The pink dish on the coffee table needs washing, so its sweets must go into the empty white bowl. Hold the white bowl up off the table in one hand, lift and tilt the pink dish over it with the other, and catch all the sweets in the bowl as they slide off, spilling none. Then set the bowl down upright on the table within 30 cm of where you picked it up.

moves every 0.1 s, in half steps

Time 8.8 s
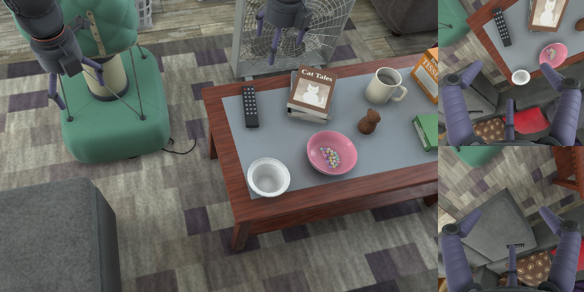C559 R426654377500600500597500523102e370540417 L542650411500600500597500524102e498542470

R498502500 L498500500500500500460
L499506496498500500460
L501518489496500501460
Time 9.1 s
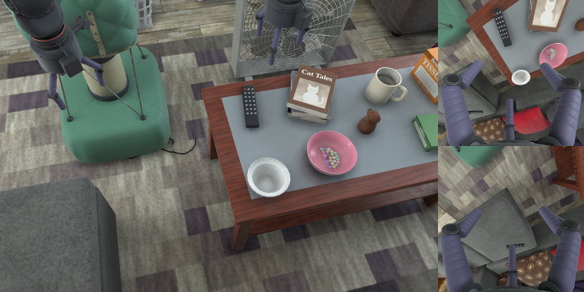C559 R426654377500600500597500523102e370540417 L542650411500600500597500524102e498543470

L508540475490500502500
L512566458484498504460
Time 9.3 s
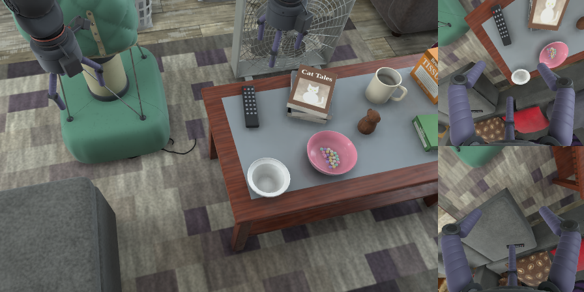C559 R426654377500600500597500523102e370540417 L542652409499600498597501524087e499544469

R499500502 L518590440477498506500
L522606429473498507500
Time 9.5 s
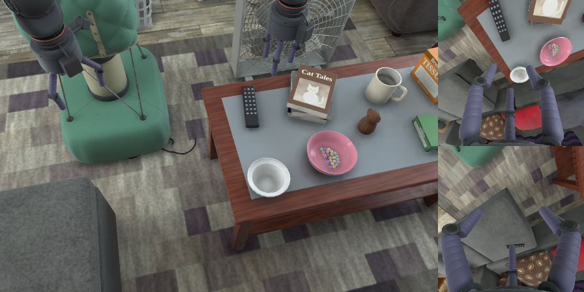C559 R426654377500600500597500523102e370540417 L543659405497600493597504524060e502548466

L522616424469498508500
L522620422465498507500
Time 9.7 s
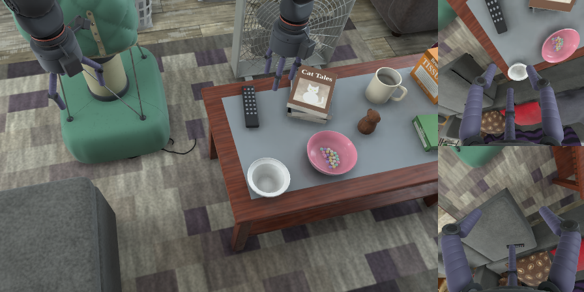C559 R426654377500600500597500523102e370540417 L545666400496599488597507524060e506555463

L520624421463498507500
L518624421461498508500
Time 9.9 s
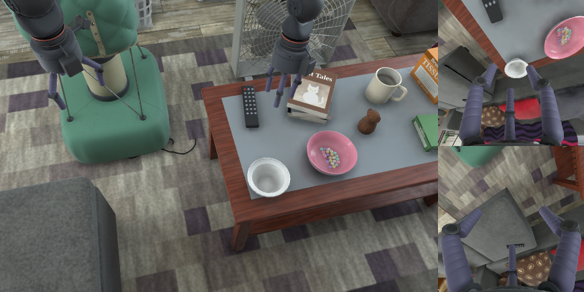C559 R426654377500600500597500523102e370540417 L547678393492597476596513523060e509563459

L514624424457498509500
L511624427455496509500
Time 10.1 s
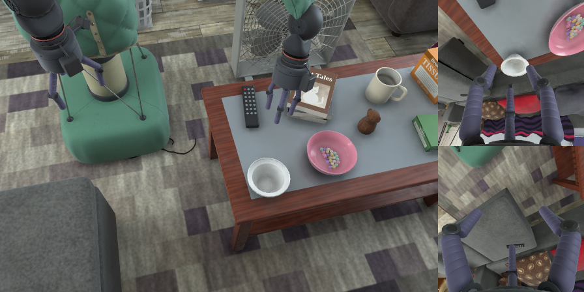C559 R426654377500600500597500523102e370540417 L548685388490595469596517522060e513573457

L507612436455496509500
L503596446459496508500
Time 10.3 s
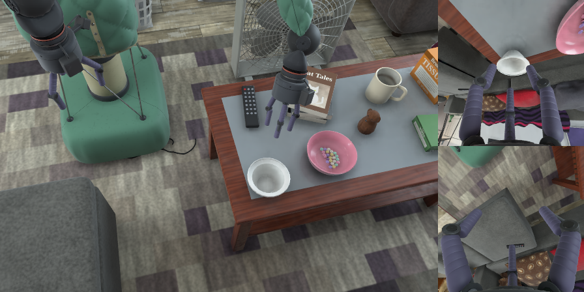C559 R426654377500600500597500523102e370540417 L549697380487588455595524520060e516583455

L501572461467498506500
L500550473474498504500
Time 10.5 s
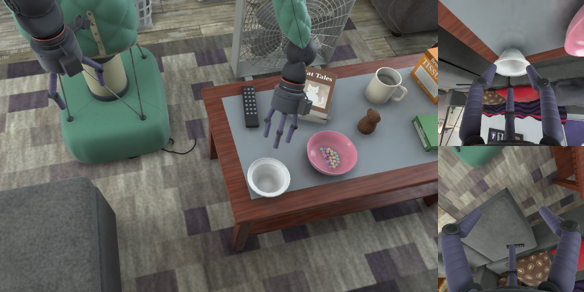C559 R426654377500600500597500523102e370540417 L549704377485583446594528518060e517591454

L498528484
L498514492
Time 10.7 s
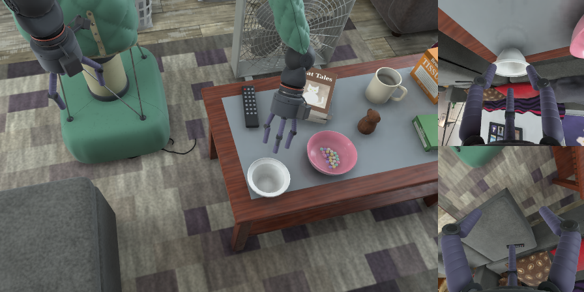C559 R426654377500600500597500523102e370540417 L549707375485580442594530517060e518595454

L499504496496500499500
L500500500
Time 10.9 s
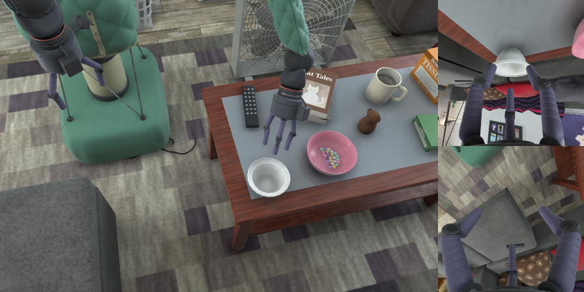C559 R426654377500600500597500523102e370540417 L549708375485579441594531517060e518596454

hold
hold
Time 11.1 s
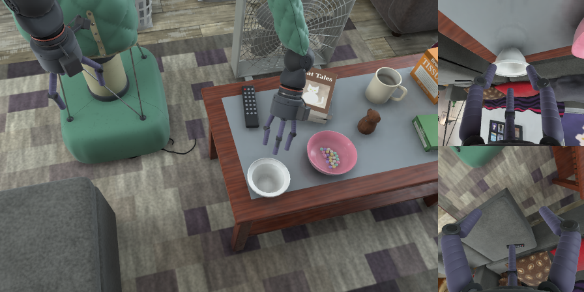C559 R426654377500600500597500523102e370540417 L549708375485579440594530516060e518596454

L498510499
L495524495
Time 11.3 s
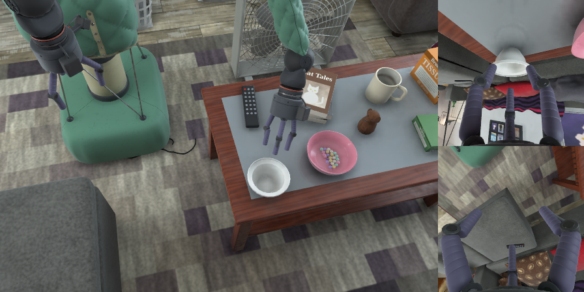C559 R426654377500600500597500523102e370540417 L549708375485579440594530516060e518596454

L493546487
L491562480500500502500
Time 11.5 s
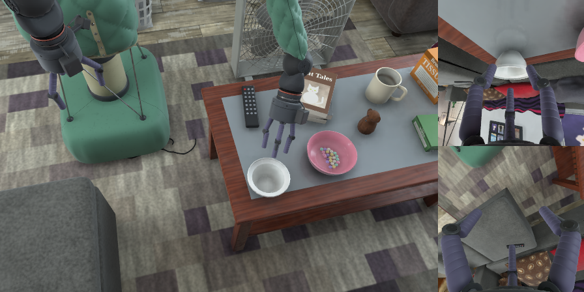C559 R426654377500600500597500523102e370540417 L548712373485579440594531516060e518599453

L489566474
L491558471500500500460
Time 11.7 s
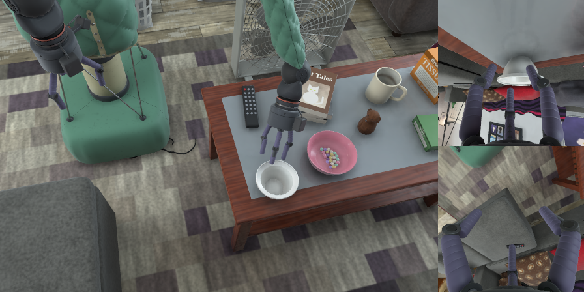C559 R426654377500600500597500523102e370540417 L548718371484579441594531516060e517605452

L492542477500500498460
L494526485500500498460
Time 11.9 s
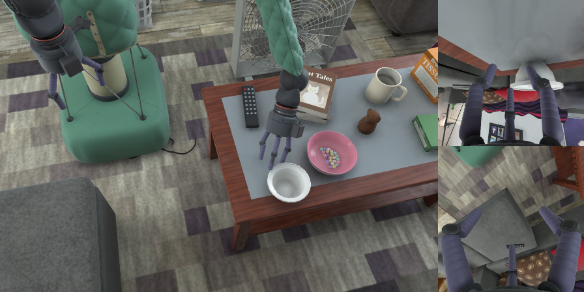C559 R426654377500600500597500523102e370540417 L547720370484579441594531516060e516610450

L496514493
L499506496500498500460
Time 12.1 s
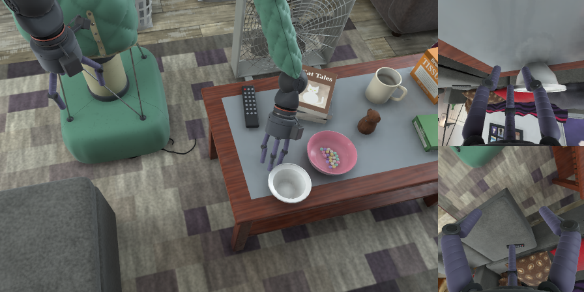C559 R426654377500600500597500523102e370540417 L547722369484579440594531516034e516611449

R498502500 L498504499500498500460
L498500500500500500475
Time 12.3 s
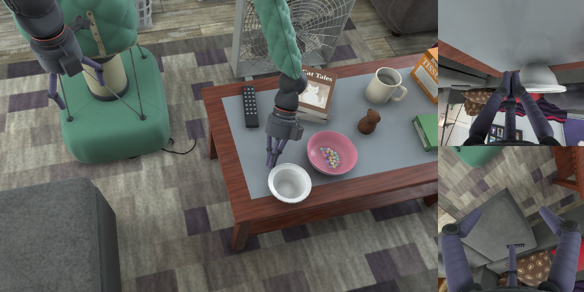C559 R426654377500600500597500523102e370540417 L547722368485579440594531517002e516612449

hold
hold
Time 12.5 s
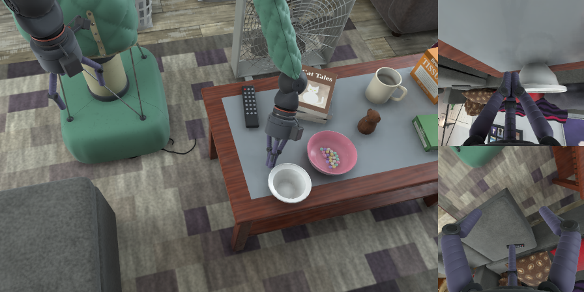C559 R426654377500600500597500523102e370540417 L547722368484579440594531516002e516612449

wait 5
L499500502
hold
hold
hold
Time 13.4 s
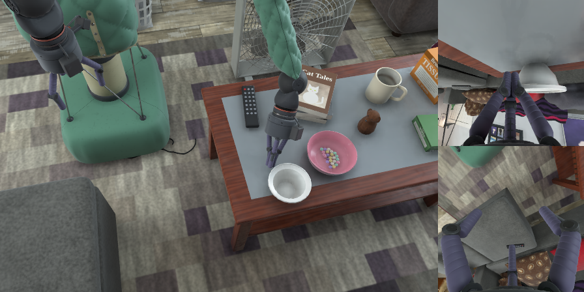C559 R426654377500600500597500523102e370540417 L547722369484579440594531516002e516612449

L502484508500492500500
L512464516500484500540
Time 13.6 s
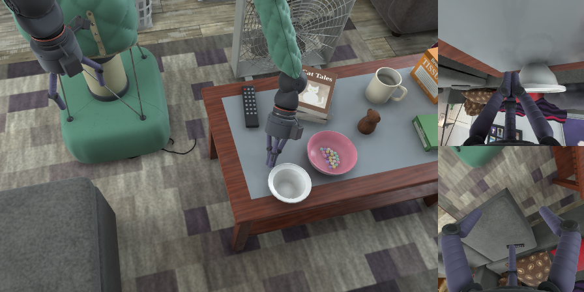C559 R426654377500600500597500523102e370540417 L547722369485579440594531517002e516611449

L536436520500472500540
L556420519500466500540
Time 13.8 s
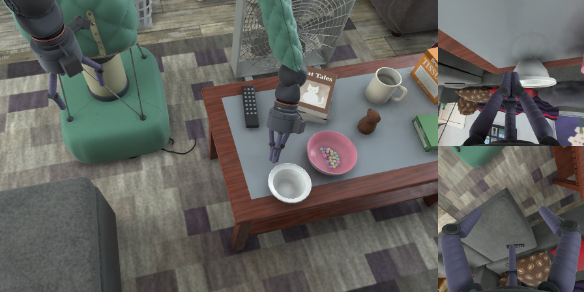C559 R426654377500600500597500523102e370540417 L550716371490579439592531525004e517606451

L563428511500468500540
L553448505500476498540
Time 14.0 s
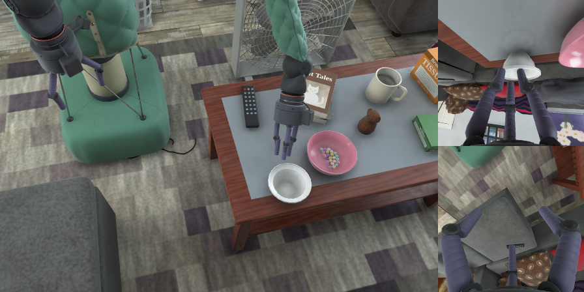C559 R426654377500600500597500523102e370540417 L555710371496579439589531534035e517600453

L535472500500486498534
hold
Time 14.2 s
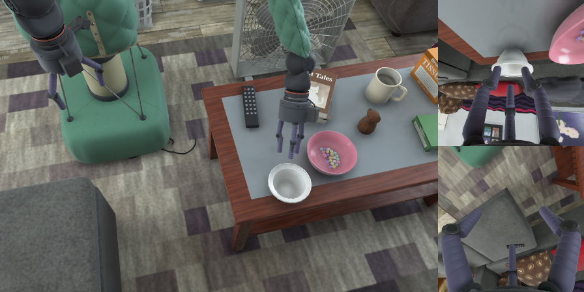C559 R426654377500600500597500523102e370540417 L558708371498579438588531537042e517598453

hold
hold
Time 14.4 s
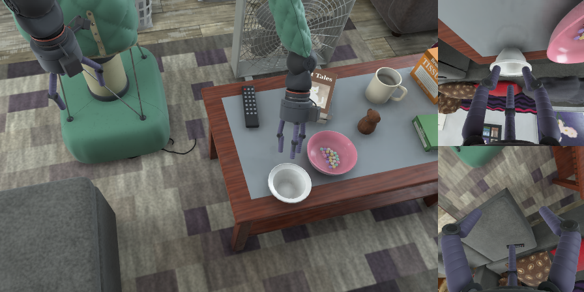C559 R426654377500600500597500523102e370540417 L559708371499579438588531537051e517598453

L498498500500500500500
hold
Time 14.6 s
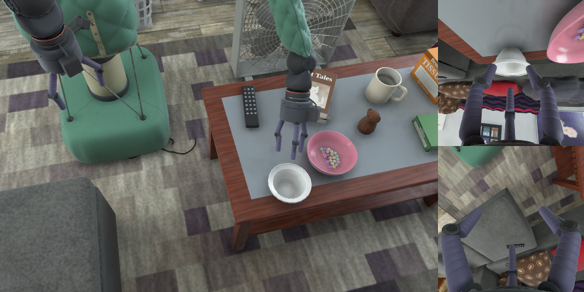C559 R426654377500600500597500523102e370540417 L559708371499579438588531537060e517598453

hold
hold
L498512499
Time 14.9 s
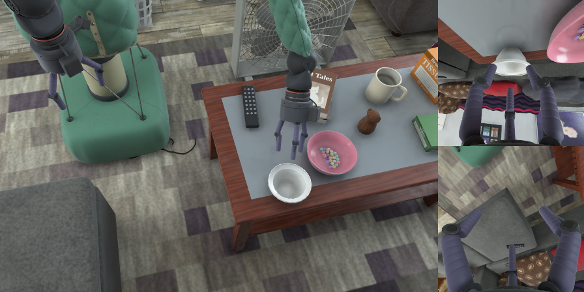C559 R426654377500600500597500523102e370540417 L559707371499579438588531537060e517598453

L497526497
L497548488
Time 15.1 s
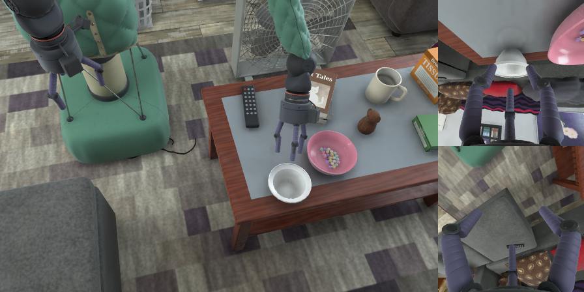C559 R426654377500600500597500523102e370540417 L559709371499579438588531537060e517599453

L499562480
L497566472
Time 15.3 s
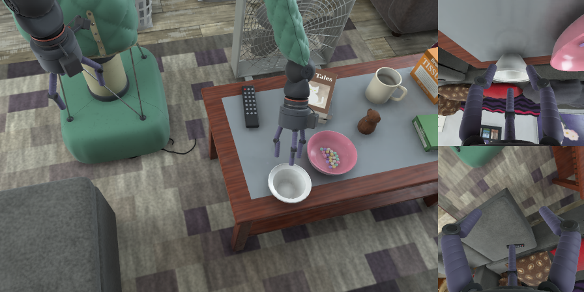C559 R426654377500600500597500523102e370540417 L559715369498579439588531537060e517604452

L497560470500500500460
L498544476500500500460
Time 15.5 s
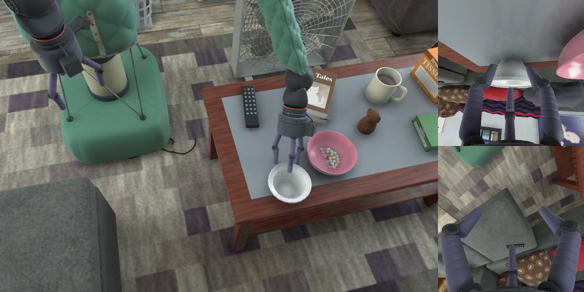C559 R426654377500600500597500523102e370540417 L558720366498579439588531537060e516610450

L500528484500500500460
L500514492
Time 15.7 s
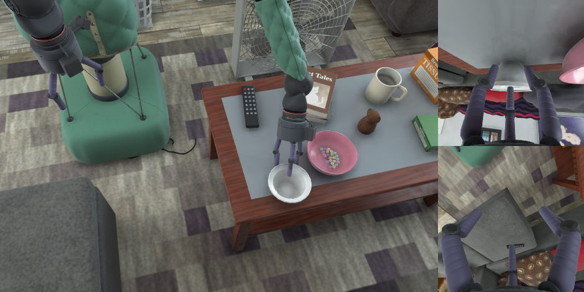C559 R426654377500600500597500523102e370540417 L559722365498579439588531537045e515614448

L497506497498500499460
L500500500498500499464
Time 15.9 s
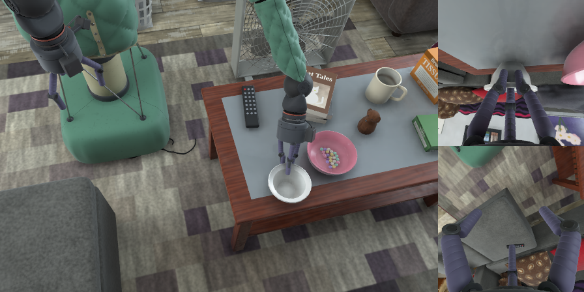C559 R426654377500600500597500523102e370540417 L559722365498579438588531537015e515616448

hold
L499500502500500500500
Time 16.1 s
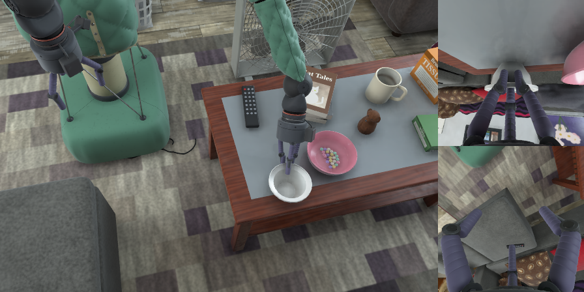C559 R426654377500600500597500523102e370540417 L559722365498578438588531537015e515616448

hold
hold
hold
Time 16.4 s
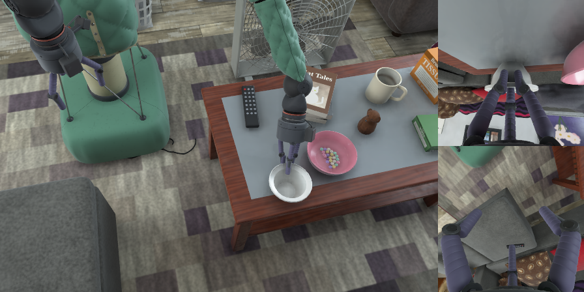C559 R426654377500600500597500523102e370540417 L559722365498579438588531537014e515615448

L497488503
L492472508
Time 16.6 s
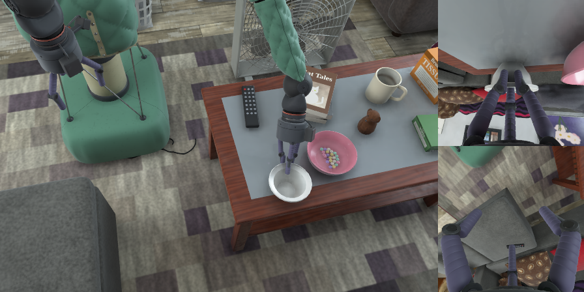C559 R426654377500600500597500523102e370540417 L558722365498579438588531537014e515615448

L475450525
L457436544
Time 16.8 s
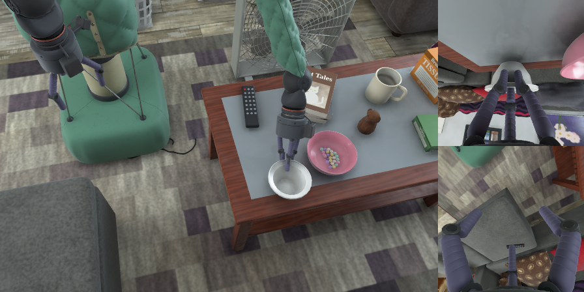C559 R426654377500600500597500523102e370540417 L558719366498579438588531537014e516611449

L436442565
L423460579
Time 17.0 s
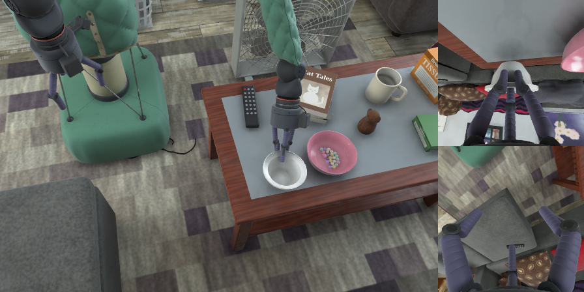C559 R426654377500600500597500523102e370540417 L552713372499579438588531537014e516601452

L416486587e493420545
L414508587e492448541
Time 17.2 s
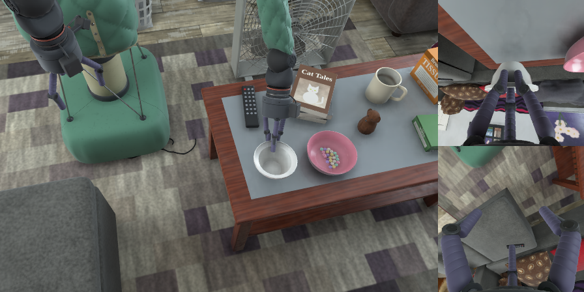C559 R426654377500600500597500523102e370540417 L545712379499579438588531537014e515595455

L424528576
L435542563
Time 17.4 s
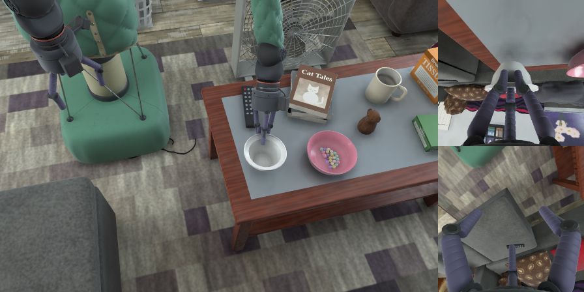C559 R426654377500600500597500523102e370540417 L539714385499579438588531537014e515592458

L454548546
L470548530
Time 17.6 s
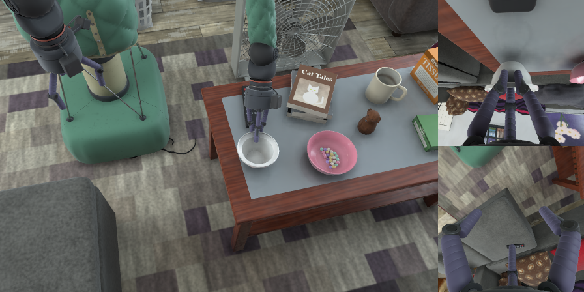C559 R426654377500600500597500523102e370540417 L536718388498579438588531537014e514594460

L483538516
L492526508
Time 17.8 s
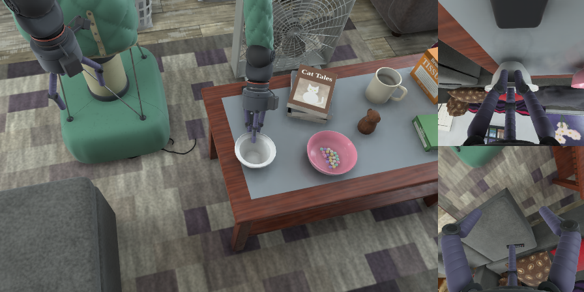C559 R426654377500600500597500523102e370540417 L535721390498579438588531537014e513596461

L497514503
hold
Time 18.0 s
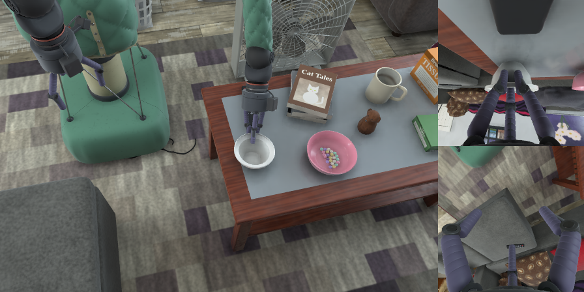C559 R426654377500600500597500523102e370540417 L534722390498579438588531537014e513598461

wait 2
L498502500500500500539
L498504500
hold
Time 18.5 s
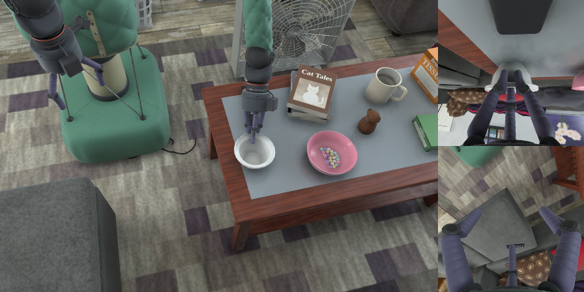C559 R426654377500600500597500523102e370540417 L535722390498579438588531537014e513598461

hold
hold
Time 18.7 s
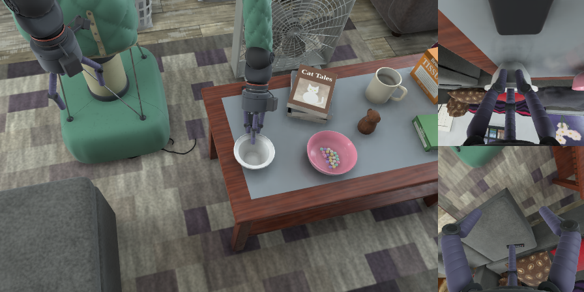C559 R426654377500600500597500523102e370540417 L534723390498579438588531537025e513598461

hold
L499496502
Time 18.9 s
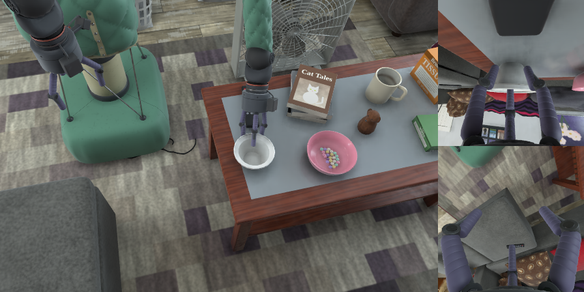C559 R426654377500600500597500523102e370540417 L534723390498579438588531537054e513598461

L499492504
L499480513
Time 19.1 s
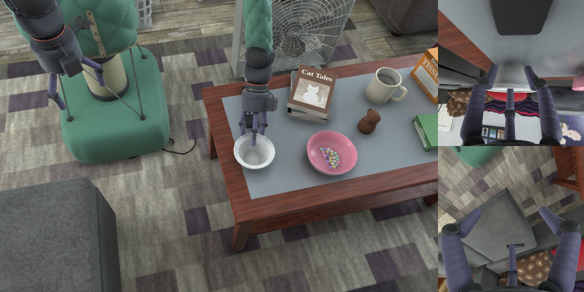C559 R426654377500600500597500523102e370540417 L534722390498579438588531537053e513598461

L499464523
L499436539
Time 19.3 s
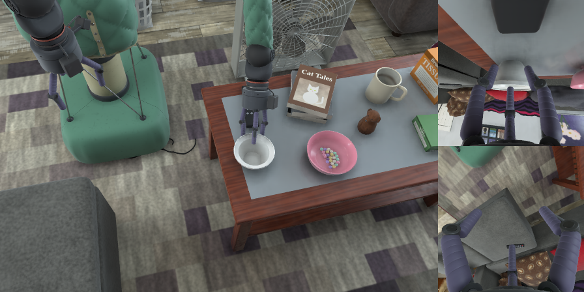C559 R426654377500600500597500523102e370540417 L535720391498579438588531537054e513596462

L498410552
L498394552
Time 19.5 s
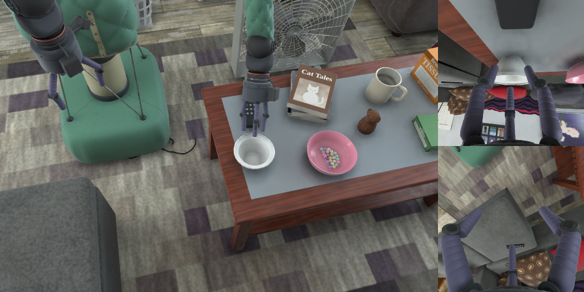C559 R426654377500600500597500523102e370540417 L535714395499579438588531537054e513589465

L497390546
L496410532
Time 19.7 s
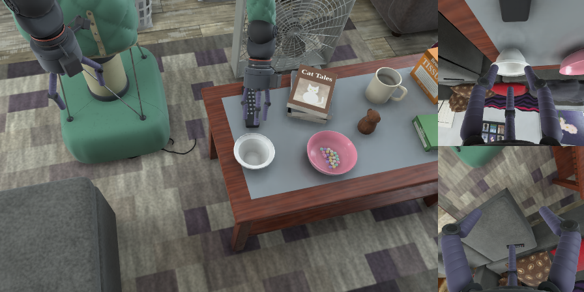C559 R426654377500600500597500523102e370540417 L535705399499579438588531537054e512580469

L497432521
L497462511
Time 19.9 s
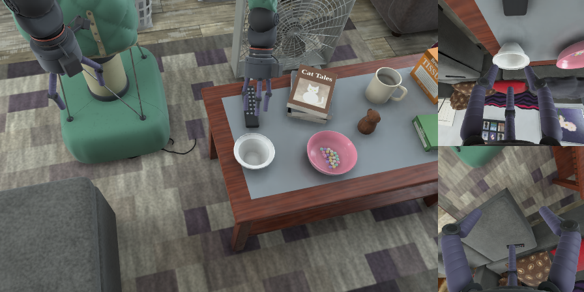C559 R426654377500600500597500523102e370540417 L535698401499579438588531537053e511574471

hold
hold
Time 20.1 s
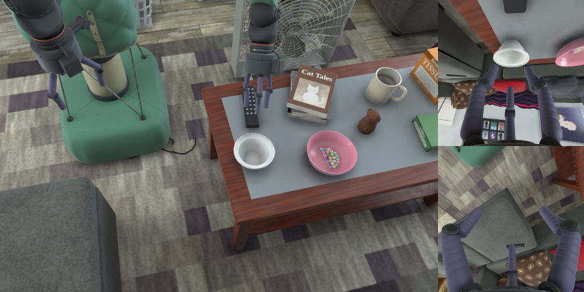C559 R426654377500600500597500523102e370540417 L535696401499579438588531537054e510572472

hold
hold
hold
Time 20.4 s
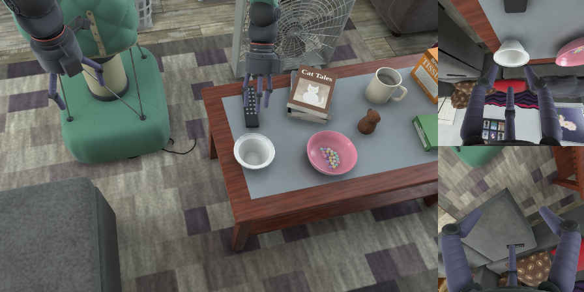C559 R426654377500600500597500523102e370540417 L535696401498579438588531537054e510572472

R511506503498496499460 L502500500500500500506
R528512505497492497460 L506500500500498500500
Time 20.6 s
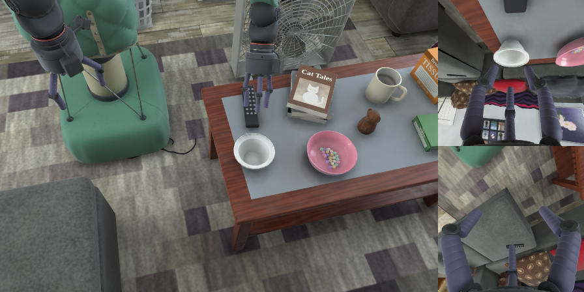C559 R427654377500600500597500524102e370540417 L535696401498579438588531537054e511572472

R558526508494484493460 L516500500502496500500
R585536512491476490500 L525500500502494500500
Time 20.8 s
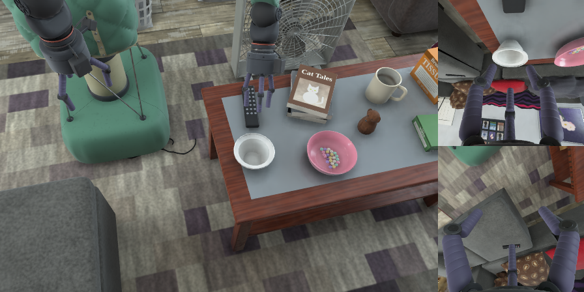C559 R432656378502600499596499528095e373541417 L536696401499579439587531538060e511572472

R611546514488466486460 L537500499504494499500
R626552516486460485471 L545502499504492501500
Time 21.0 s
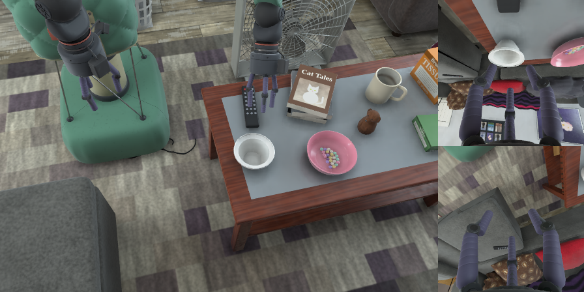C559 R441660379505600496593497537062e378544417 L539696401500580439586531540060e512573471

R631556515485458483500 L555504499504490501500
R632558517483456482500 L564504499507488502500
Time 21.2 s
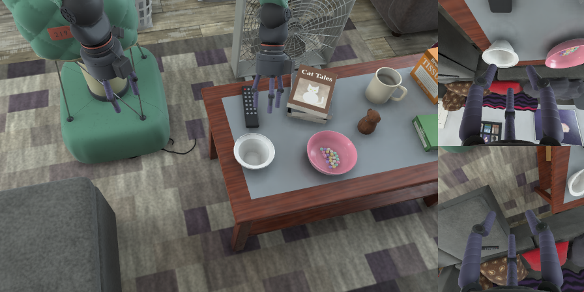C559 R451664380510599493587495548059e385548417 L544696401501580441585530543060e513573471

R629558515483456482500 L569504497507486502500
R625558514481454482500 L571506497509484502500
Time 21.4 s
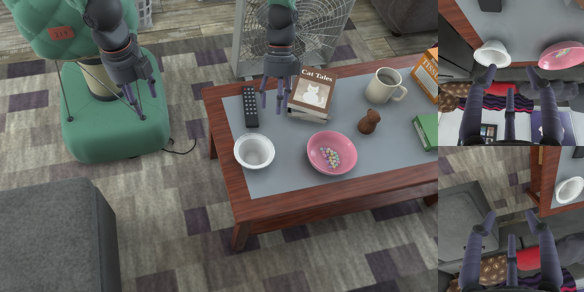C559 R462669381516598490581493559060e391552417 L550696401503582442583530547060e515574470

R621558513481454482500 L573508496508484500500
R614558511480454484500 L573510496508482500500
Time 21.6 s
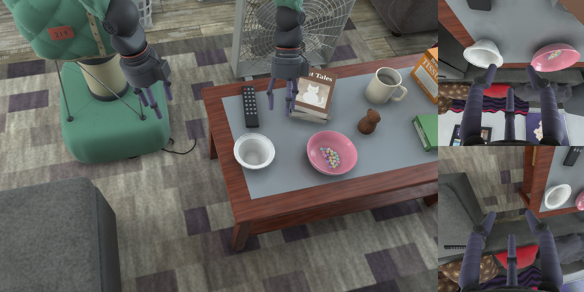C559 R472673382521597487572493569059e397557417 L556697400505583445581529551060e517575469

R610558510480454484500 L573510496511482501500
R603558509478454485500 L573512496511480501500
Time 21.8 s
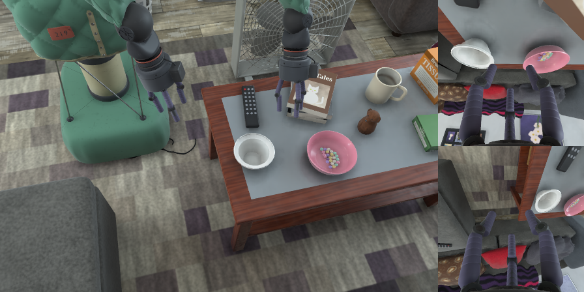C559 R481678383527595485562495578060e403562418 L562698400507585447578528556060e518577468

R599556508478456485500 L571516497511480501500
R593556508478456485500 L569520495511478501500
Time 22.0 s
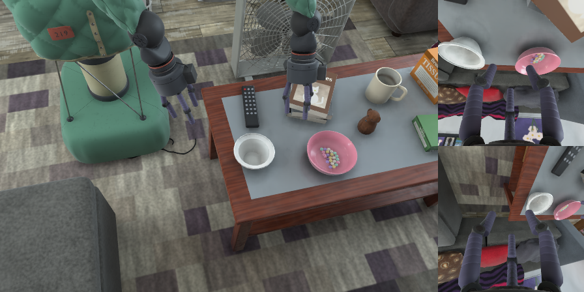C559 R489683383532593483552498585060e408567419 L568699399509586450575527561060e520580467

R586554506478456485500 L565522494511478501500
R580554505478454485500 L559524496513476503500
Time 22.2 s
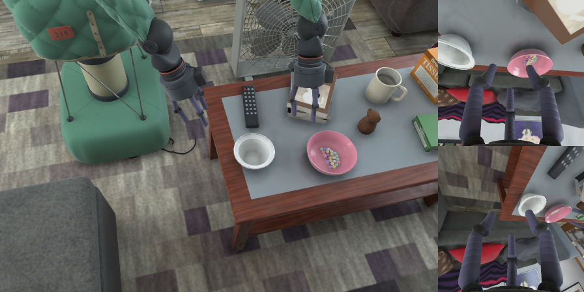C559 R496687384537591482541501591060e411573419 L573701399511588454571526566059e521583465

R573554503478454485500 L550526496513476503500
R568554502478456485500 L544528495513476503500
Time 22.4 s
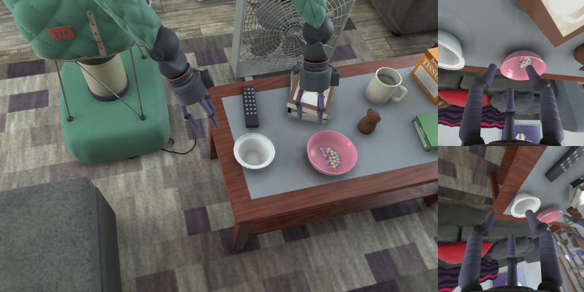C559 R500690384542589482532504595060e414578419 L577703398513589457567524570060e522586464

R562554501478456485500 L534530496511478501500
R556554501478456485500 L526530496511480501500
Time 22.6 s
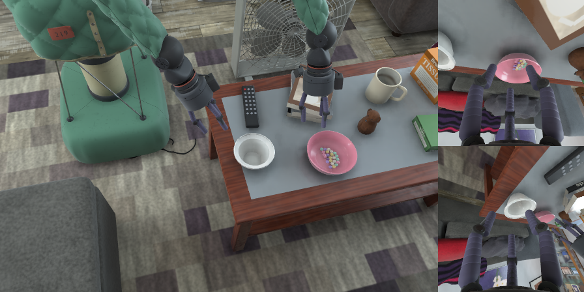C559 R507696384549586482518510598060e417584419 L580706398515591462561522576059e522590462

R547548499478460487500 L518524498508484500500
R539544499481464488500 L512520497506488500500
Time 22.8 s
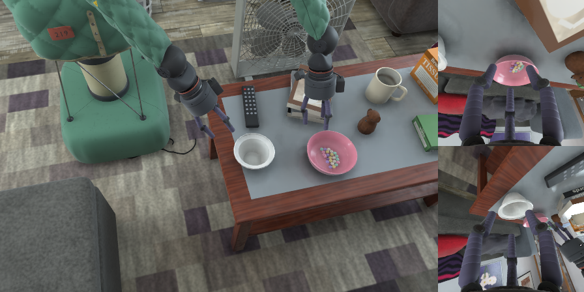C559 R511700384553583483507515599060e419589418 L582708397516592465558520579059e522593460

R531540499479468491500 L508518498504490501500
R526538496478472495500 L506516499504490501500
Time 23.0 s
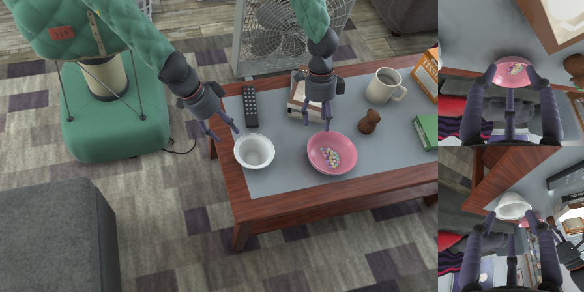C559 R514703384557581484499520598060e420594418 L583709397517593466555519581060e522595459

R520536497477476499500 L504514499504492501500
R516528496482482500500 L500510500504494501500
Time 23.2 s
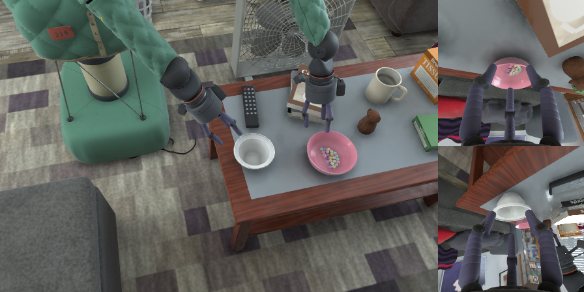C559 R515706383558580482492527596060e421597418 L583711397517593468553518582059e521596459

R508520498487488499500 L500506500502496500500
hold
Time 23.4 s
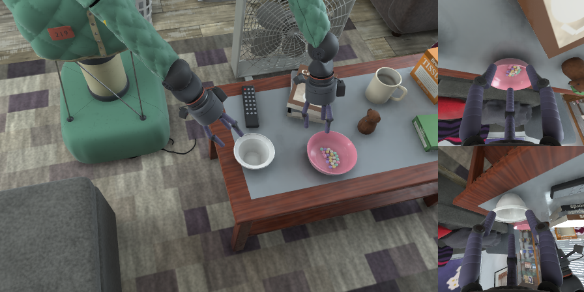C559 R516707383558579482489530595060e422600418 L583711397518593469553518583060e521597458

hold
R500502500498498500500
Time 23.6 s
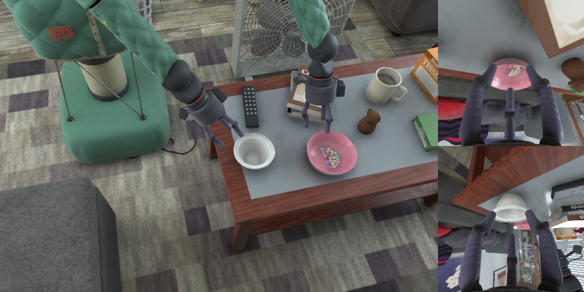C559 R516708383559579481489531595060e422600418 L583711397518593469552518583059e521597458

hold
L498500500
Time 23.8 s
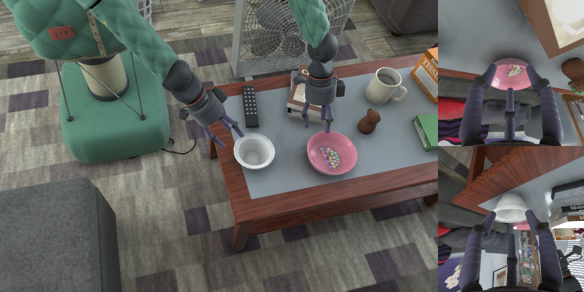C559 R516708383558579482488531594060e422601418 L583711397518593469552518583059e521597458

hold
R500508502 L498508499
R502520501 L500520498
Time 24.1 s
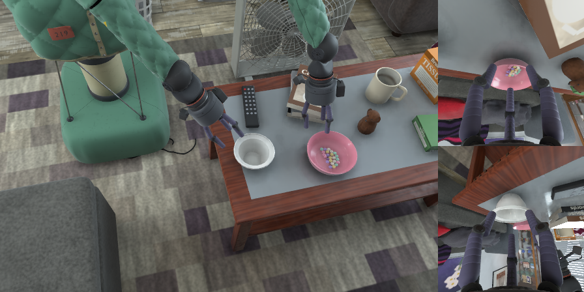C559 R516708383558579482488531594060e422601418 L583711397518593469552518583059e521597458

R510540500 L500542494
R519558495501500498500 L504562491
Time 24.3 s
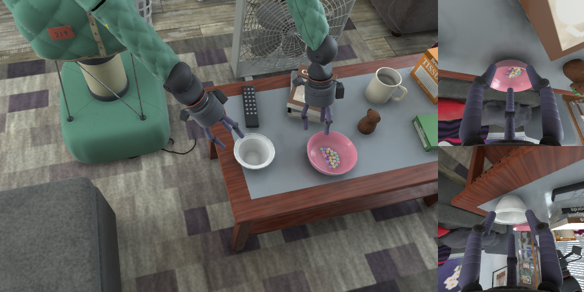C559 R517709383558579482488531594060e422604419 L583713397518593469552518583059e521600457

R525566494 L507570486500500500500
R529564491500500498460 L507568486500500500460
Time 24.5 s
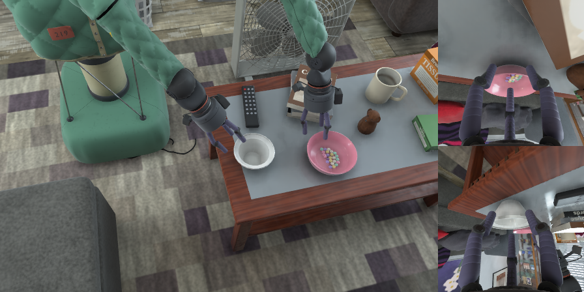C559 R519716382559579482488530595059e423611420 L584719396517593469552518583059e521606456

R525548492500500498460 L507552488500500500460
R517532496498500499460 L504536491500500500460
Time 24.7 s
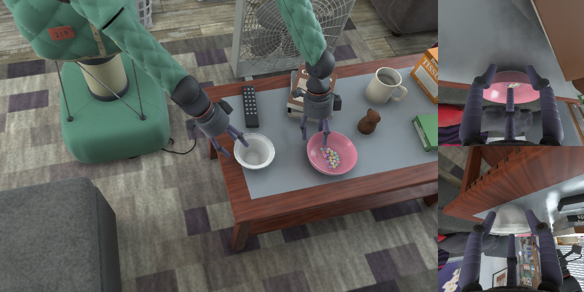C559 R521720382559579482488530595058e424618422 L584724394517594469552518583060e520613455

R510516498500500500460 L503520495
R504508499500500500460 L501508498500500500460
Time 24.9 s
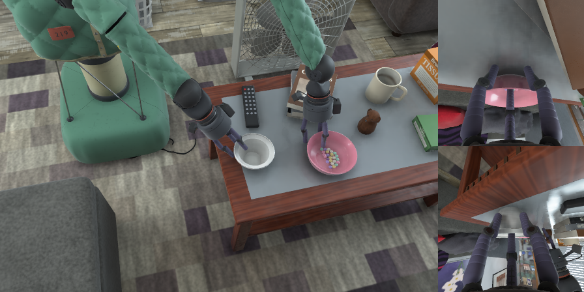C559 R522722381559579482488531595038e424622423 L585726394517594469552518583052e520616455

R502502500500500500472 L500502500500500500460
L498500500500500500474
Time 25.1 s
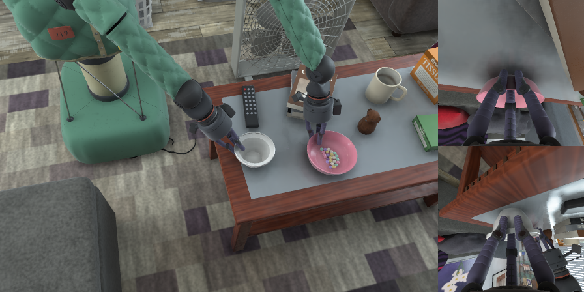C559 R523722381559579482488530595015e424623423 L585727393517594469552518583009e520617454

hold
hold
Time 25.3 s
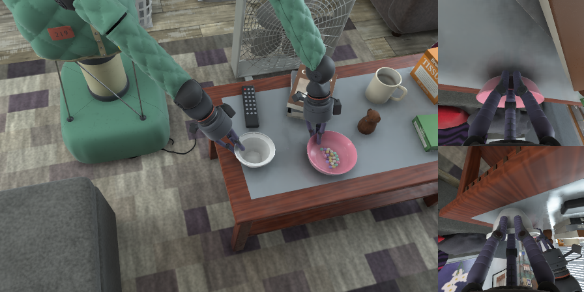C559 R523722381559579482488530595015e424623423 L585727393517594469552518583009e520617454

hold
hold
R498494500 L498486500
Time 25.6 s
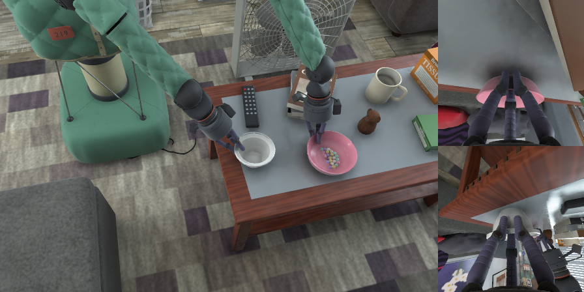C559 R523722381559579482488530595014e424623423 L585727393517594469552518583009e520617454

R499482502 L498468500
R501460504 L498432500
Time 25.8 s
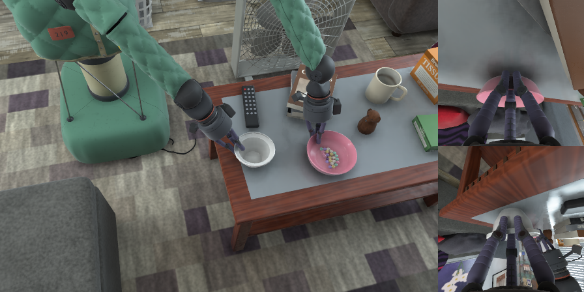C559 R523722381558579482488530595014e424622423 L585726393517594469552518583009e520615455

R503438505 L497400503
R507424511 L495372503
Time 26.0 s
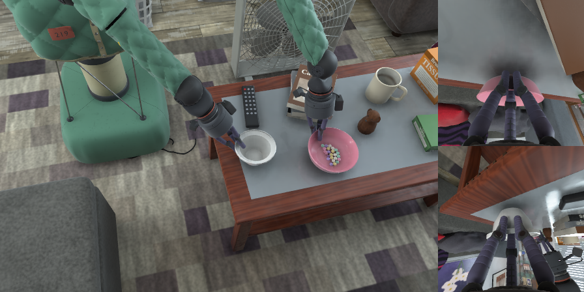C559 R523718381559579482488531595014e425617422 L585720394517594470552517583009e520609455

R509422520 L491364506498500499500
R512432524 L488384509
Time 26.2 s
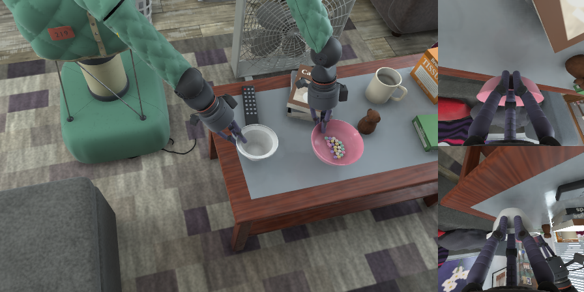C559 R524712383559579482488530595014e425611422 L584709394517594470552517583009e521598456

R512448524 L490412509
R506470515 L491450506
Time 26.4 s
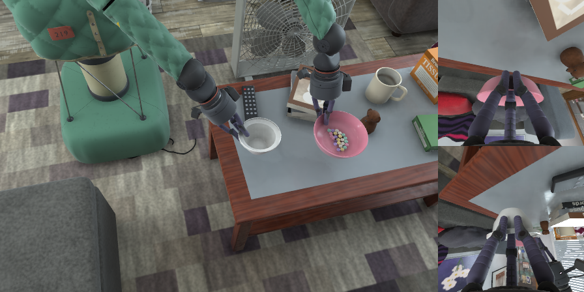C559 R525707384559579482488531595014e426606423 L583700395517594469552518583009e520590458

hold
R501496504
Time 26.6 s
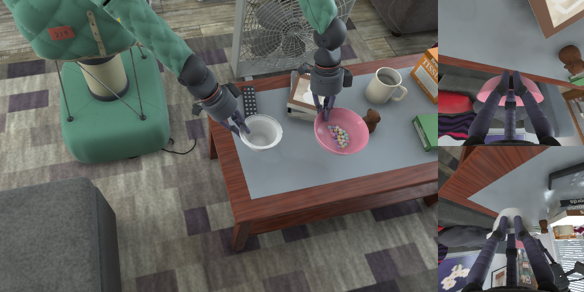C559 R525705385558579482488530595014e426605423 L583698395517594469552518583009e520588458

R500498502500500498500 L500494500
hold
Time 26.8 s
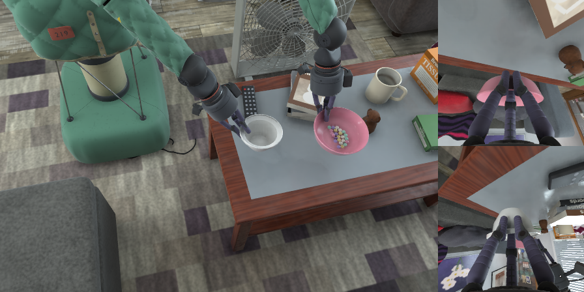C559 R526705386559579482488530595014e426605423 L583698395517594470552518583009e520588458

hold
hold
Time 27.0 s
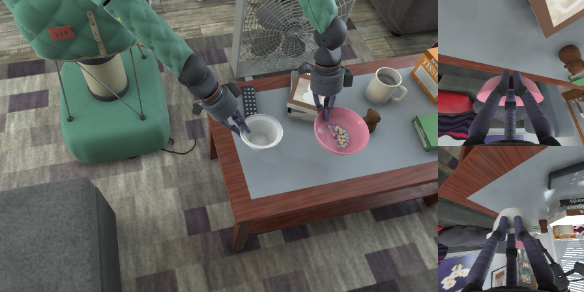C559 R526705386559579482488530595014e426604423 L583698395517594469552518583008e520588458

R498498500
L498498500498500499500
R496498501
hold
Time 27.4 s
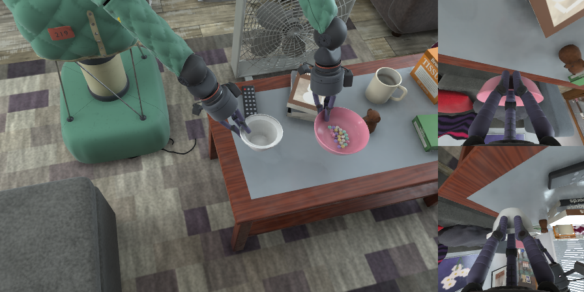C559 R526705386559579482488530595014e426604423 L583698395517594469552518583008e520588458

hold
hold
R499498502 L499496502496500493500
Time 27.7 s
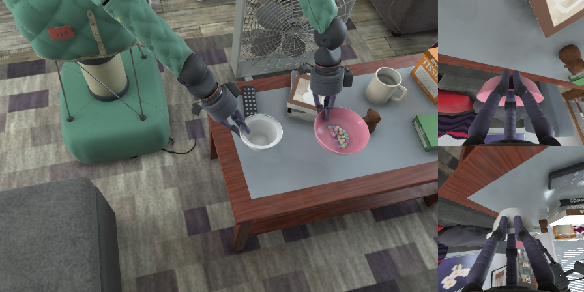C559 R525705386559579482488530595014e426604423 L583698395517594469552518583008e520588458

L500496502495500487500
R501498504500498498500 L501492506492504477500
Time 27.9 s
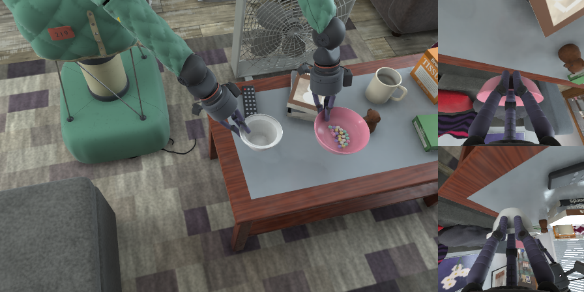C559 R525705386559579482488530595014e426604423 L583698395519593468553517583008e520586459

R501498506500496498500 L502488508490508469500
R504500509500492498500 L503480512489516464500
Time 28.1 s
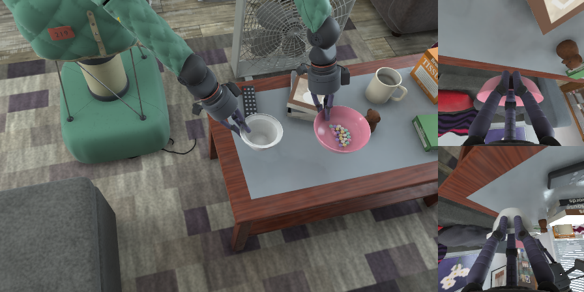C559 R526705386559579482488530594014e426604423 L584697395526591466555515582008e519584460

R505498511501490498500 L502478516490520461500
R505500511501490498500 L500478516491522465500
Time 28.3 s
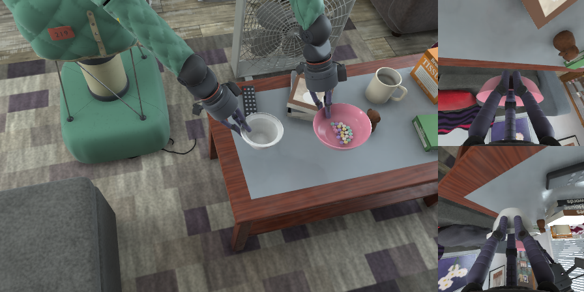C559 R526705387560579484485530594014e426605423 L584696396533586462561511579008e519581462

R504498509501490498500 L498482515492520469500
R504498509500490498500 L495486514496518474500
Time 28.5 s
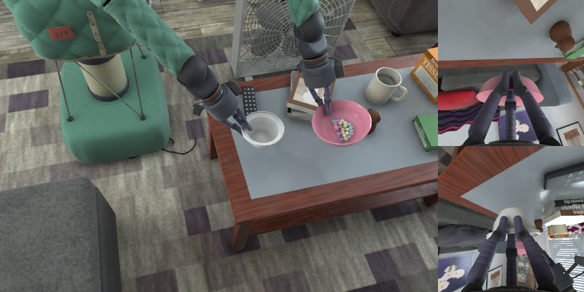C559 R527705387560578486483530594014e426605423 L584694398538582458566507574008e519579464

R507498511500490500500 L493488514498520474500
R508500515502488500500 L492488516499524469500e452518532
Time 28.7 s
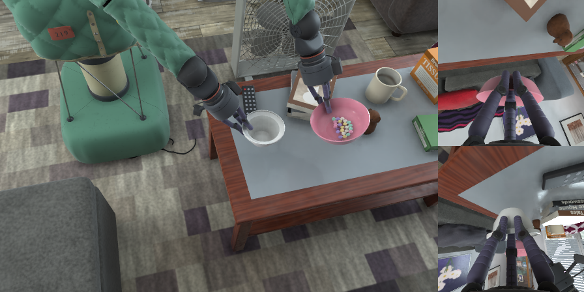C559 R527705388561578488480530593014e426605423 L584693399541579455571503571008e518579465

R510500516502484500500 L489486521499528463500e447526536
R511500518501482498500 L487486524501530461500
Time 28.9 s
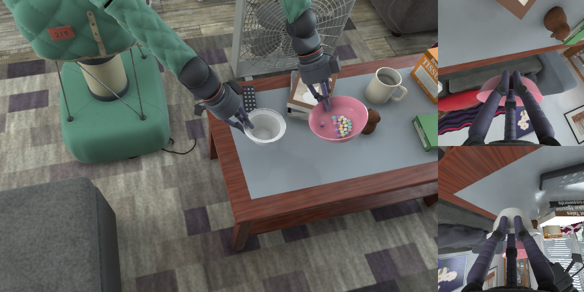C559 R528705389561579491476529593014e426607423 L584693400544577453575498567008e516580467

R511498518501482498500 L481484530503534456500
R513496519501482496500 L475486531505536455500
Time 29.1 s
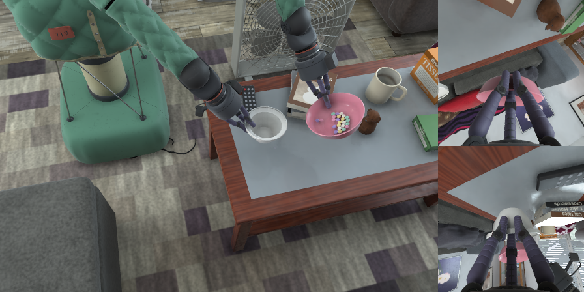C559 R529705391562579494472529591014e426608424 L583691402549571449580488559008e511582470

R513500519503482497500 L473486525508532459500
R513500519503482497500 L475482523508530459500
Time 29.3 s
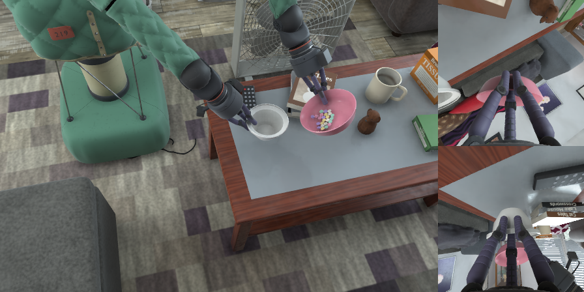C559 R530705392562578498467529590014e426610424 L581690404552566446583477551008e508582473

R513498517503482497500 L473478523510528458500
R513496517501482498500 L468476522512526458500
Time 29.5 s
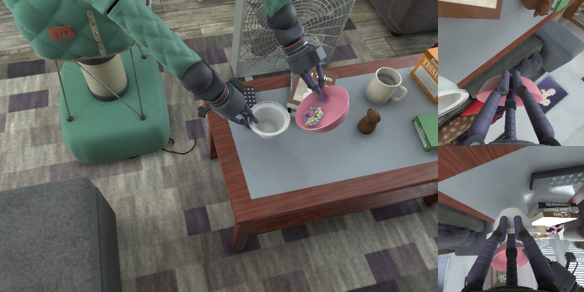C559 R532705394563578502463528589014e426612424 L580689406554562443584466543008e506582475

R513498517501482498500 L466474521512522456500
R513500517501484498500 L464474519512520456500
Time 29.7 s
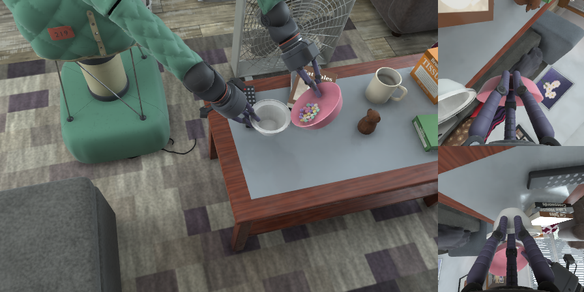C559 R533705395563578505459527587014e427614425 L577687408558558442582455536008e504581476

R510500516502486500500 L464476519509516454500
R510498514501488498500 L462478520507514453500
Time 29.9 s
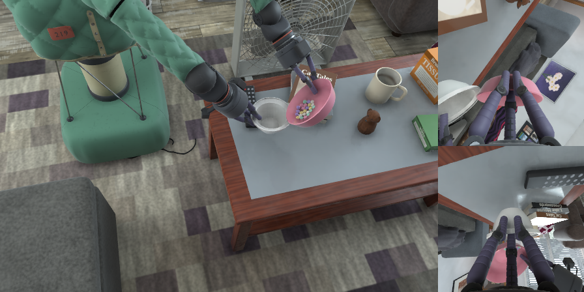C559 R534705396562578509455527585014e427617426 L574685409561552441577444530008e501581478

R507498511 L463482517500510451500
R504500507500494498500 L465486515496506450500
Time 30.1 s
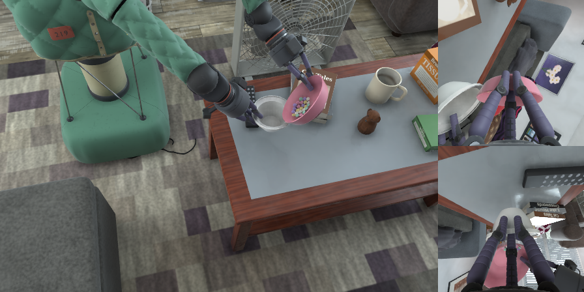C559 R535705397562577511452527584014e427619426 L571683410566544439570433527008e499582479

L468490512489502449500
R499498502500498500500 L469490510488500450500
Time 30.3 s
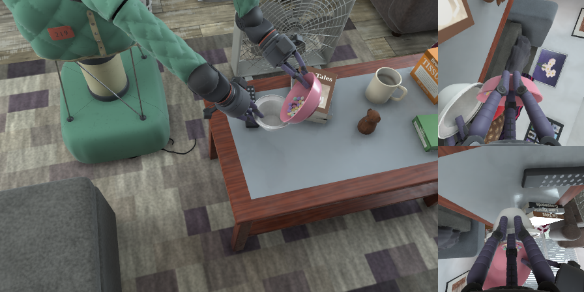C559 R535705397562577511451527583014e427620427 L569682411570534438560425527008e498585479

R498500500 L469492510486500450500
L469492508484500452500
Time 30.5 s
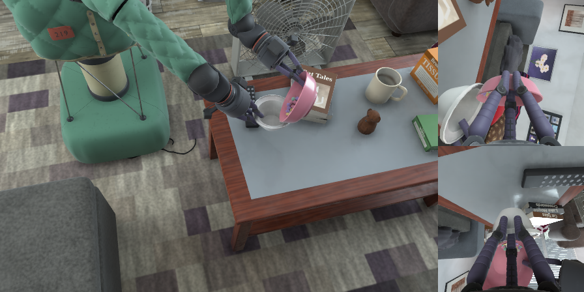C559 R535705397562578512451527583014e427620427 L566682412574522437549418530008e498590479

L469490508485500454500
L469490510485500456500
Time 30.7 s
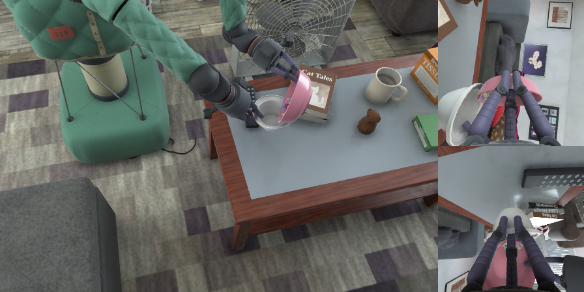C559 R535705397562578512451527583014e427621427 L564681413576510436538414533008e497596478

L469492510486500458500
L471494509487500462500
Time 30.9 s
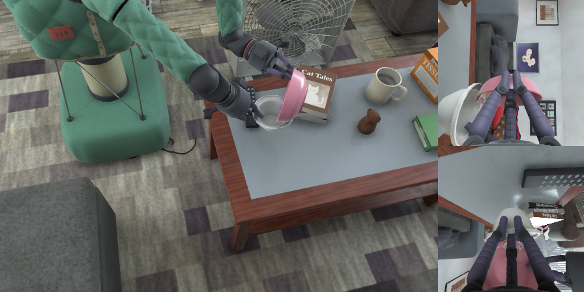C559 R535705397562578512451527583014e427621427 L562680413577498436528411536008e497601478

L473496509487500464500
L475496508487500466500
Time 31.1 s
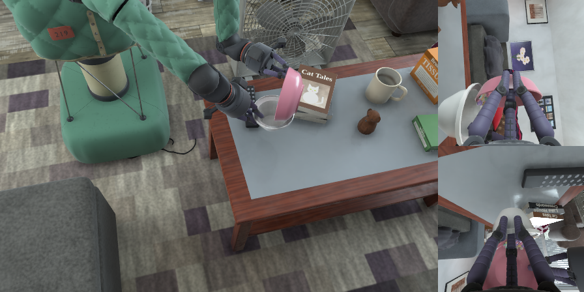C559 R535705397562578512451527583014e427621427 L560680414576489436519410539008e497606477

L477498508488500468500
L477498508490500469500
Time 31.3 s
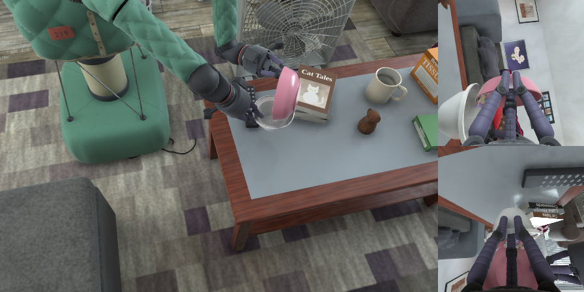C559 R535705397562578512451527583014e427621427 L558680415574480436511410541007e497611477

L479500507490500469500
L479500507491500471500
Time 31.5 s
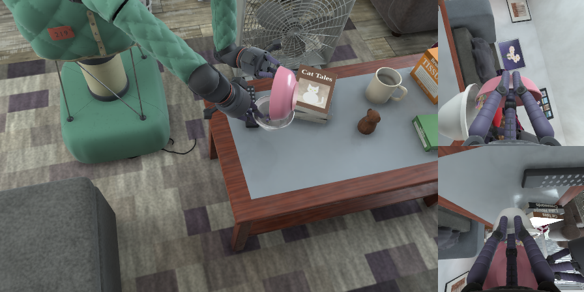C559 R535705397562578512451527583014e427621427 L557680415573474437505410543007e496615477

L481502507492500475500
L484502504493500479500
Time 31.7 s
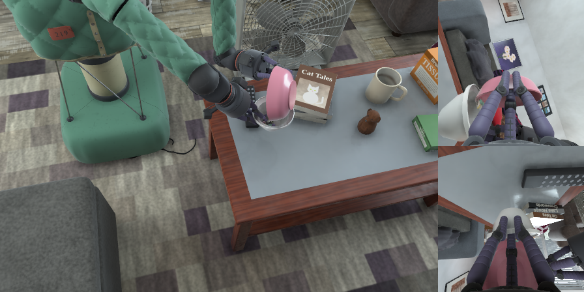C559 R535705397562578512451527583014e427621427 L555680416570465437497411545007e496620476

L488500503
L494500501496500493500
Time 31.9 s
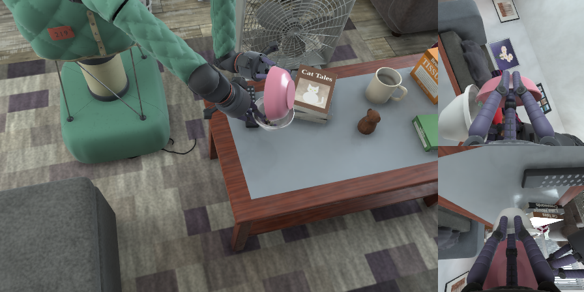C559 R535705397562578512451527583014e427621427 L554680416568461438492412546007e496622476

hold
hold
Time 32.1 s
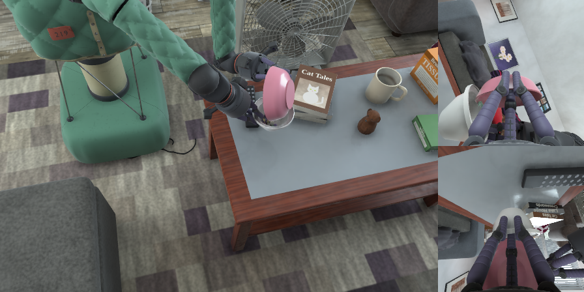C559 R535705397562578512451527583014e427621427 L554680416568460438491412547007e496623476

hold
hold
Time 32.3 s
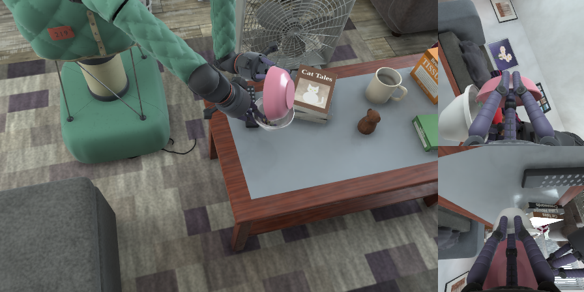C559 R535705397562578512451527583014e427621427 L554680416568460438491412547007e496623476

hold
hold
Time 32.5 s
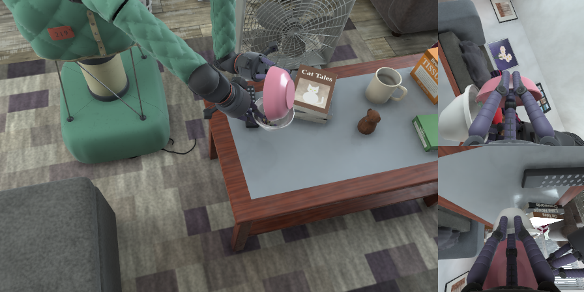C559 R535705397562578512451527583014e427621427 L554680416568460438491412547007e496623476

L494494500503498495500
L489490499510494489500
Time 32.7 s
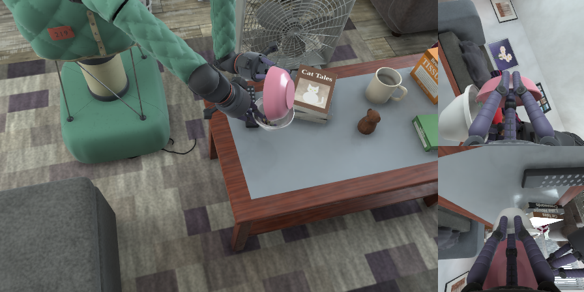C559 R535705397562578512451527583014e427621427 L554680416568460438491412546007e496623476

L483486496518490483500
L478482495523486478500
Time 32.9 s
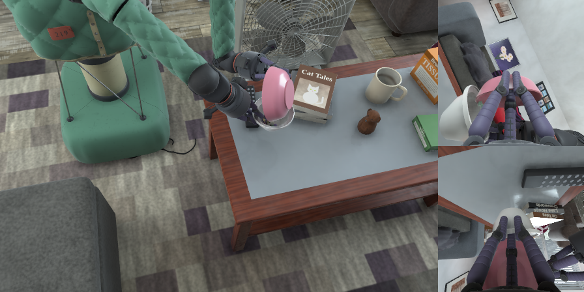C559 R535705397562578512451527583014e427621427 L553680416568460438488411544007e495622476

L476480494527484475500
L474480494529482474500e498470492
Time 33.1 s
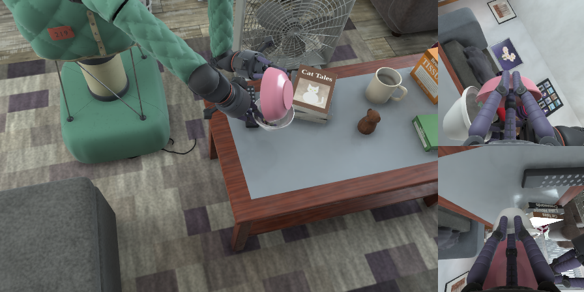C559 R535705397562578512451527583014e427621427 L551678415568461438479408534007e494620476

L471480493529482474500e501470489
L471482491527482475500e495474489
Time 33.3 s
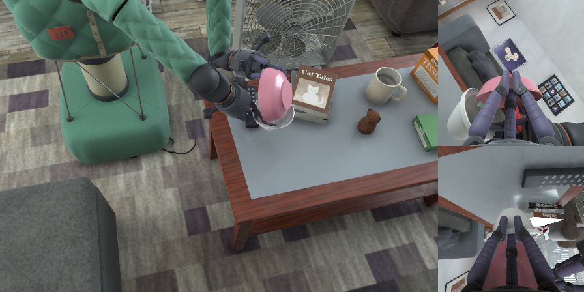C559 R535705397562578512451527583014e427621427 L549677415568462438471408525007e494618475

L475484492521484478500e487482491
L482490494515488484500e483486496
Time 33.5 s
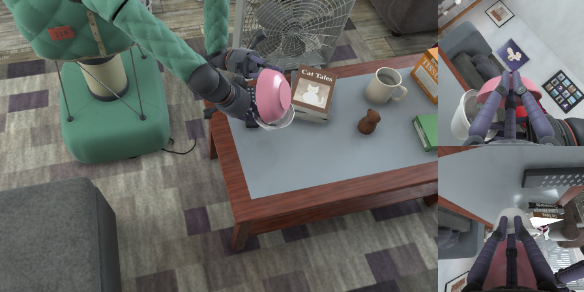C559 R535705397562578512451527583014e427621427 L546675414569462438464408516007e494616475

L494496500504496493500
L505502503493504504500
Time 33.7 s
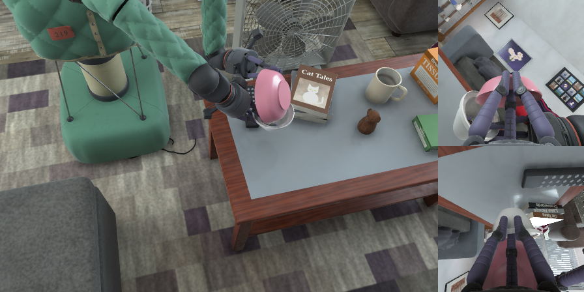C559 R535705397562578512451527583014e427621427 L546675413569462439460409512007e492616474

L514508507483512513500
L523512509474516519500
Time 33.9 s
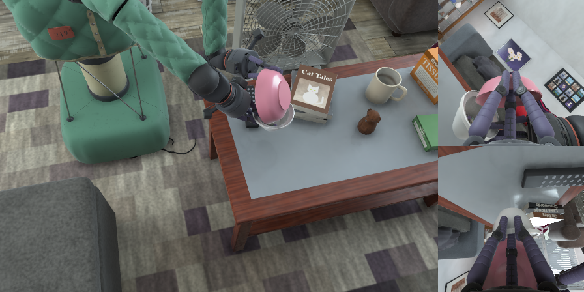C559 R535705397562578512451527583014e427621427 L546675414569462438463408516007e493617475

L525514510471518524500
L525516510469518526500
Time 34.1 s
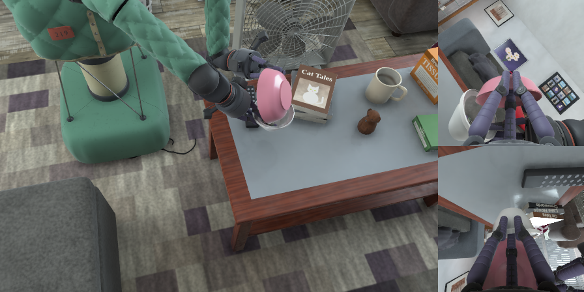C559 R535705397562578512451527583014e427621427 L548676414568461438468408523007e494618475

L525518508467518527500
L522518507469516524500
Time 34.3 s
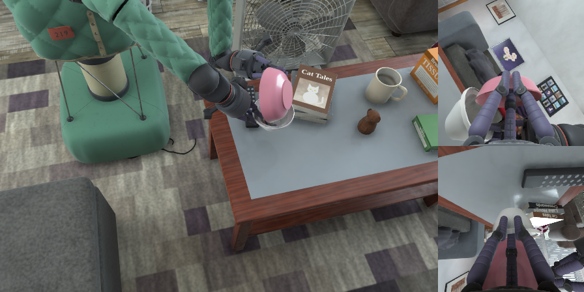C559 R535705397562578512451527583014e427621427 L551678415568461438478408534007e495620476

L518516506472514521500
L514512507479510515500
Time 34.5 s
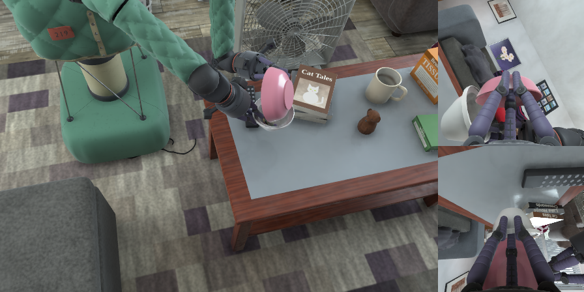C559 R535705397562578512451527583014e427621427 L552679415567460438486410542007e496622476

L507506504486506512500
hold
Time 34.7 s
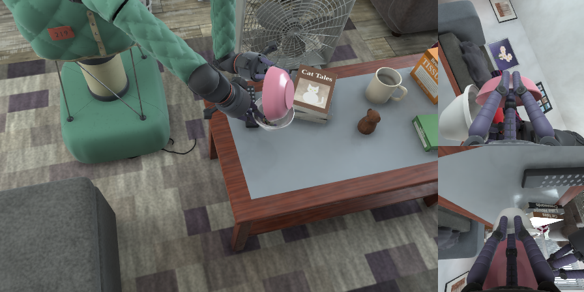C559 R535705397562578512451527583014e427621427 L553680416568460438490412546007e497623476

hold
hold
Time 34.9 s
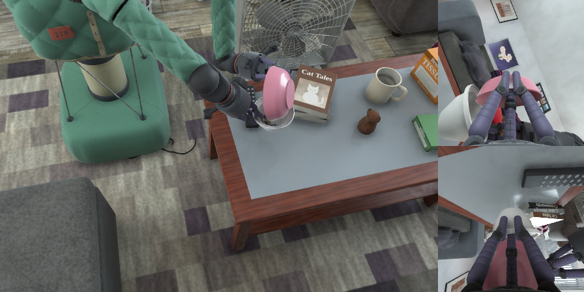C559 R535705397562578512451527583014e427621427 L554680416568461438492412547007e497623476

hold
L502498500499500504500
L508498498502500510500
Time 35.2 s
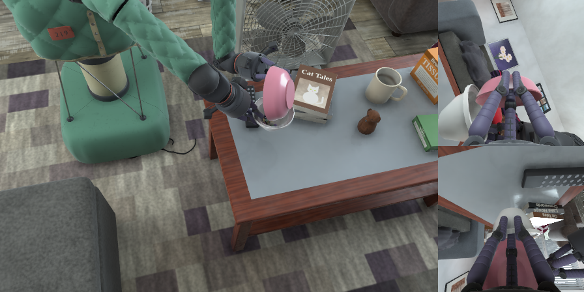C559 R535705397562578512451527583014e427621427 L554680416568461438492412547007e497622476

L517496496506500523500
L523496492508500533500
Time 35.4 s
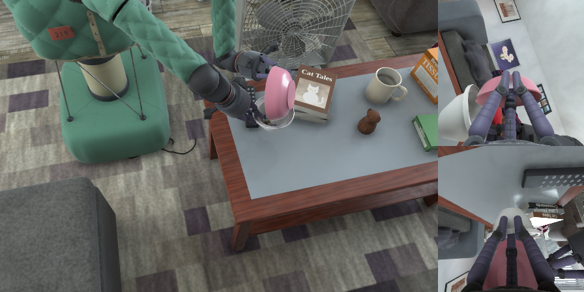C559 R535705397562578512451527583014e427621427 L554680416569463438494411546007e497620476

L529496491511498543500
L531500492512498547500
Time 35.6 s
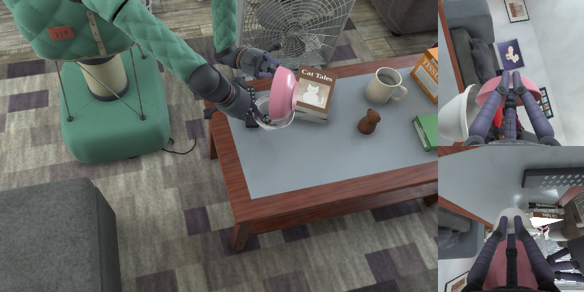C559 R535705397562578512451527583014e427621427 L557680415573475437506410543007e497614476

L535502491514496548500
L535504491512498549500
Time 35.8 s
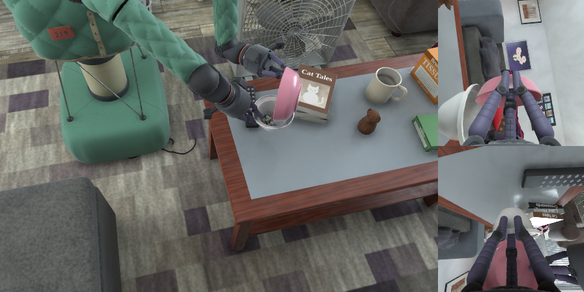C559 R535705397562578512451527583014e427621427 L560680414576488437518409539007e498606477

L534506489512498549500
L535508491512498549500
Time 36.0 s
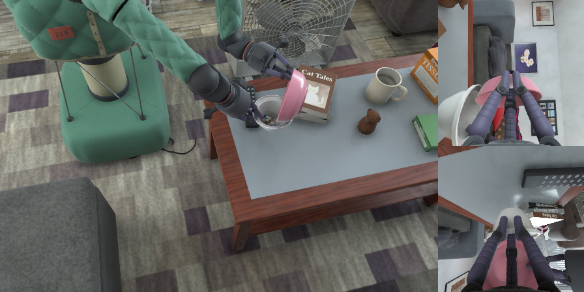C559 R535705397562578512451527583014e427621427 L562681413578497437526411536007e498600477

L533508492512496550500
L533504492512496549500
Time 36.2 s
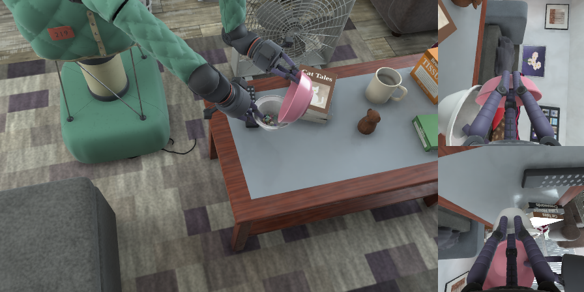C559 R535705397562578512451527583014e427621427 L566682412577514438541415532007e498594477

R496496501502502500500 L531506490508496549500
R493496498502504500500 L533506490506496550500
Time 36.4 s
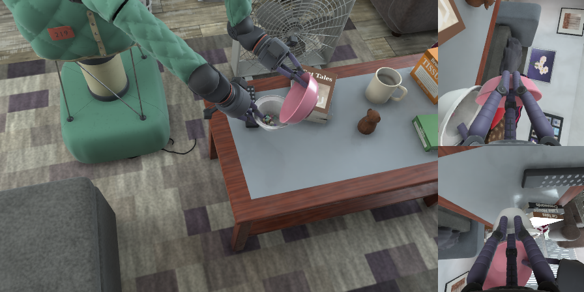C559 R535705397562578512451526583014e427621427 L569682411575527440552420530007e499588477

R492498494502506500500 L534512487500492549500
R487500491500510500500 L538516487494490549500
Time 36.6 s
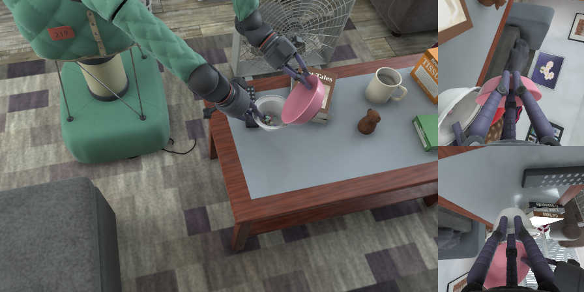C559 R535705397562578511452526584014e427619426 L572683410572538441562428529007e500585477

R486500487500512498500 L535522483489486548500
R484498485500516498500 L535522483485484547500
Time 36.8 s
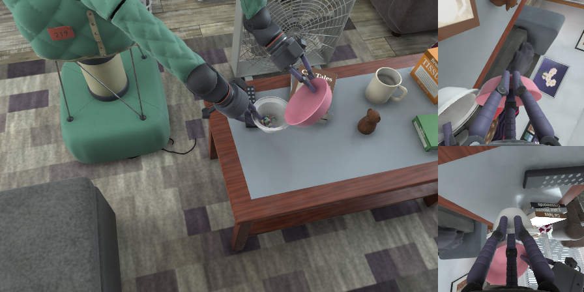C559 R534705396562578509455526586014e427617426 L575685409568546443571438533007e501583476

R481498482500516500500 L532520480482484546500
R479500481500518500500 L530522480480482544500
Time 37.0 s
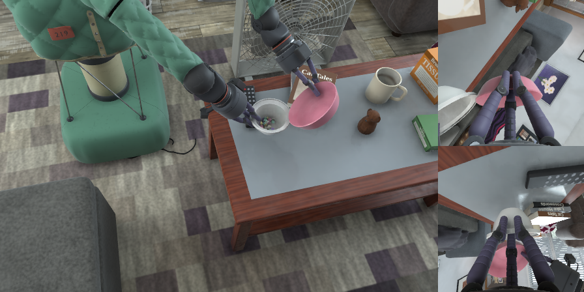C559 R533705395563577506459526587014e427614424 L577687407564552444576449539007e503583475

R478502479500518500500 L528524479480480544500
R476506477500518500500 L526524479482478544500
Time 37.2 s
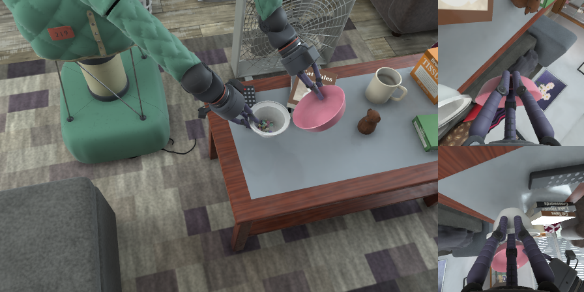C559 R531705393563578503463526589014e426612424 L580689406560557444580460545007e505584474

R477508475500518498500 L521522476484478543500
R477512475500518500500 L517524477485476541500
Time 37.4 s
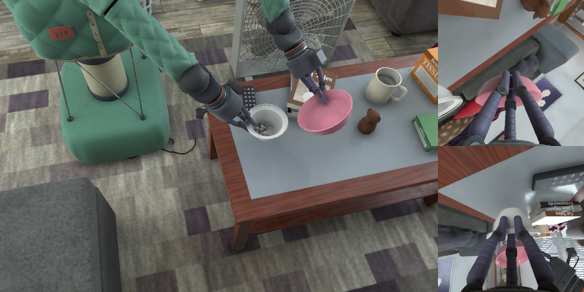C559 R530705391563578501467526591014e425611423 L582691404557561445581470550007e508585472

R477516475500518498500 L515528476489474540500
R477518475500518500500 L513534476491470539500
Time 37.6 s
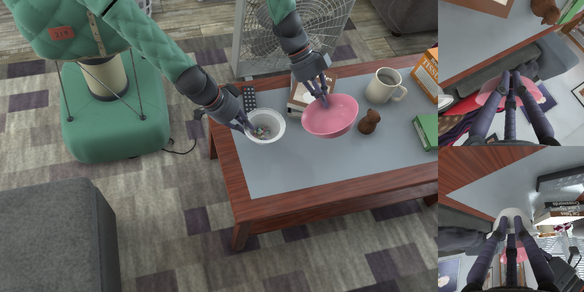C559 R528707389563578497473526593014e425610422 L583694402552567447580483558007e510586470

R477522475500516498500 L510542475494470541500
R480522476500516500500 L506548476496470540500
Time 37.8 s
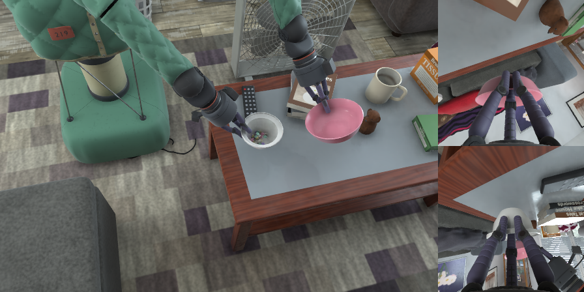C559 R526708387563578494477526594014e424610421 L585697400549572451576493565007e511588468

R483520482500512500500 L503544479498476533500
R486516487500510500500 L501536485500482525500
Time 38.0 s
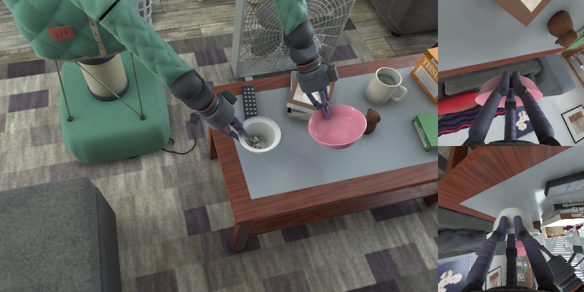C559 R525710385562578491481526595014e424611421 L585701398544577454571502571007e515590465

R489512490500508498500 L498526490500488516500
R490510492 L498524492499490515500
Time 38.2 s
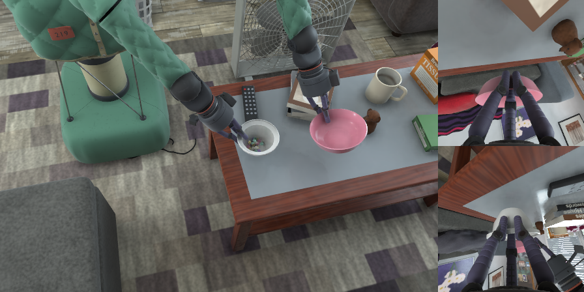C559 R524711384562578490483526595014e423612420 L586703397541580456568505573007e517590463

R492510492500506498500 L496524493499490513500
R492512492 L498528492501490514500
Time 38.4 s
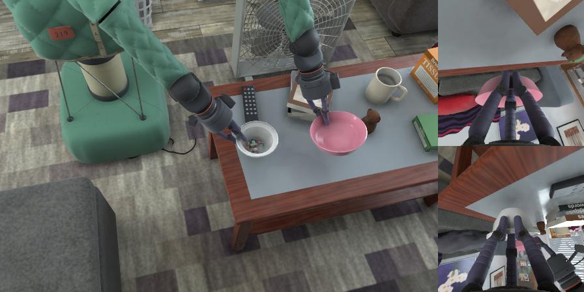C559 R523712383562578489485526595014e423613420 L586706396539582458565507575007e519591461

R492514492500506500500 L496534493502490518500
R492516492 L496540491505490521500
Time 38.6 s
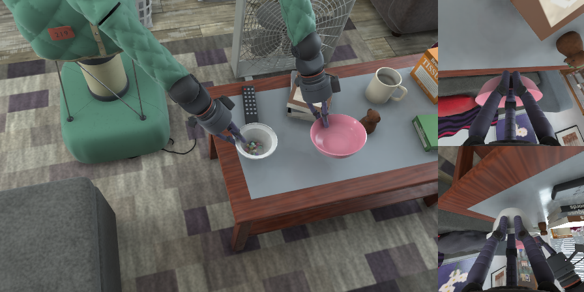C559 R523714382562578488486526596014e423614420 L586708396537584460563509578007e521593460

R492518492500506498500 L493548489504490524500
R492526492 L495554489508490523500
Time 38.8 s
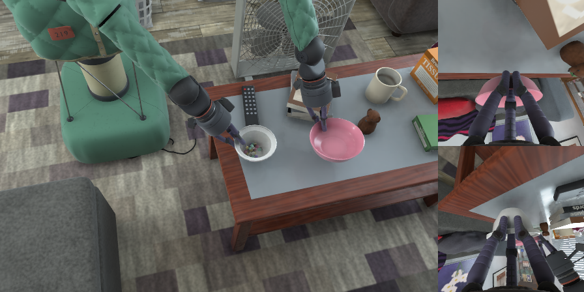C559 R522715381561578487487526596014e423615420 L585713395532587463560512579007e521597458

R492532494498504499500 L496562493514488521500
R493534496 L497566497514490513500
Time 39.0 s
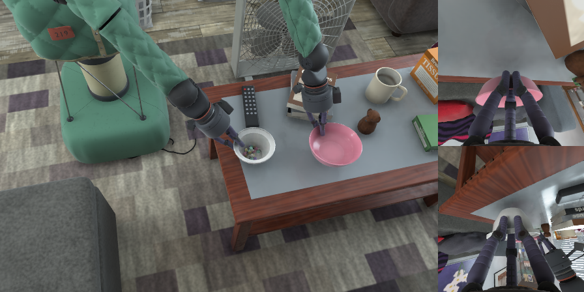C559 R522717381562578487489526596014e423617420 L585717394527590467556513582007e521603456

R495530497 L498562500512494505500
R496524501 L499546502
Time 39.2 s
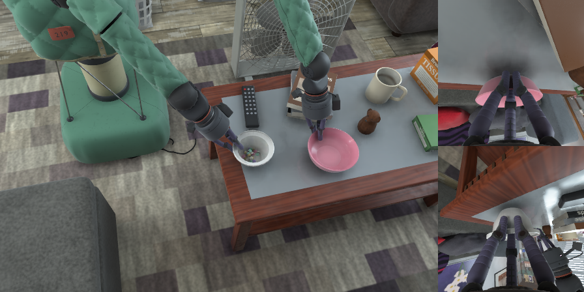C559 R522720381561578486489526596014e423620420 L585723394525593472554511583007e520609454

R498514500 L499530502
L500514502
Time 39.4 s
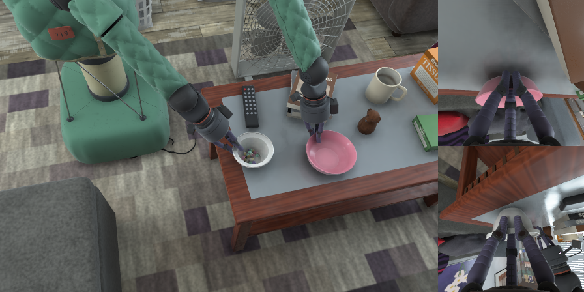C559 R522722381561578486489526596014e423622421 L585726394525593473554510584007e520613453

R498502500
hold
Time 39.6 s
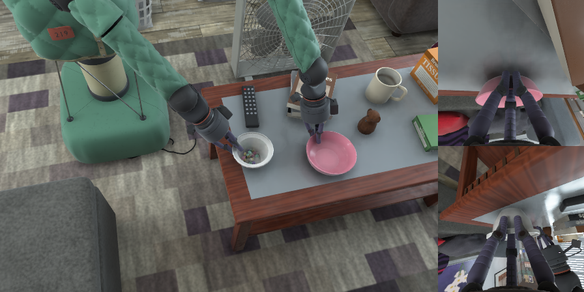C559 R522722380561578485489527596014e423622421 L585727394525593472554510584007e520613453

hold
hold
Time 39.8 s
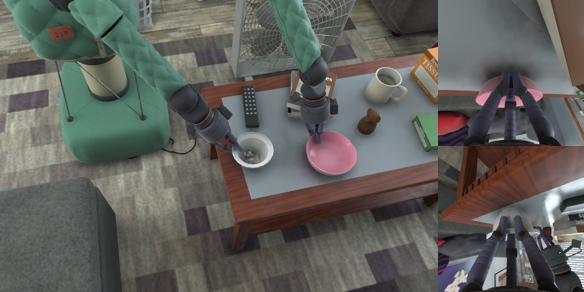C559 R522722380561578485489527596014e423622421 L585727394525593472554511583007e520613453

hold
R499500502
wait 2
R500502502500500500539 L499506502502498501540
R500504500 L499506502502498501540
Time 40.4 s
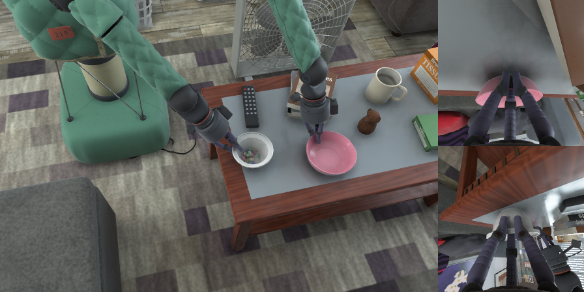C559 R522722381561578485489526596014e423622421 L585727394525593472554511584007e520613453

L499508502502498500540
R498502500 L498508500500500500540
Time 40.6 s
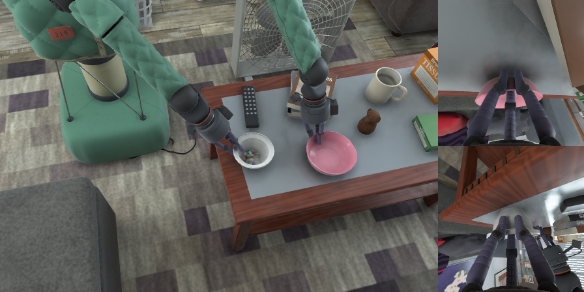C559 R522722380561578485489527596022e423623421 L585727394525593473553510584022e519614453

L498502500500500500531
L498498500
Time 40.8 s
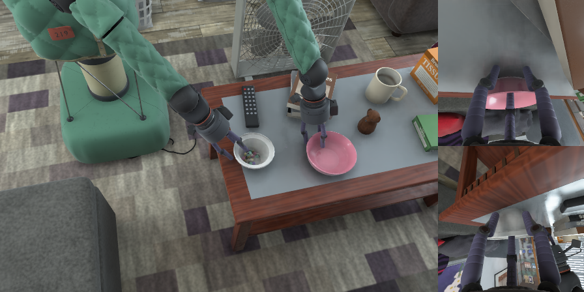C559 R522723381561578485489526596054e423623421 L585728394525593473553510584047e519615453

R496498501 L498496500
R495494503 L496490501
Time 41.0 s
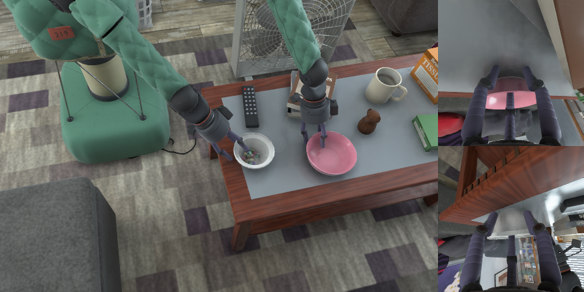C559 R522723381561578485489526596053e423623421 L585728394525593473553510584052e519615453

R486480503 L493476506
R477464508 L488458511
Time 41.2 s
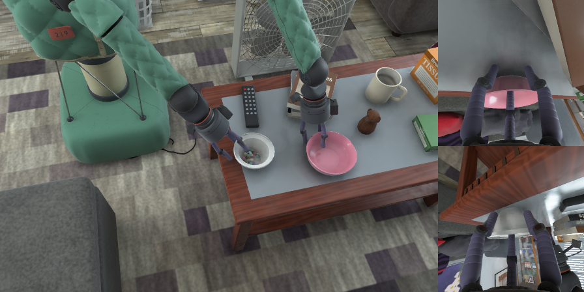C559 R521722381561578486489526596053e423621421 L585727394525593473553510584053e519613453

R461440510 L484430518
R451418512 L479408522
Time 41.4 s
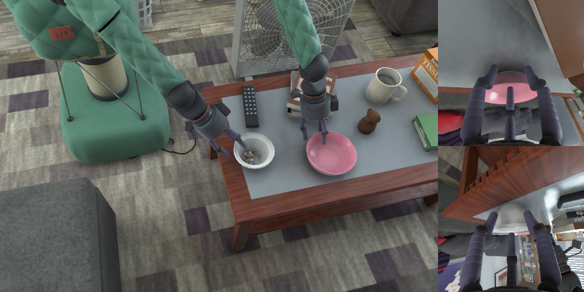C559 R520719381561578485489527596053e422615419 L584724395525593473553510584053e520607454

R446402513 L479390524
R450394512 L481382521
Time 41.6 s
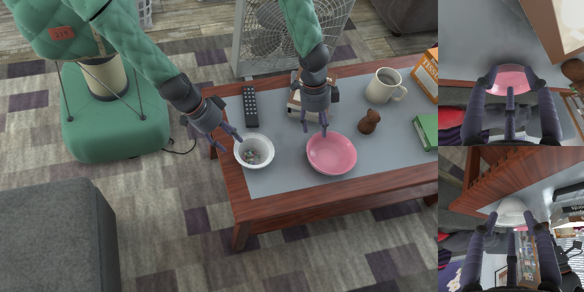C559 R516710382561577485489527596053e419605418 L583714397525593473553510584053e520597456

R458406513 L483398516
R471428509 L488420511500500500500
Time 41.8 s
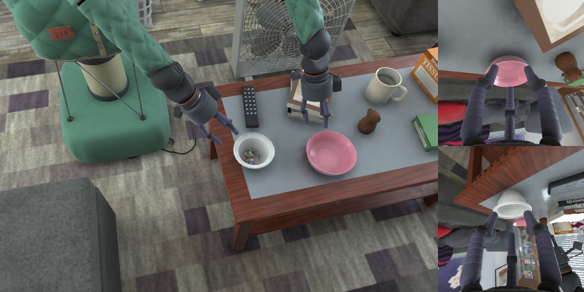C559 R512702383562577485489527596053e416596418 L581704399525593473553510584053e520588458

R481456507 L491452506
L495476503
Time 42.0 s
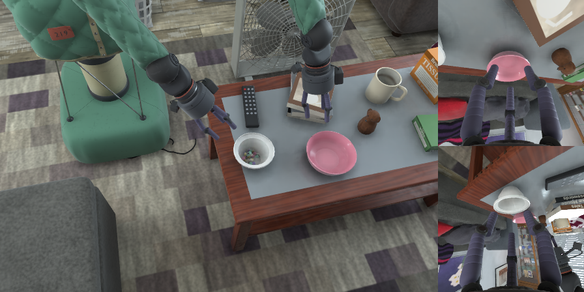C559 R511697383561578485489527596053e415591418 L581699399525593473553510584053e519583459

hold
hold
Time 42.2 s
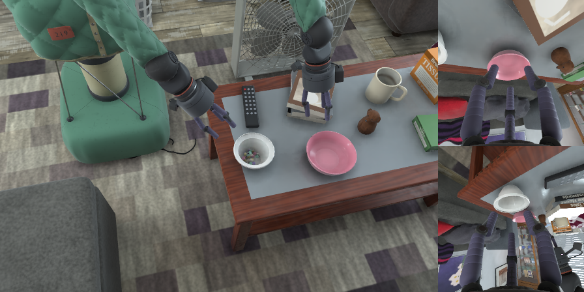C559 R511696383561578485489526596053e415590418 L580698399525593473553510584053e519582460

hold
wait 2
R493502504
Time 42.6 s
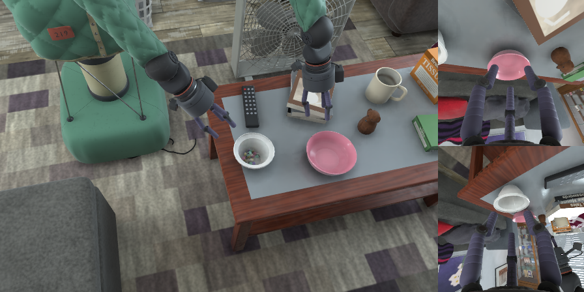C559 R511696383561578486489526596053e415590418 L580698399525593473553510584053e519582460

hold
hold
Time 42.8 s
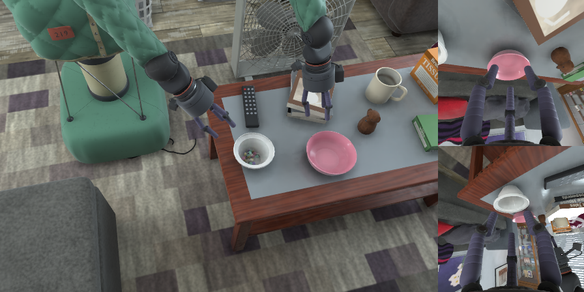C559 R510696383561578486489526596053e414590418 L580698399525593473553510584053e519582460

hold
hold
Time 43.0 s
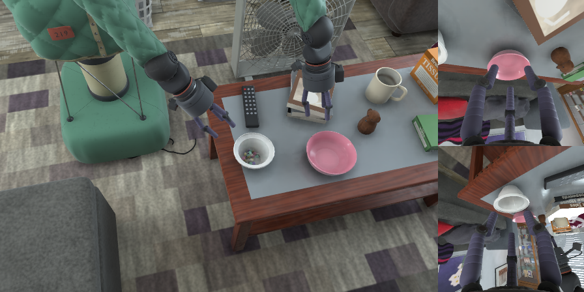C559 R510696383561578486489526596053e414590418 L580698399525593473553510584053e519582460

hold
hold
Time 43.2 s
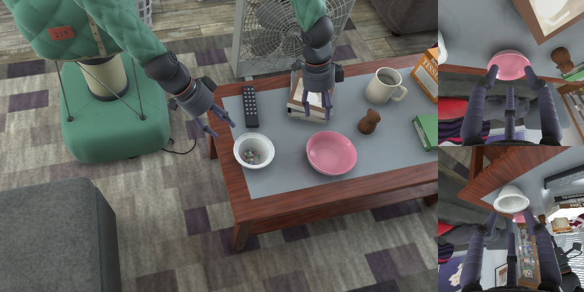C559 R510696383561578486489526596053e414590418 L580698399525593473553510584053e519582460

hold
hold
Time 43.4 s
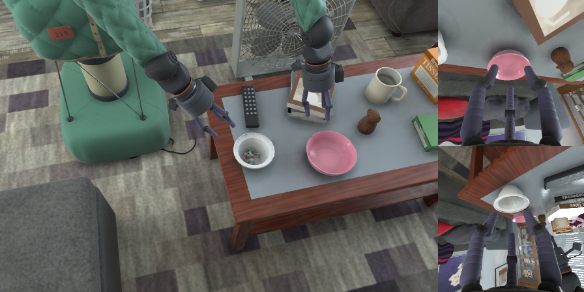C559 R510696383561578486489526596053e414590418 L580698399525593473553510584053e519582460

hold
hold
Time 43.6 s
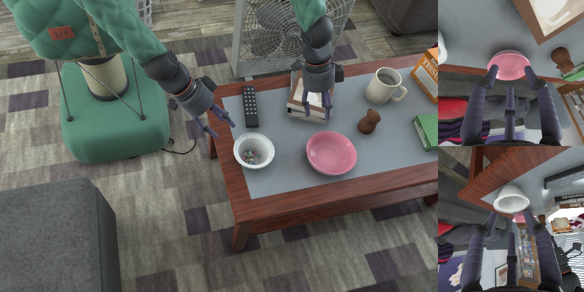C559 R510696383561578486489526596053e414590418 L580698399525593473553510584053e519582460

done
